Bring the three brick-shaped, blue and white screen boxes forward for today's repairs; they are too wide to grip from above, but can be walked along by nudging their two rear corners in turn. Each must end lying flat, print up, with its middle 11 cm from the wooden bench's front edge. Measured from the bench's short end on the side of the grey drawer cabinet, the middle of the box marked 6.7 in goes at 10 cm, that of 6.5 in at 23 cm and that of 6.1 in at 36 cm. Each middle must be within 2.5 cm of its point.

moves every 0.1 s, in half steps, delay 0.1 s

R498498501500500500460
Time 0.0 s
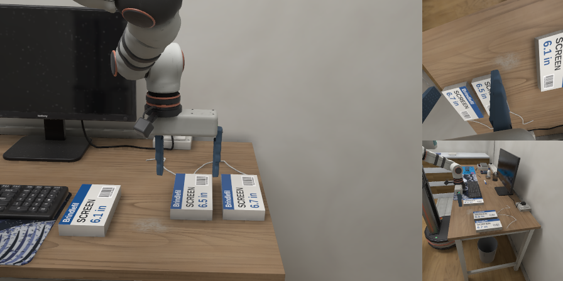C520 R481589455500600500400500499096e482501394

R491494510504490498460
R482484525509472496460
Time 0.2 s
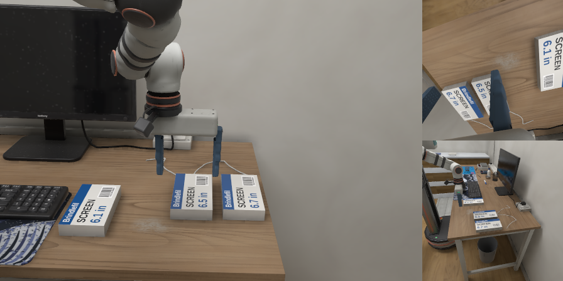C520 R480588456500600502400501493078e482501394

R472472544515454494460
R461466559520440492460
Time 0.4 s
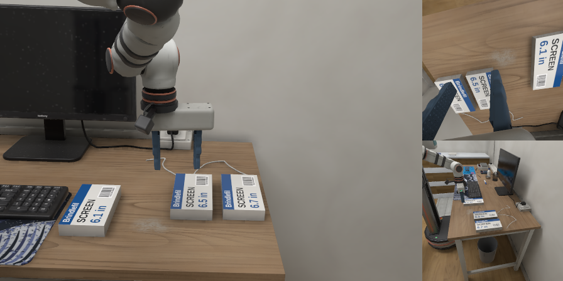C520 R477584462502600509404504473044e482500395

R455460570523430488460
R452458573523424482465
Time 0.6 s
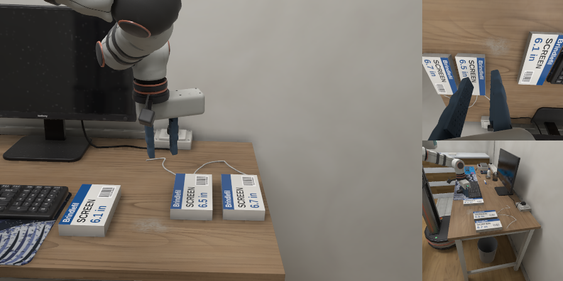C520 R472580470504598518415513448002e479509393

R451458576521422478500
R450456579521424476500
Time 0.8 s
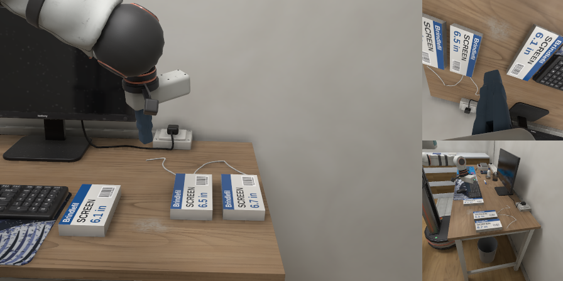C520 R467575478505596527436524427000e472523394

R451456580517424474500
R450456579514426471500
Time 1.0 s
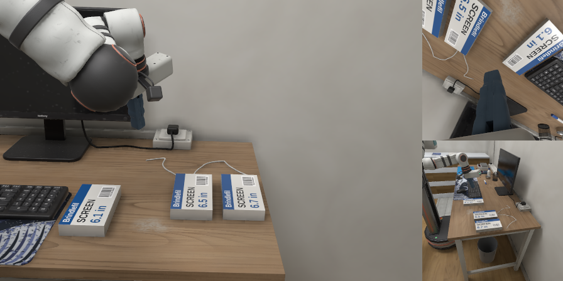C520 R462570487506593535462535414000e462534400

R449456577512426467500
R451458576512428465500
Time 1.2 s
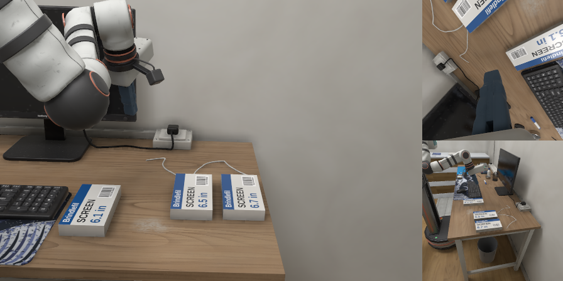C520 R458566493507592539485540410000e450541409

R451456576509428464500
R451454576505428464500
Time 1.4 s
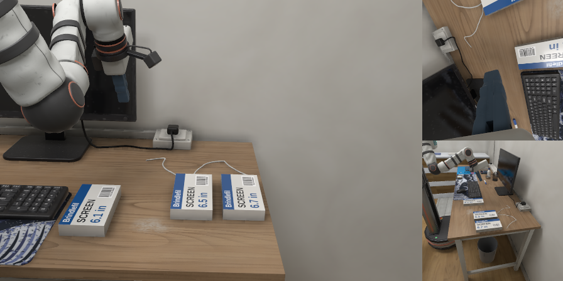C520 R451560504508589545523542413000e439543418

R457462565502440467500
R468470550500454474500
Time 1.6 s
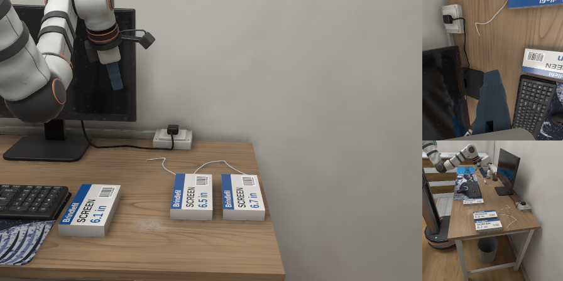C520 R447556511509588547546538420000e431542426

R481480527500472485500
R492492507502488495500
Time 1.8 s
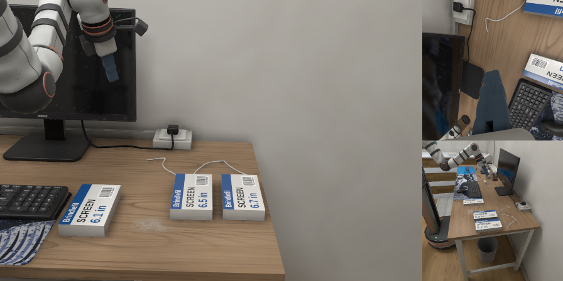C520 R446555513509588547554536424000e428541430

R497498499
hold
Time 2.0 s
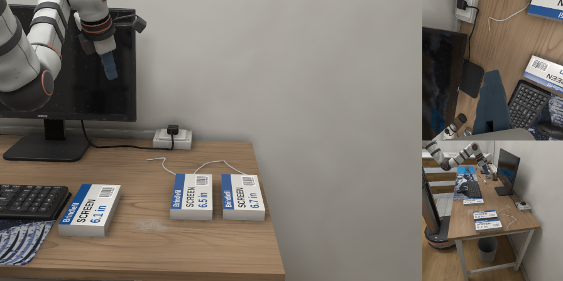C520 R446555513508587548555536425000e428541430

hold
hold
hold
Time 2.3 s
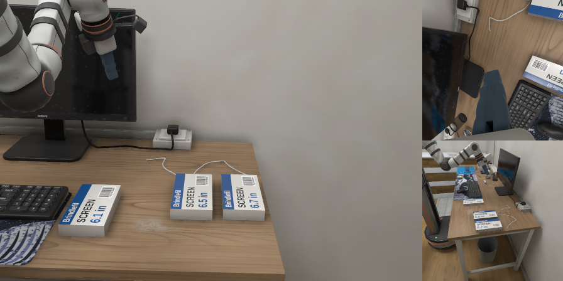C520 R446555513508587548555536425000e428541430

R495498498
hold
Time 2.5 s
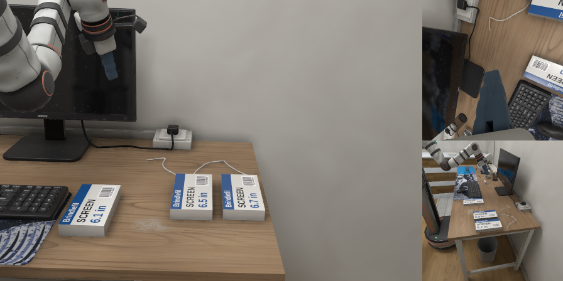C520 R446555513508587548555536425000e428541430

hold
hold
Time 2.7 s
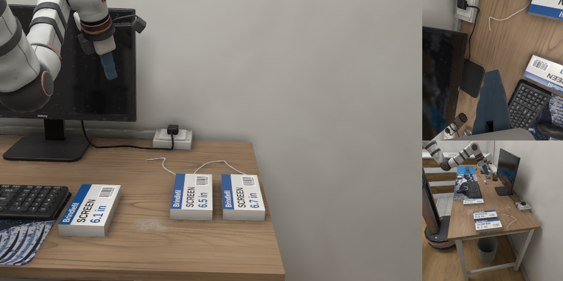C520 R445555513508587548555536425000e427541430

R499502498
R499508498e500510500
R497518499e499520503
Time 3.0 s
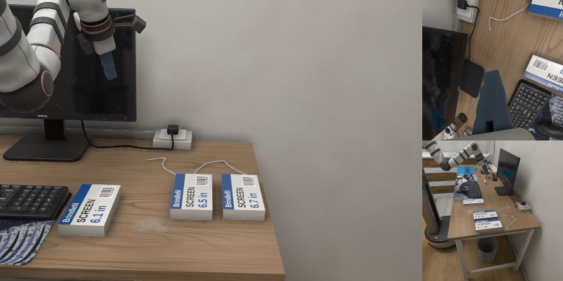C520 R445555513508587548555536425000e428542430

R497528499e499530503
R497536499e500538500
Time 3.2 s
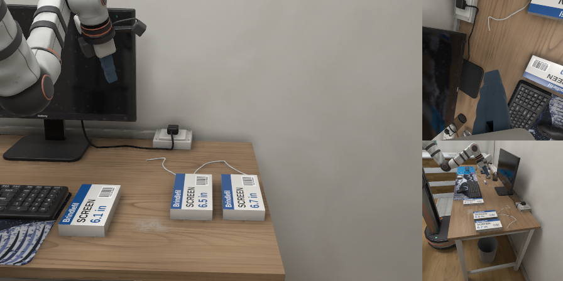C520 R445559513508587548555536425000e427545430

R499544498e499542498
R499550498e500544496
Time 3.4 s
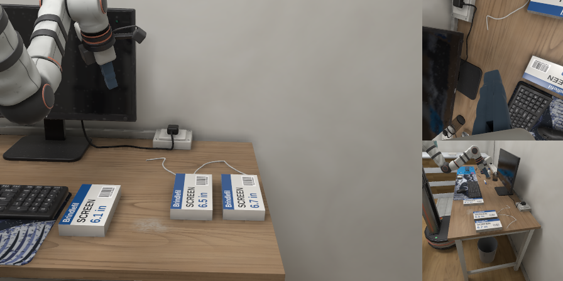C520 R445563513508587548555536425000e427550430

R498546496e499542498
R497538497e500540500
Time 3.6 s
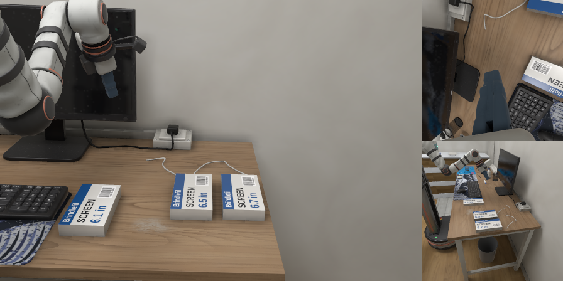C520 R446570513508587548555536425000e427555429

R497536499e500538500
R497540499e500538500
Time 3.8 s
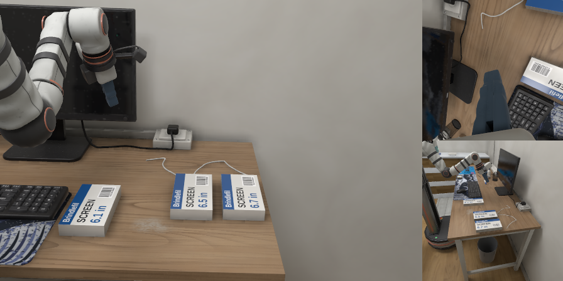C520 R445574513508587548555536425000e427559429

R499538498e500538500
R499534498e501538502
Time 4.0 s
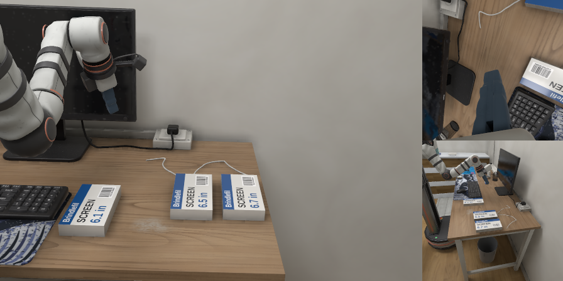C520 R445579513508587548555536425000e427563429

R497536499e501540502
R497540499e500542500
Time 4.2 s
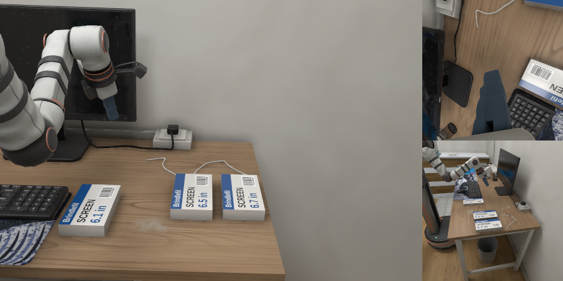C520 R445582513508587548555536425000e427568429

R497540499e500540500
R499538498e500540500
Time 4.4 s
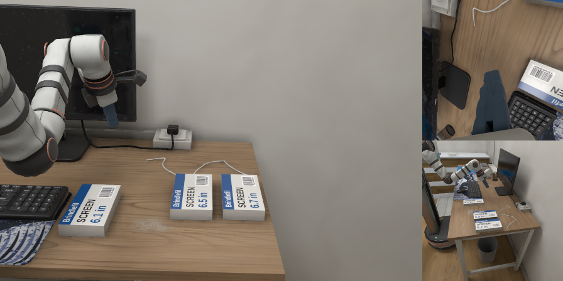C520 R445588513508587548555536425000e427572429

R499540498e500540500
R499536498e500540500
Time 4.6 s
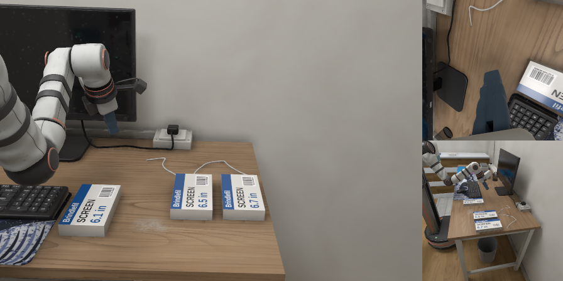C520 R445591513508587548555536425000e427577429

R497536499e501540502
R497540499e498542501
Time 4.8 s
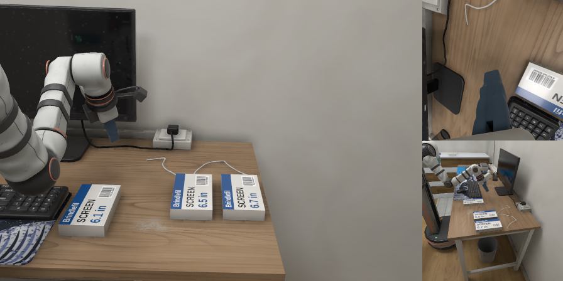C520 R445596513508587548555536425000e427581429

R497542499e500542500
R499542498e500542500
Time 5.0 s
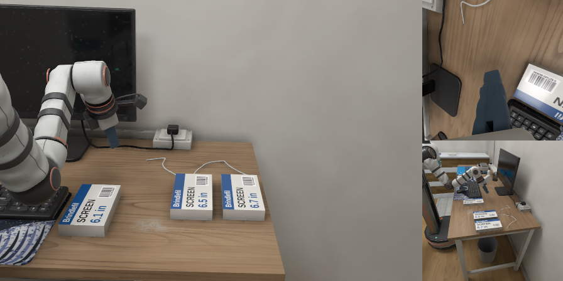C520 R445600513508587548555536425000e427586429

R499540498e500542500
R499538498e500540500
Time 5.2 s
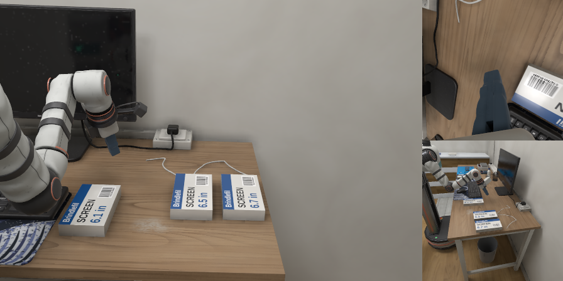C520 R445605513508587548555536425000e427591429

R497534499e499538503
R497528499e500538504
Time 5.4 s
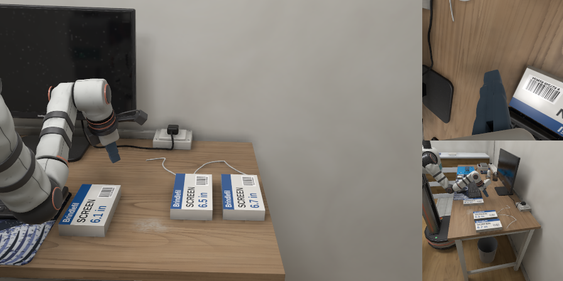C520 R445609513508587548555536425000e427595430

R497520499e500528504
Re501514502
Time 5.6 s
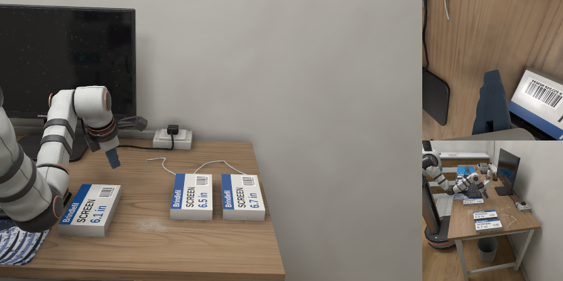C520 R445613513508587548555536425000e427599430

hold
R499500498
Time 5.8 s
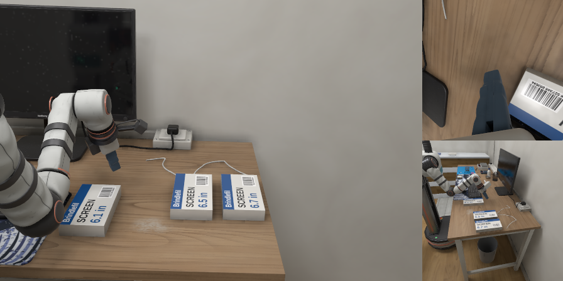C520 R445613513508587548555536425000e427599430

hold
hold
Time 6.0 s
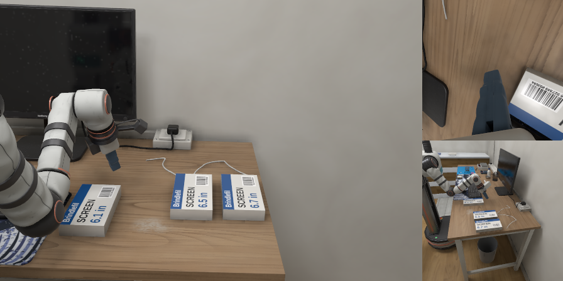C520 R445613513508587548555536425000e428599430

R497502499
R497514499501500502500
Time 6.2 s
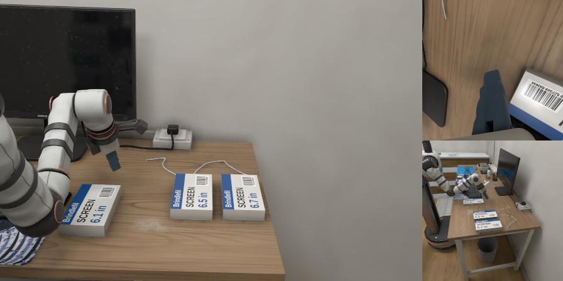C520 R445613513508587548555536425000e427599430

R497528499500498506500
R498538496499496509500
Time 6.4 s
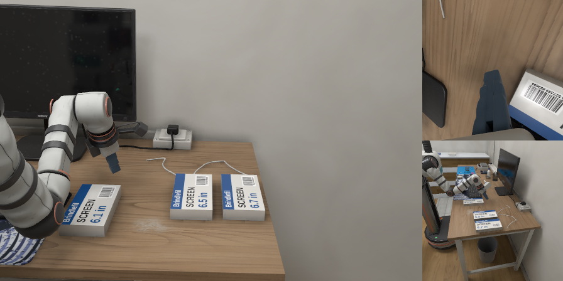C520 R445616513506587548554538425000e429600429

R500542494501496508500
R500532489501496508500
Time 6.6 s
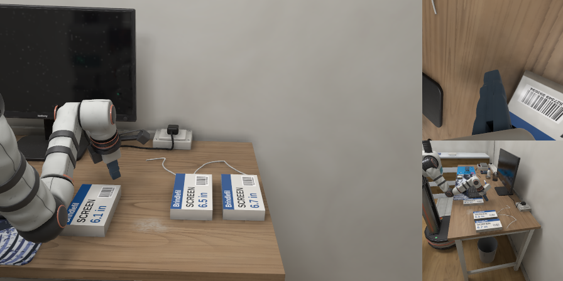C520 R445622512501588548554540426000e431601426

R500520485500498506500
R503510475
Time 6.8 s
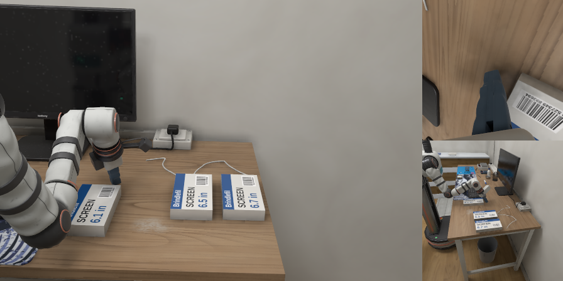C520 R446624511499588548554541426000e433601424

R502504467
R503500464
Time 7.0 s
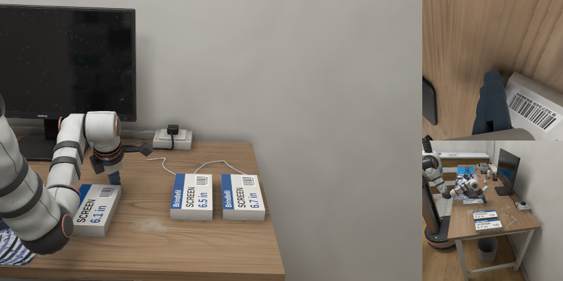C520 R446624508500587549554541427000e435603420

R500500468498502501500
R480502493
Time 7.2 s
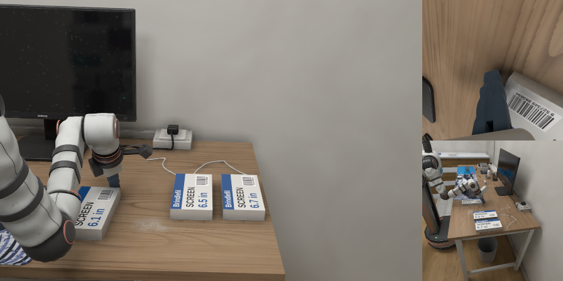C520 R446624504500587548553541426000e436603417

R452502520498502501500
R428500520
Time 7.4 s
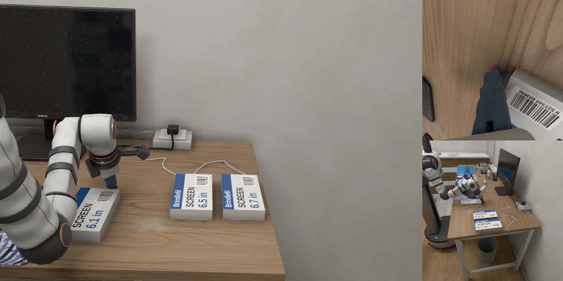C520 R442624506499588548552541425000e429604420

R418498505500502500500
R426498487500504500500
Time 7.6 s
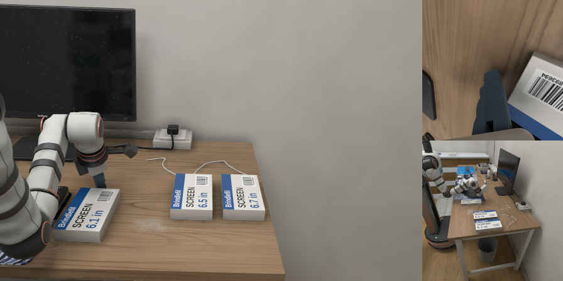C520 R433624507500588548552541425000e419604421

R444498473
R485500463501504502500
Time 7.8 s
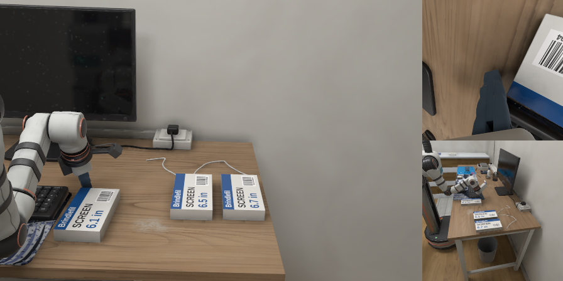C520 R426624504500588548551541424000e410604420

R521502455498506501500
R537502453498508501500
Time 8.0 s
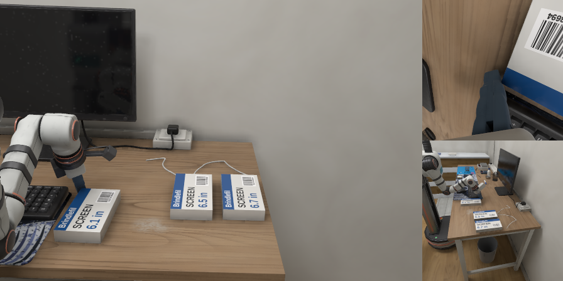C520 R428624500501588548549541423000e412606416

R539500452498508501500
R539500452497508499500
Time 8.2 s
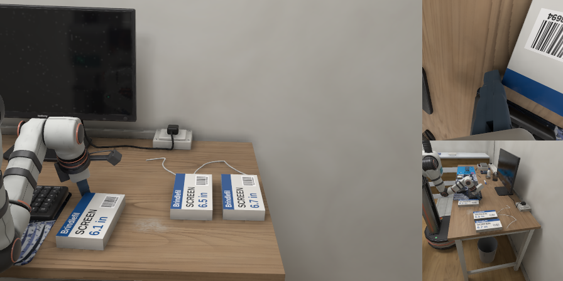C520 R434624493503588548546541421000e417607411

R537500453497508499500
R530500462500506500500
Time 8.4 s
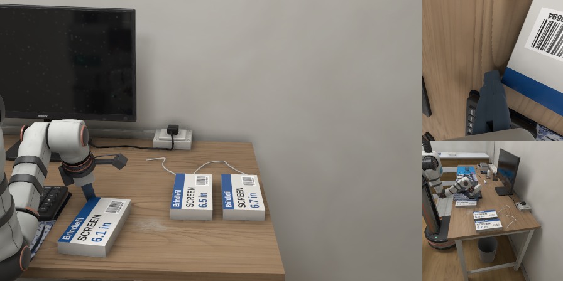C520 R438624488504588547544541420000e423608406

R521500472500504500500
R511502485
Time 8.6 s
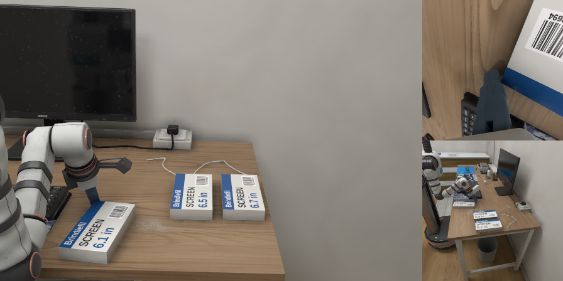C520 R439624486504588547543541420000e428608402

R503500497497502499500
R498500501
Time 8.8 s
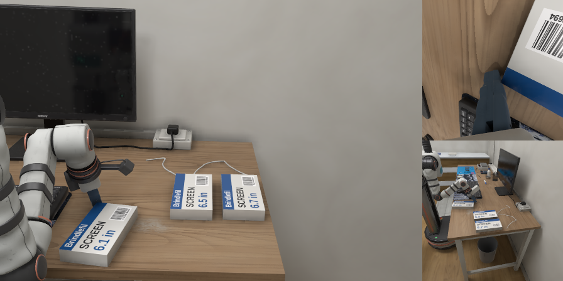C520 R440624486505588546542540419000e428608402

hold
hold
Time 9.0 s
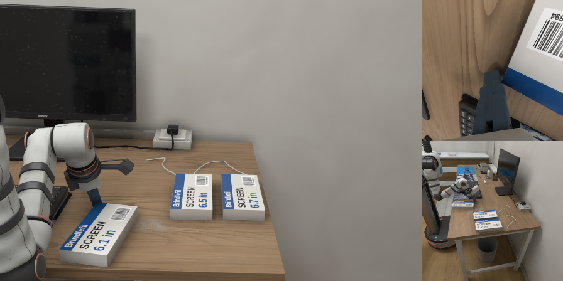C520 R440624486505588546542540419000e428608402

hold
R500500500
hold
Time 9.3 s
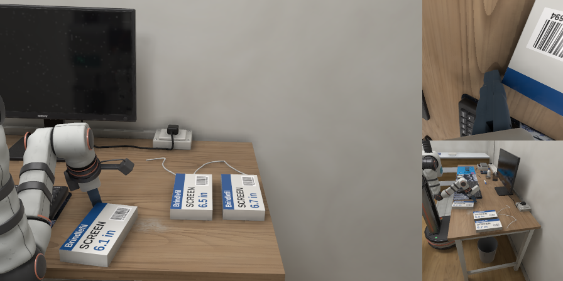C520 R440624486505588546542540419000e428608402

R500500500
hold
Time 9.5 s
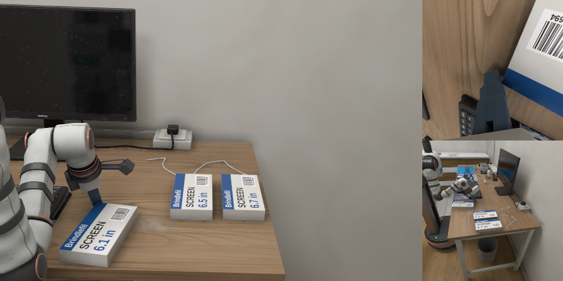C520 R440624486505588546542540419000e429608402

hold
R506480510500498496500
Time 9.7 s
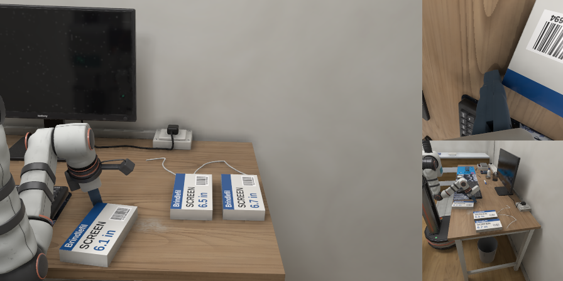C520 R441623486505589546542540419000e429608402

R520462522501496491500
R539458538502494488500
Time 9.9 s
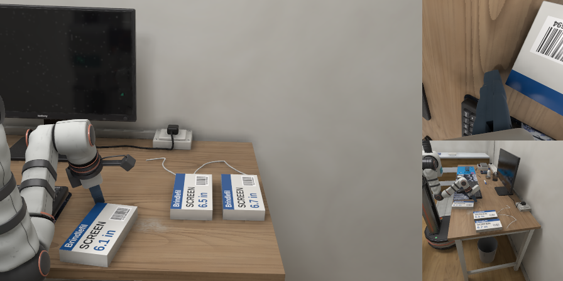C520 R444619489508588547546539420000e431607406

R559464549503492486500
R569472554502492484500
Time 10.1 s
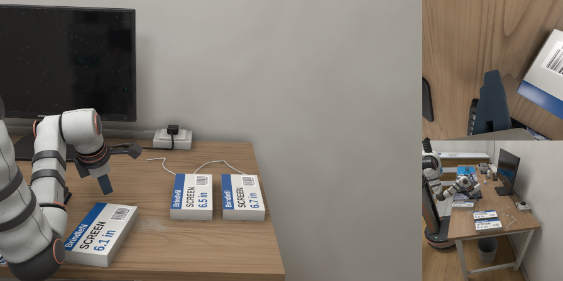C520 R449616494510587548549537421000e438604411

R573480552502492484500
R573486552502490484500
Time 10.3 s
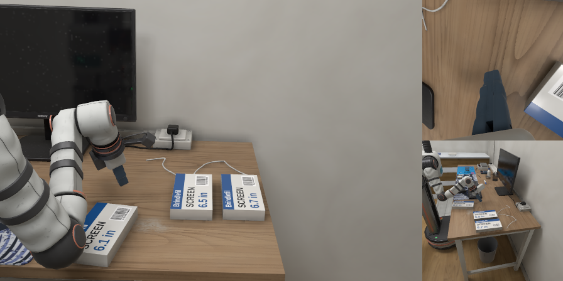C520 R459613501515586548555533423000e444601415

R574490554502490484500
R576494553504492483500
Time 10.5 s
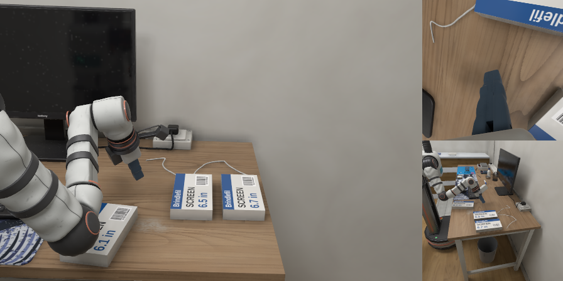C520 R466613506517586549558531425000e448597419

R576498553504492483500
R576498553504492483500
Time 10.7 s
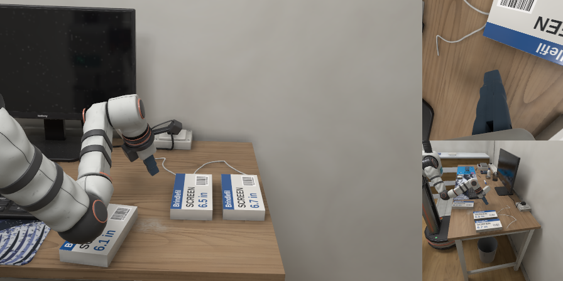C520 R474613512521584550562528427000e450594424

R576500553504490483500
R575502552504490483500
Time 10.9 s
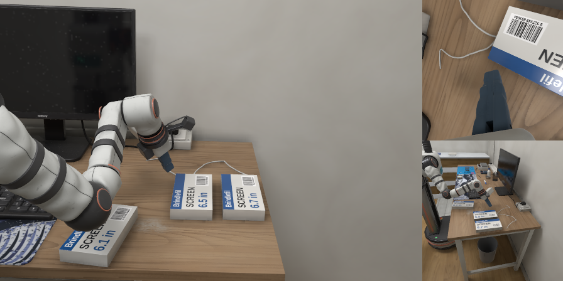C520 R483613518524582551567525430000e450591429

R575502552504492483500
R576502553504492483500
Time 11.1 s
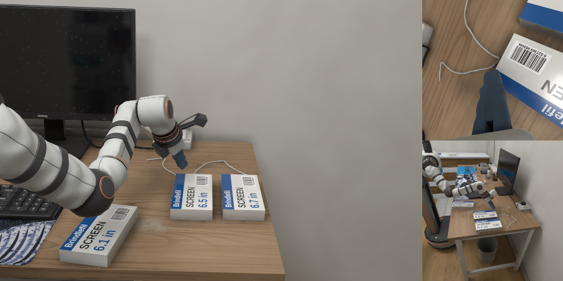C520 R492613524527581553570522432000e450586435

R571502553502492484500
R559502543503494486500
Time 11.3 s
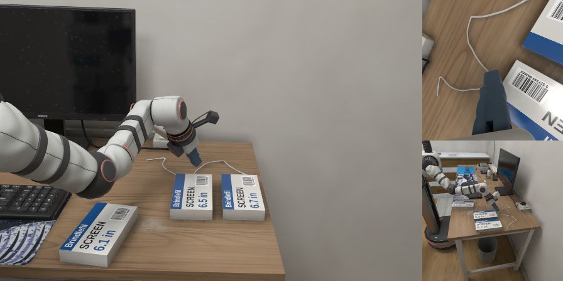C520 R502614531530579554573517434000e449579442

R538502530502494488500
R519500514501496493500
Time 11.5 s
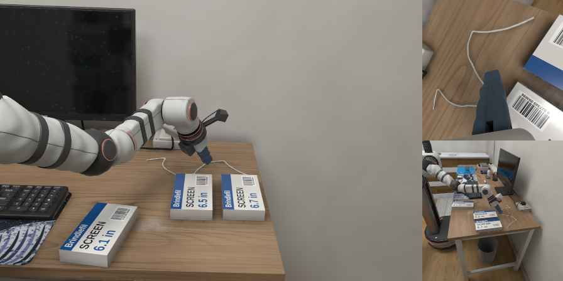C520 R505614533531578555575515436000e449572448

hold
hold
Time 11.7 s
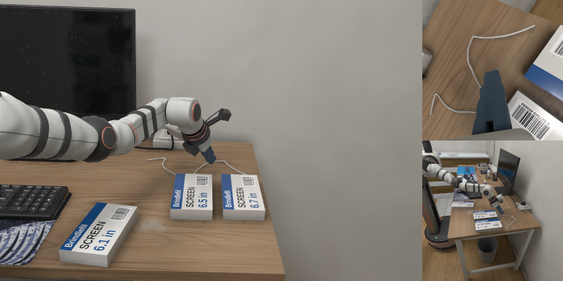C520 R506614534532577555576515436000e448570449

hold
hold
hold
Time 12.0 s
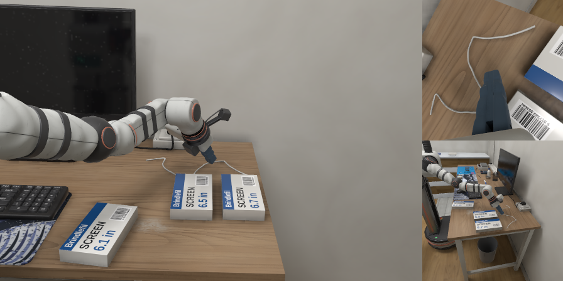C520 R506614534532577555576515436000e448570449

R497498497
R494496496
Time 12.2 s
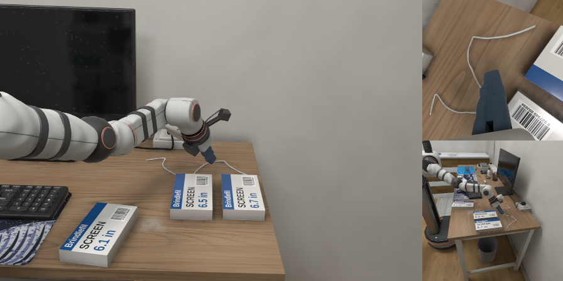C520 R506615534532577555576515436000e448570448

hold
hold
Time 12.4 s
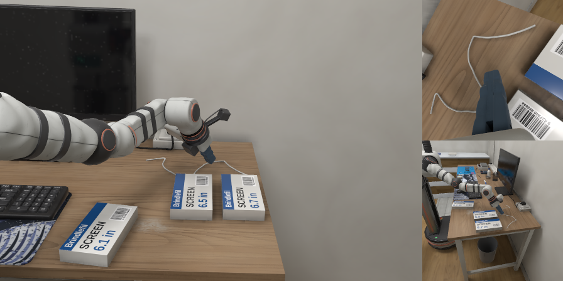C520 R505614534532577555576515436000e448571448

hold
R501520497
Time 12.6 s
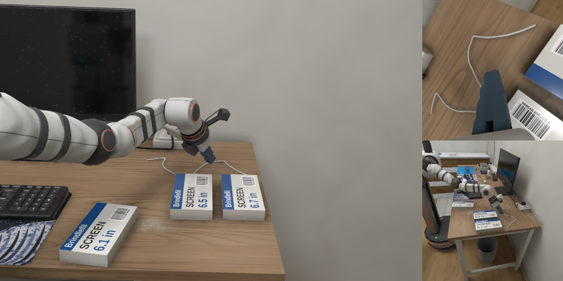C520 R506615534532577556576515436000e448571448

R503540497501500497500
R499540492
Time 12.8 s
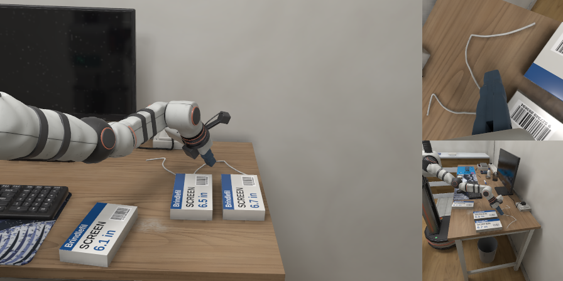C520 R506619534532577556576514436000e448570449

R497530482500500500500
R497516467496502502500
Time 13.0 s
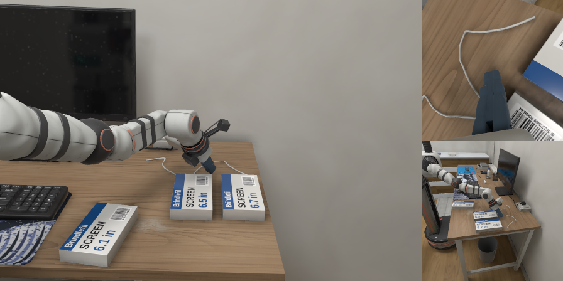C520 R506623532532577556576514436000e448573447

R496504452493504505500
R495498446491504506500
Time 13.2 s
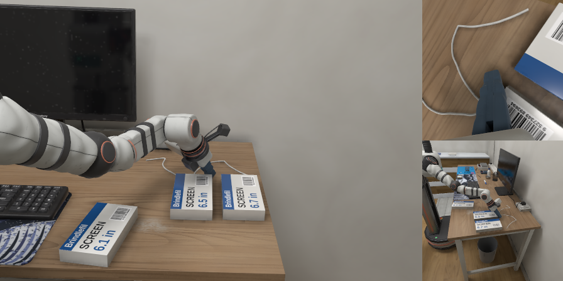C520 R506623526532579553574514434000e450579442

R494500444491504506500
R494500444491506506500
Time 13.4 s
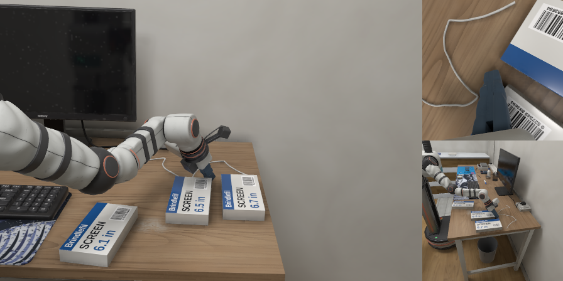C520 R505623521531580551573514433000e453583436

R494502444490506506500
R495500446490504506500
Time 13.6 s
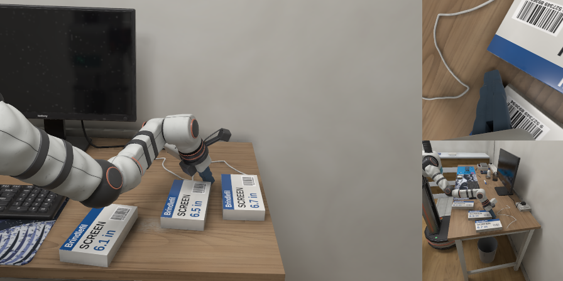C520 R505624514530583546571513431000e455586430

R489500453490504506500
R465502484
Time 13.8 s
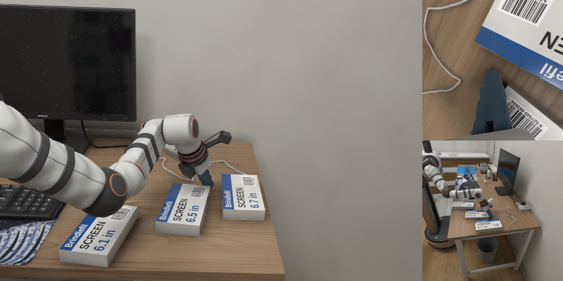C520 R504624510529585544570512430000e458587426

R440500516
R430498520
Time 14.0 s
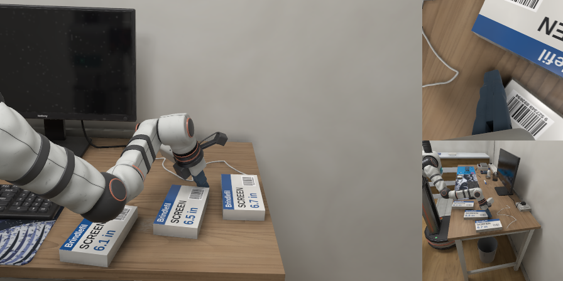C520 R496624513529586543570512430000e454589427

R438498501
R455500475
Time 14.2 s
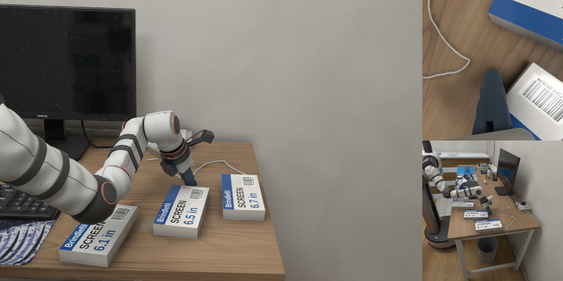C520 R491624513529586543570511429000e451591427

R468500459500502500500
R473500450498504501500
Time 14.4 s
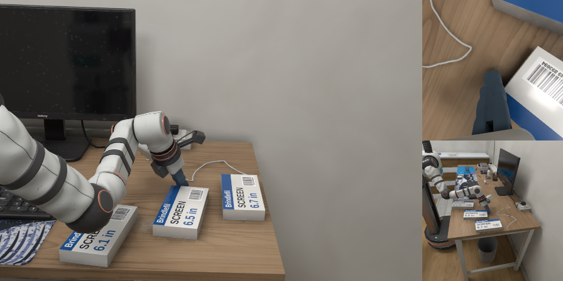C520 R487624508530585543570512429000e452594422

R479500454
R508500484498500501500
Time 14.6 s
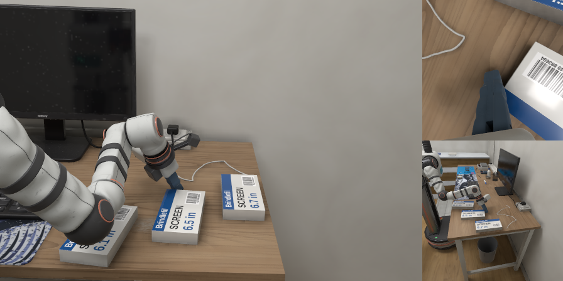C520 R485623503530585542569511428000e454595417

R544502512496498502500
R565500512498496501500
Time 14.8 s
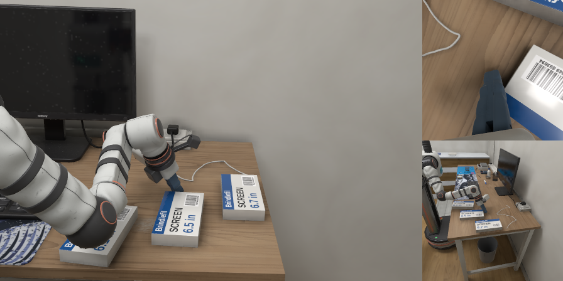C520 R491624505529586541569511429000e455593419

R566498493
R537496463500502500500
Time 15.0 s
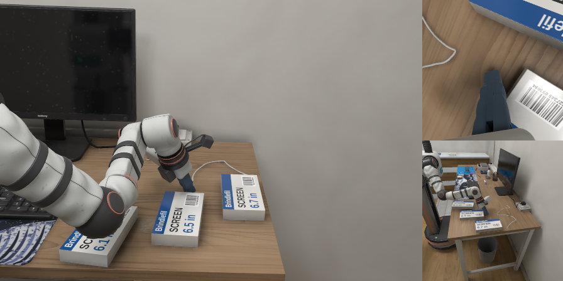C520 R497624504528586541570511429000e460590418

R504496440500506500500
R487498432498506501500
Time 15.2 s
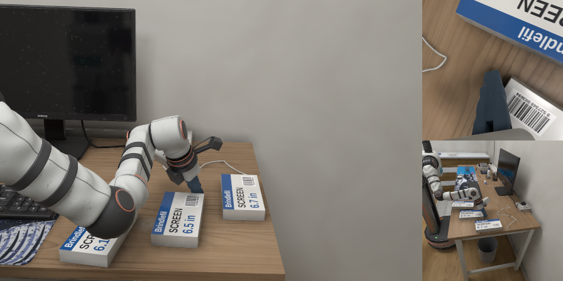C520 R498624498529586541568511428000e465587410

R486498432498506501500
R488500444498506501500
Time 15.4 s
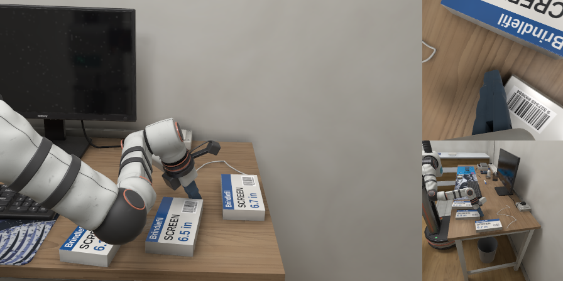C520 R496623489530587540566511426000e472580401

R488502460499504503500
R489502479499502503500
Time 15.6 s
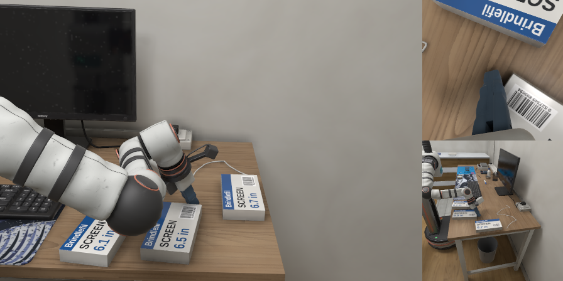C520 R495624486531587539566511425000e478570396

hold
hold
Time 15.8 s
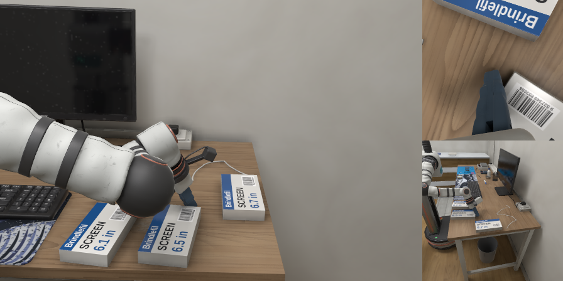C520 R494624485530587539565511425000e480567396

hold
hold
hold
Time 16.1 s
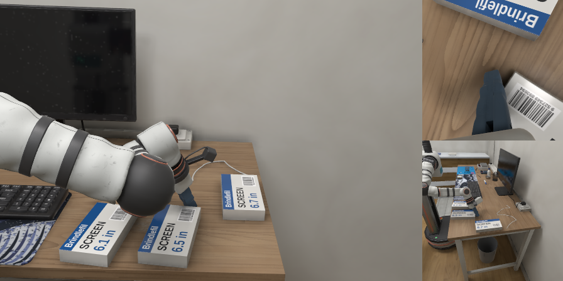C520 R495624485530587539565511425000e480567396

R500498500
hold
hold
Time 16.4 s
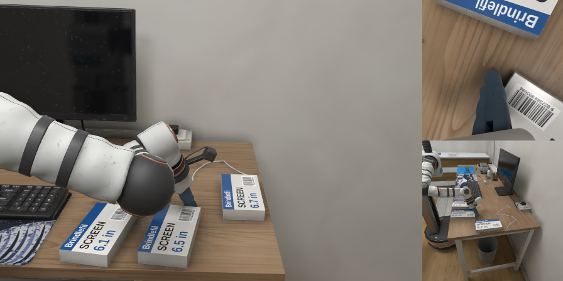C520 R495624485530587539565511425000e480566396

hold
R503484507505506502500
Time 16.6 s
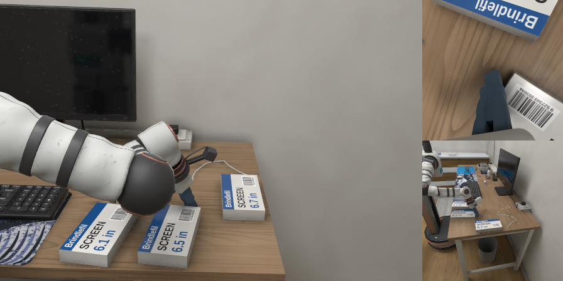C520 R495624485530587539565512425000e480566396

R504468516510514504500e522422517
R508458525515520509500e515442520
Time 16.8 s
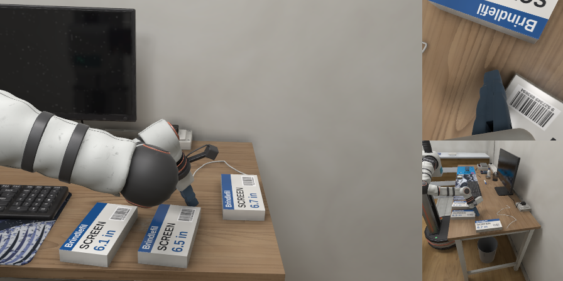C520 R496619487531586541559517421000e482558398

R516452534519524510500e494520507
R523452540521524509500
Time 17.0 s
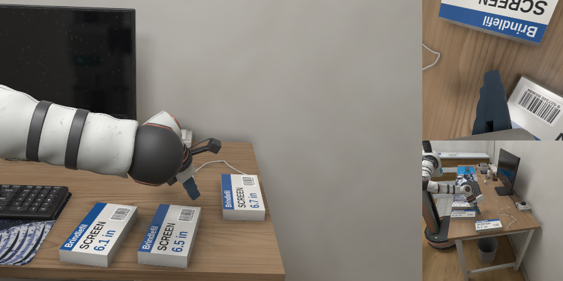C520 R498615491531584544553523418000e482559399

R522458543519524510500
R521462547519526510500
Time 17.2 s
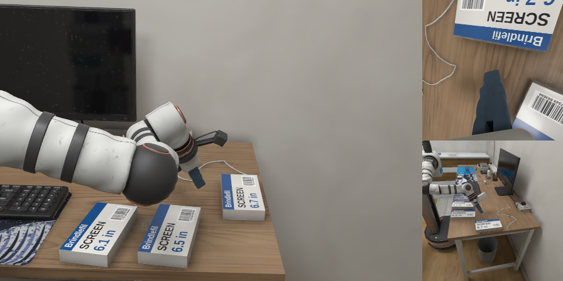C520 R501610495532582547544531416000e478569402

R522466549521526509500
R524468549521524509500
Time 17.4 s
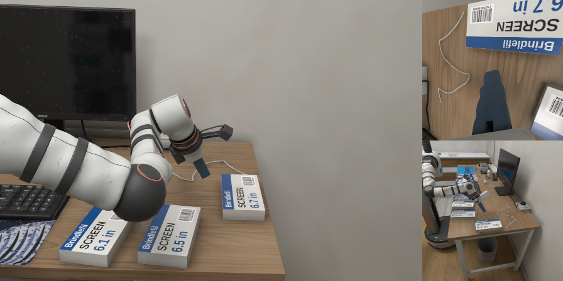C520 R503607501533580550534539414000e474577408

R527468550521524509500
R527470551521526509500
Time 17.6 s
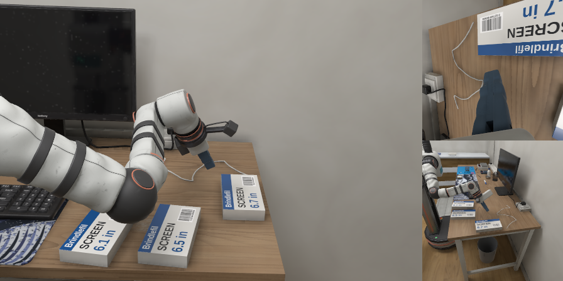C520 R507603506535578553524547415000e470580414

R526472552521526509500
R526474552521524509500
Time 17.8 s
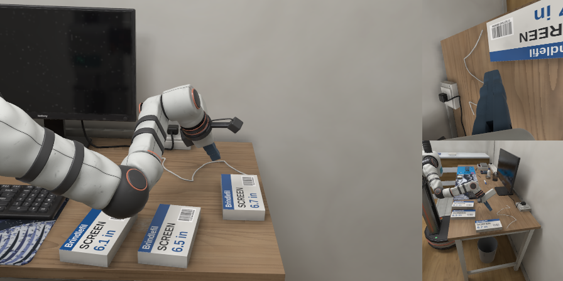C520 R510600512537575555513555417000e466581422

R526476554521524509500
R526478554520526507500
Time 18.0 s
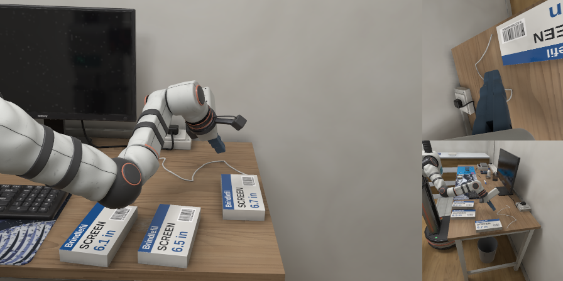C520 R514597520540572558500563422000e462580430

R526480554520526507500
R525484557521526509500
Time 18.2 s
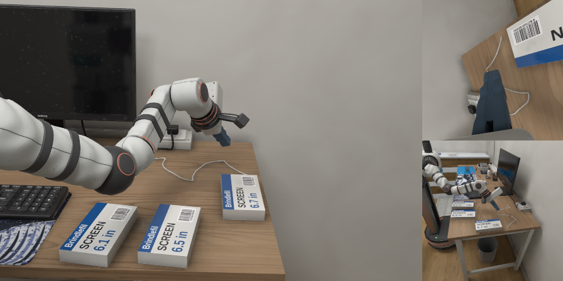C520 R518595526543569559490568427000e458576437

R523490556521524509500
R517494547516520507500
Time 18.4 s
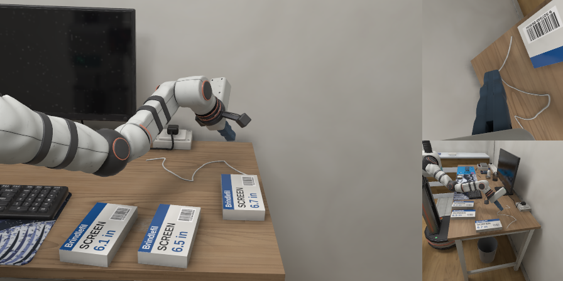C520 R520595530545567559483572432000e454570445

R509496533512514502500
R500498517506506500500
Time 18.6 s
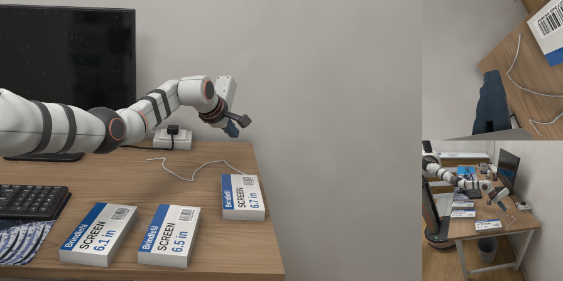C520 R521595535547565559478574436000e452562450

hold
hold
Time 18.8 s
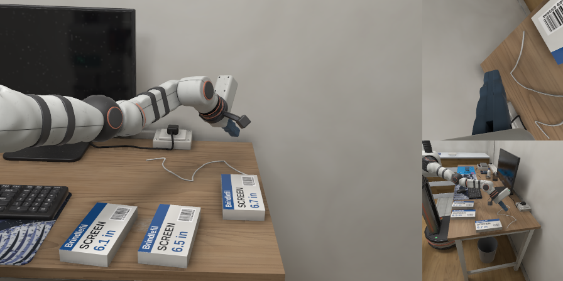C520 R522595535547565560477574437000e451560451

hold
hold
hold
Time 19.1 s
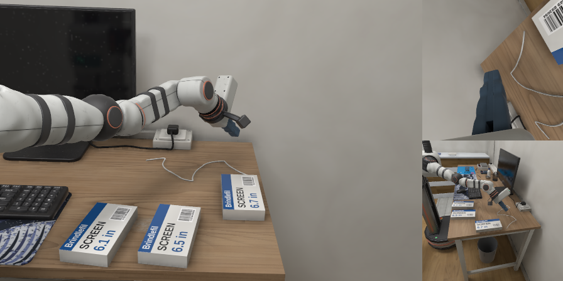C520 R521595535548565560478574437000e451560451

R497500497
R497514497e500514500
R497530497e500532500
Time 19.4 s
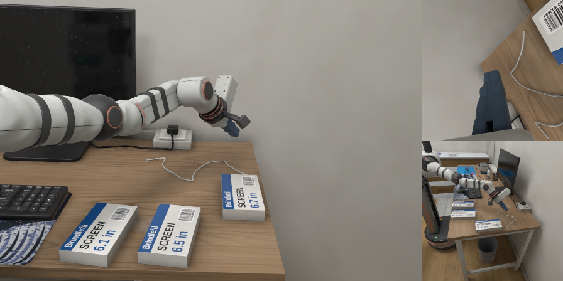C520 R521595535548565560478575437000e451561451

R497542499e500540500
R497550499e499540503
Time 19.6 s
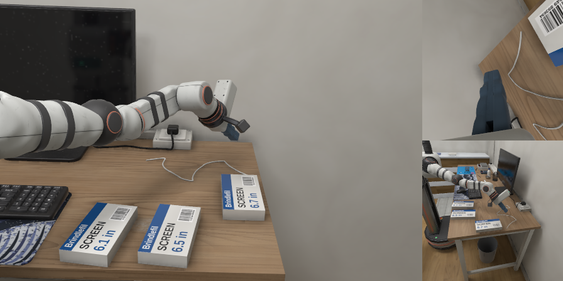C520 R521602535548565560478574437000e451566451

R497546497e500540500
R497536497e500538500
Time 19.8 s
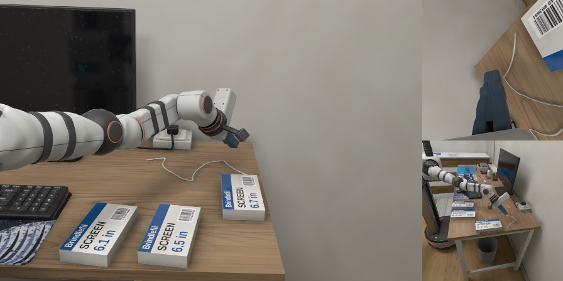C520 R521606536547565560478574437000e451571451

R498534496e500538500
R498530496e502542499
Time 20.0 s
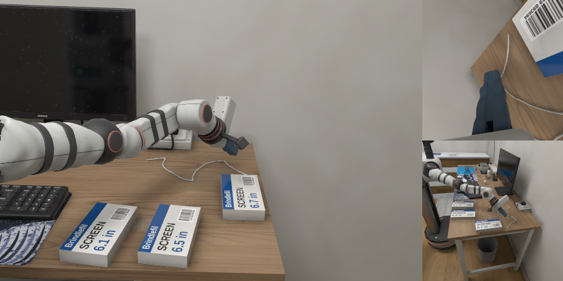C520 R521610536548565560478575437000e451575451

R498516496e502530499
hold
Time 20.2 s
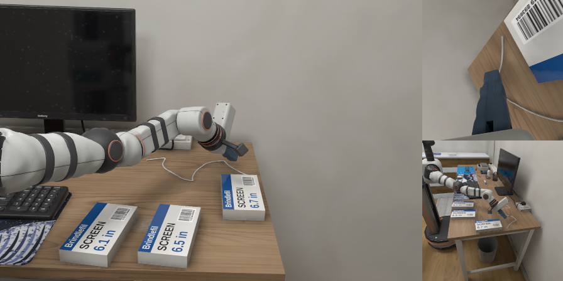C520 R521614536548565560478574437000e451579451

hold
hold
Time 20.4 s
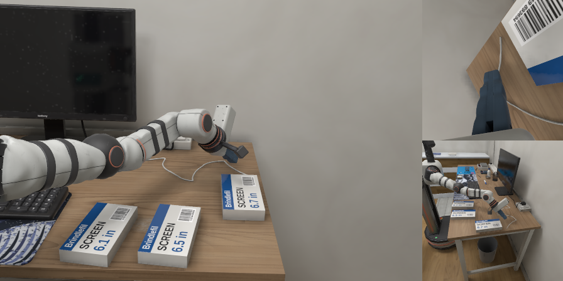C520 R521614535548565560478575437000e451579451

hold
R495502498
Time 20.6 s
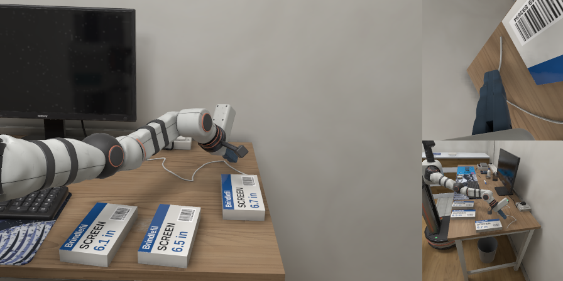C520 R521614535548565560478574437000e451579451

R488520496503502501500
R484538493503504503500
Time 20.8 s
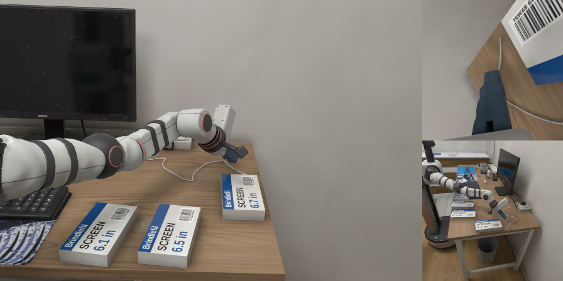C520 R521614536548564560477575438000e451582450

R491542489503504503500
R499534481502504504500
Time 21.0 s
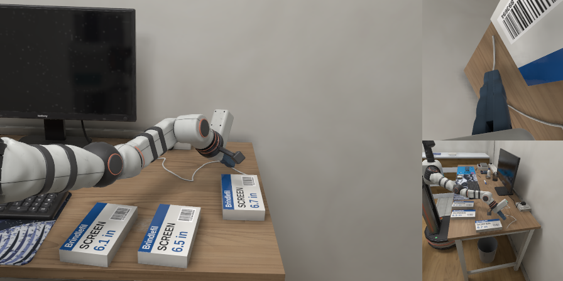C520 R519620535548564560475575439000e451586449

R510518466498506505500
R517504452494506507500
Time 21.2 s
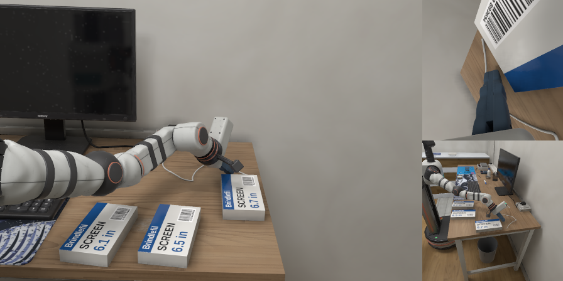C520 R520623531548566558472574439000e452589446

R520500444492508507500
R519498445492508507500
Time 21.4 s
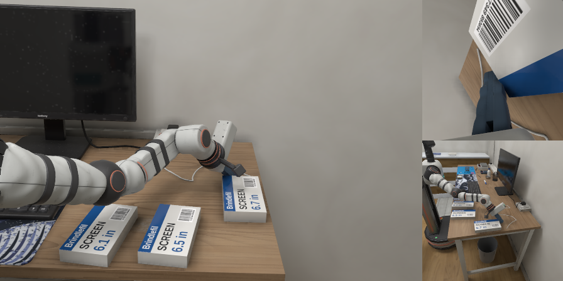C520 R522623527547568556469572438000e455592442

R519498445491506506500
R519498445491506506500
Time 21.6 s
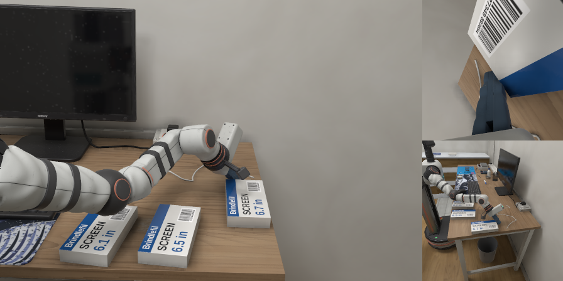C520 R525623521547571553466570437000e458594438

R519500445492508507500
R517500452494508507500
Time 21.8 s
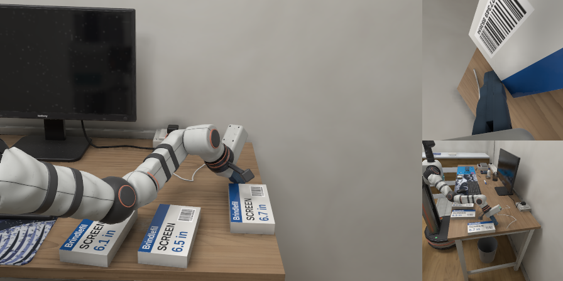C520 R527623515547573549462567436000e462595434

R514498486497502499500
R516496519503498492500
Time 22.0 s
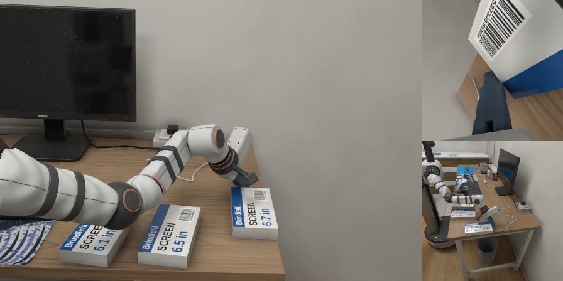C520 R529624511547575547460565436000e463595433

R541496520508496488500
R565496502510496487500
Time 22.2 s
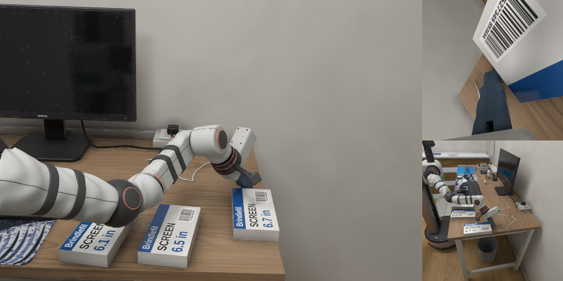C520 R532623514549572549463568437000e462592436

R565496484510496487500
R550496473508498488500
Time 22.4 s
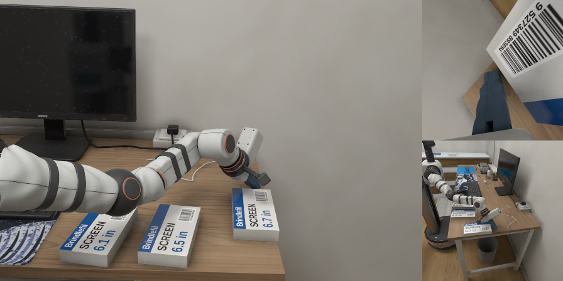C520 R541623513551568553468572439000e463588437

R517496463499508498500
R487498453493518509500
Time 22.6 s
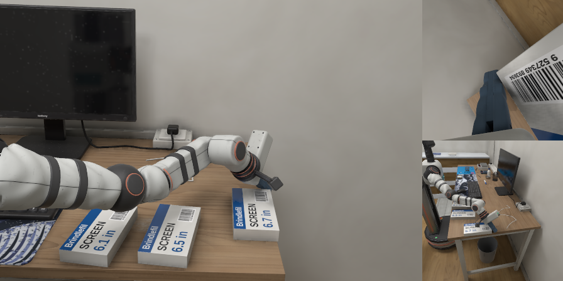C520 R544623509553567552467573440000e465590434

R474500448490522513500
R474500446489524515500
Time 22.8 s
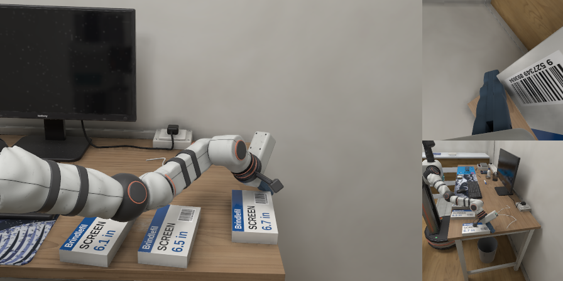C520 R542623505554570547461570440000e467593428

R474502446487524516500
R472502447487524516500
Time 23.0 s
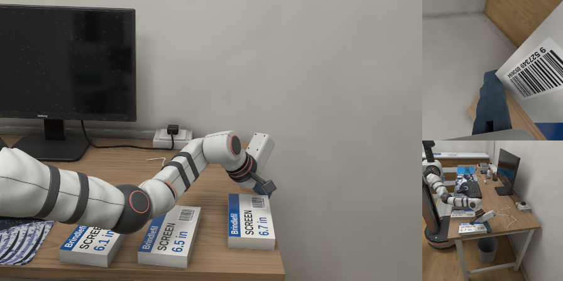C520 R539623498554576537450564442000e468594425

R474502446487524516500
R473500455489522515500
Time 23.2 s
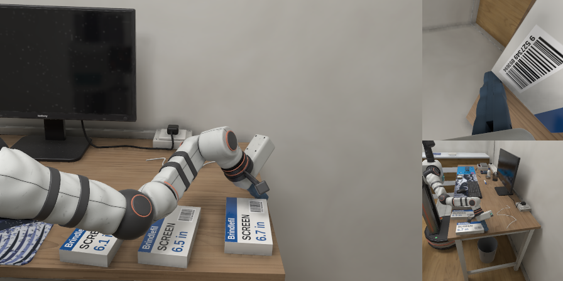C520 R537624494552579531443560443000e470594422

R468500489493510509500
R459500525497496503500
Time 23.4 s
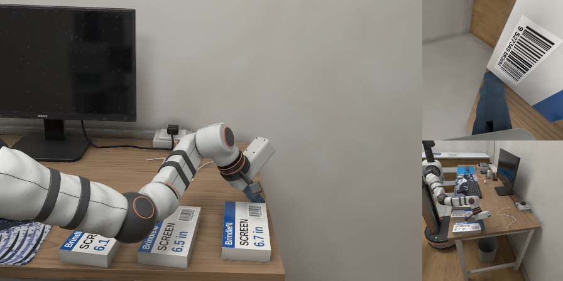C520 R533624490550583524436554446000e470595422

R437500532499490503500
R422498516498490501500
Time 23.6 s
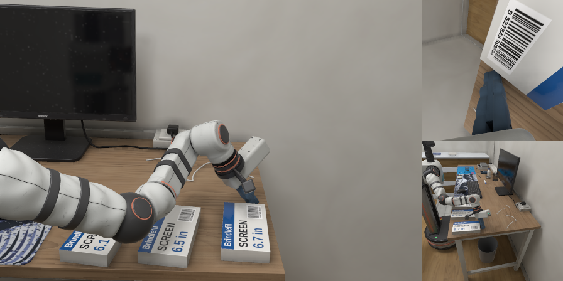C520 R526624495548584526438554443000e467597423

R424498499500490500500
R434500486
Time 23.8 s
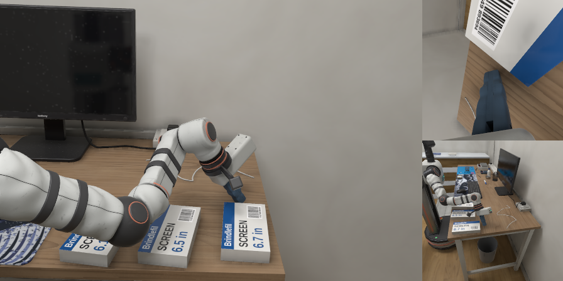C520 R520624495548583527440554441000e468599420

R454500467499506503500
R473500455499518503500
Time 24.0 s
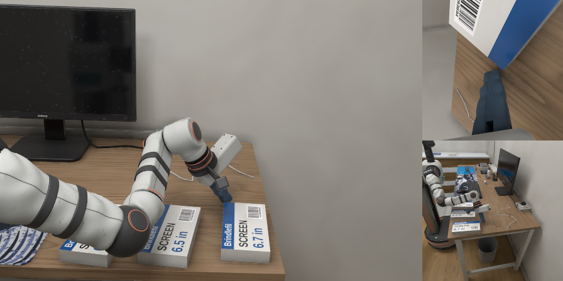C520 R512624491548583527439554442000e470599414

R483500457499520503500
R488500466499516503500
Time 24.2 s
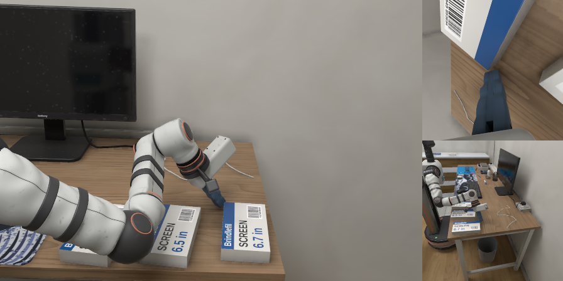C520 R511624487550584523435553447000e472597410

R492498481498510501500
R497498493
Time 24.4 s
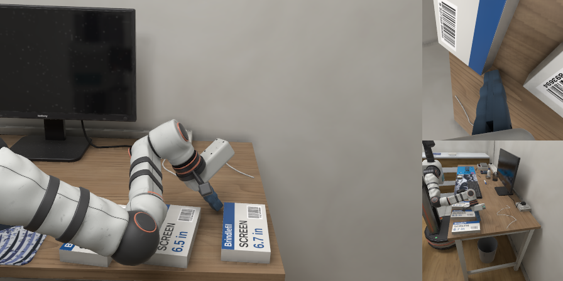C520 R510624485550584521433553449000e473596408

hold
hold
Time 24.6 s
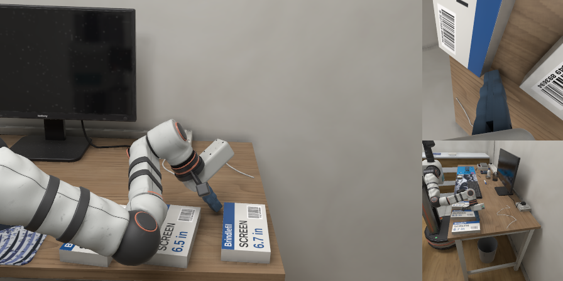C520 R510624484550584520432553449000e474596408

R499498524
R502498547
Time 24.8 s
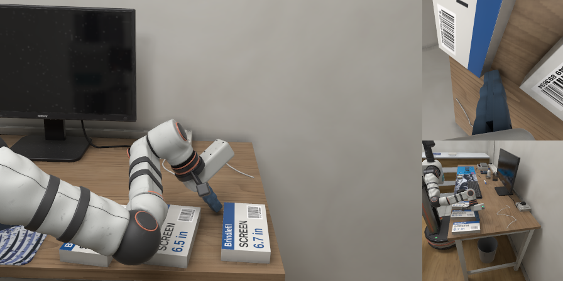C520 R510624486550584520432553449000e471599412

R525500546500498500500
R557500529502498499500
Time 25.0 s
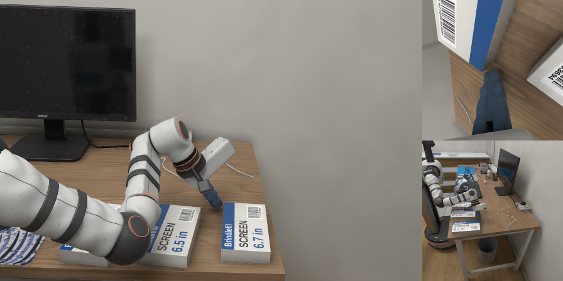C520 R513624492550585520432552449000e465602420

R580500511504498500500
R589498501506498500500
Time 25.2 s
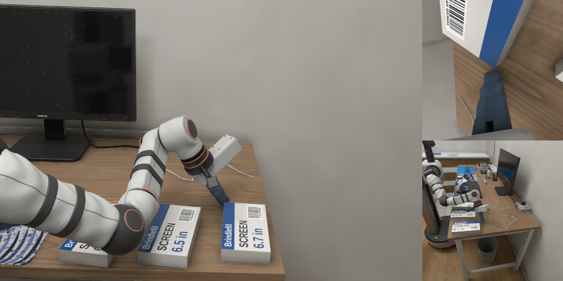C520 R521624493549585521432552449000e466599424

R585496491506498498500
R573494483506498498500
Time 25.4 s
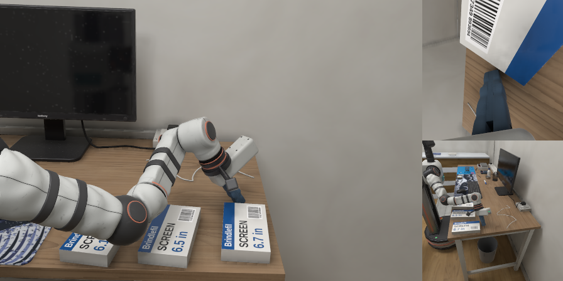C520 R531624493548585523432553449000e467595425

R541496473506506498500
R512496465504514498500
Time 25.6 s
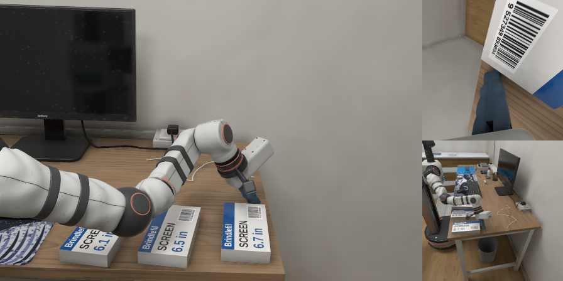C520 R536624491548584524432553450000e470593424

R498496468499514498500
R500496474499514498500
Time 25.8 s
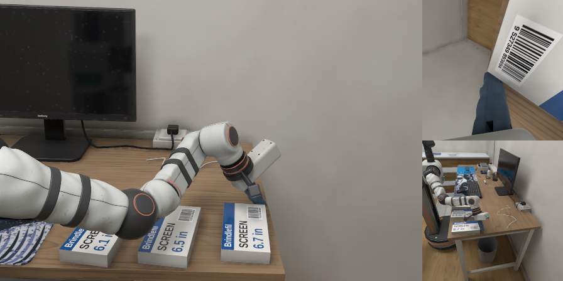C520 R536624487550584522429554454000e471593420

R521498487497514499500
R542498496494516500500
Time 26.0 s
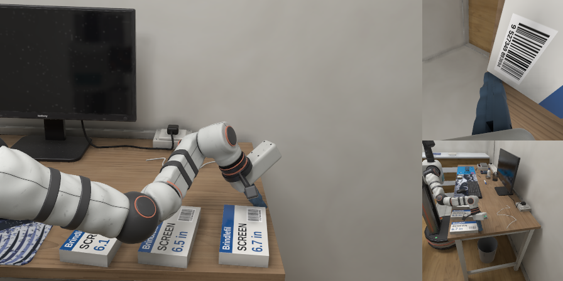C520 R537624485552583519427554458000e471593422

R536500494492516501500
R524498479493514499500
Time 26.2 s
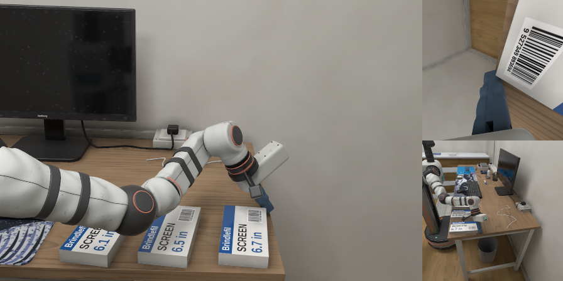C520 R543624484552585512423552462000e468590430

R511496457492516497500
R499496440492516497500
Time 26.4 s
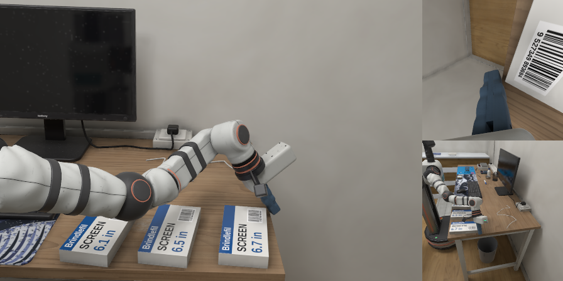C520 R545624482553585508422552464000e468590429

R493498436493516499500
R490498439493516499500
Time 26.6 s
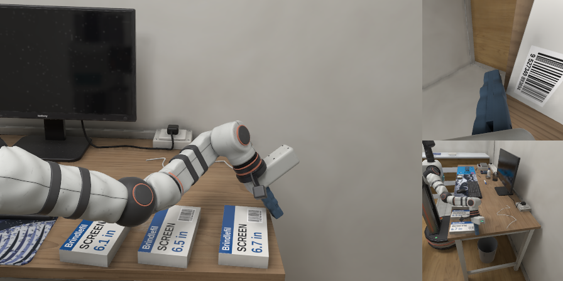C520 R544624473554584501420552469000e472591422

R479498463
R467500488
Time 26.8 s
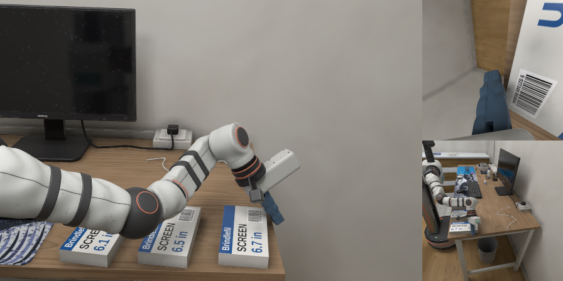C520 R543624469555584497420552471000e474591415

R459500499
R458500502499500503500
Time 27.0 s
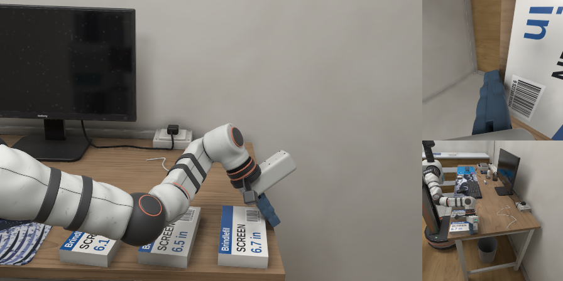C520 R538623469555583497420552471000e476591412

R466502501
R477500501
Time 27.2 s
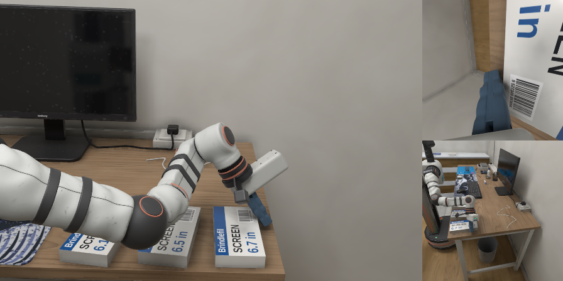C520 R534624469554584497419551471000e476591410

R487500499
hold
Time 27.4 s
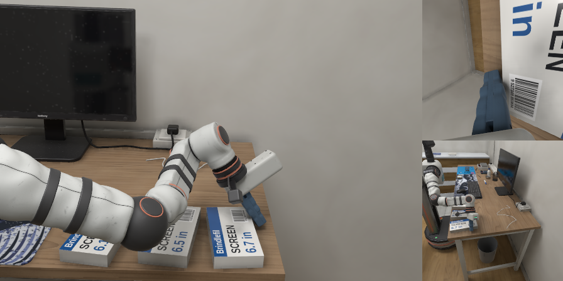C520 R533624469554584497419551471000e476590410

hold
hold
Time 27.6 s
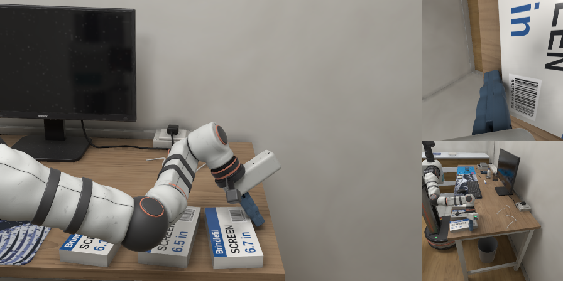C520 R533624469554584497419551471000e476590410

R501482508
R506462515
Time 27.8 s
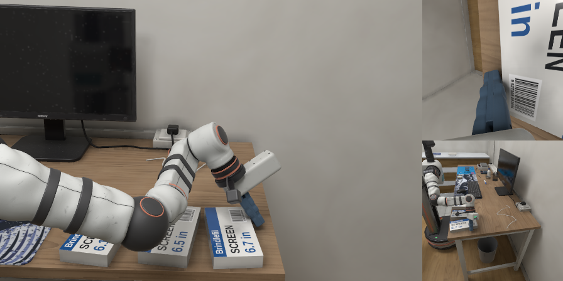C520 R533622470554584497419551471000e476591411

R507444517
R503434514499500498540
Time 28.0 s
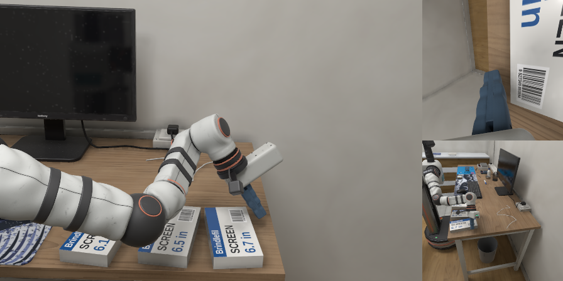C520 R534616472554584497419551471000e474591417

R499428509499500498540
R497428503500500500540
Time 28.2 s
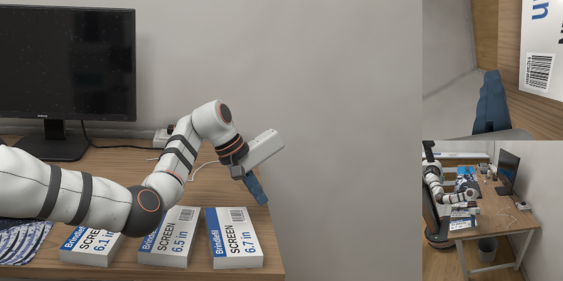C520 R535609473554584497419551471004e473589422

R495438498500500500540
R494452496499500498540
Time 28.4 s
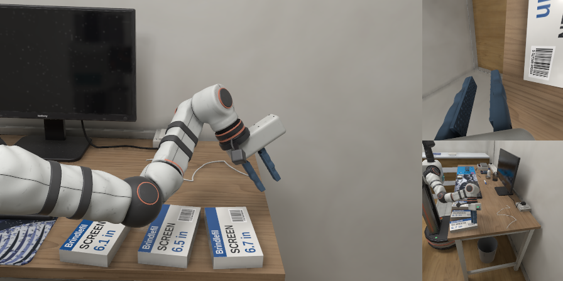C520 R534602473554584497419551471044e472587425

R495472498499500498540
R497490497500500500537
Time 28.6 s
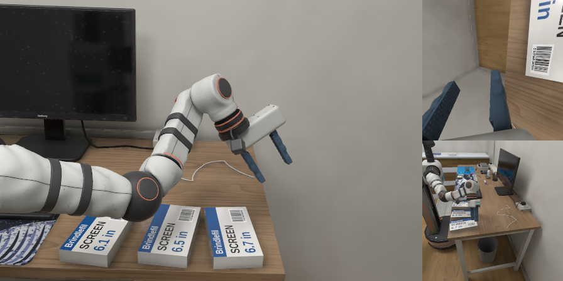C520 R534598473554584497419551471084e472586426

hold
R497500499
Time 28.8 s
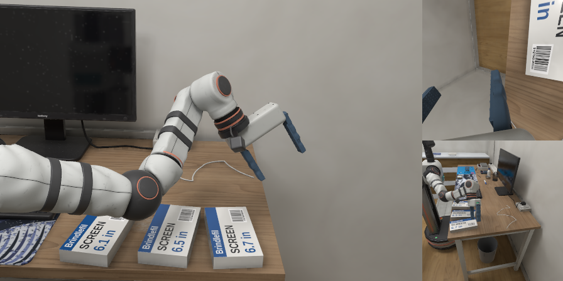C520 R534598473554584497419551470096e472586426

hold
hold
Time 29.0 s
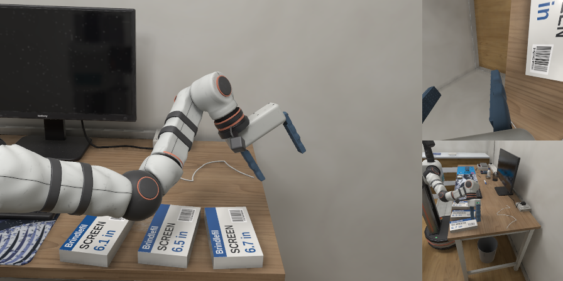C520 R534598473554584497419551470096e472586426

hold
hold
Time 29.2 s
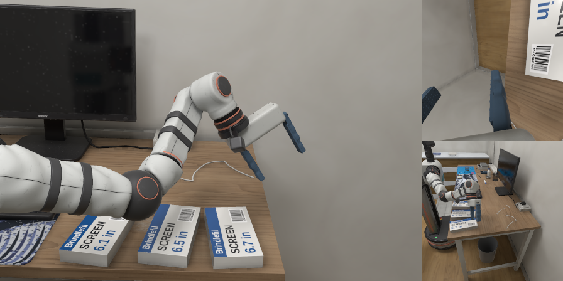C520 R534598473554584497419551470096e472586426

hold
hold
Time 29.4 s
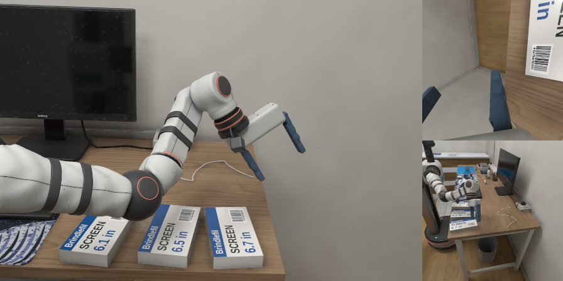C520 R534598473554584497419551470096e472586426

hold
hold
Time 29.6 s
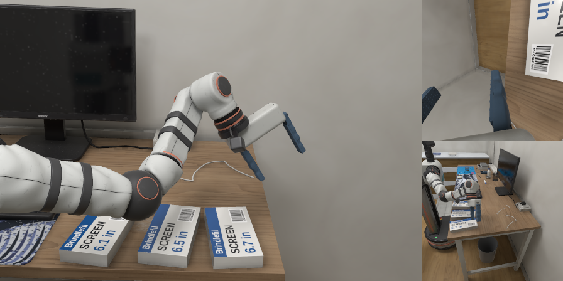C520 R534598473554584497419551470096e472586426

hold
hold
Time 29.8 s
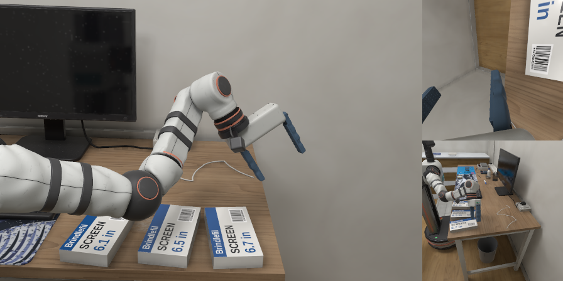C520 R534598473554584497419551470096e472586426

done
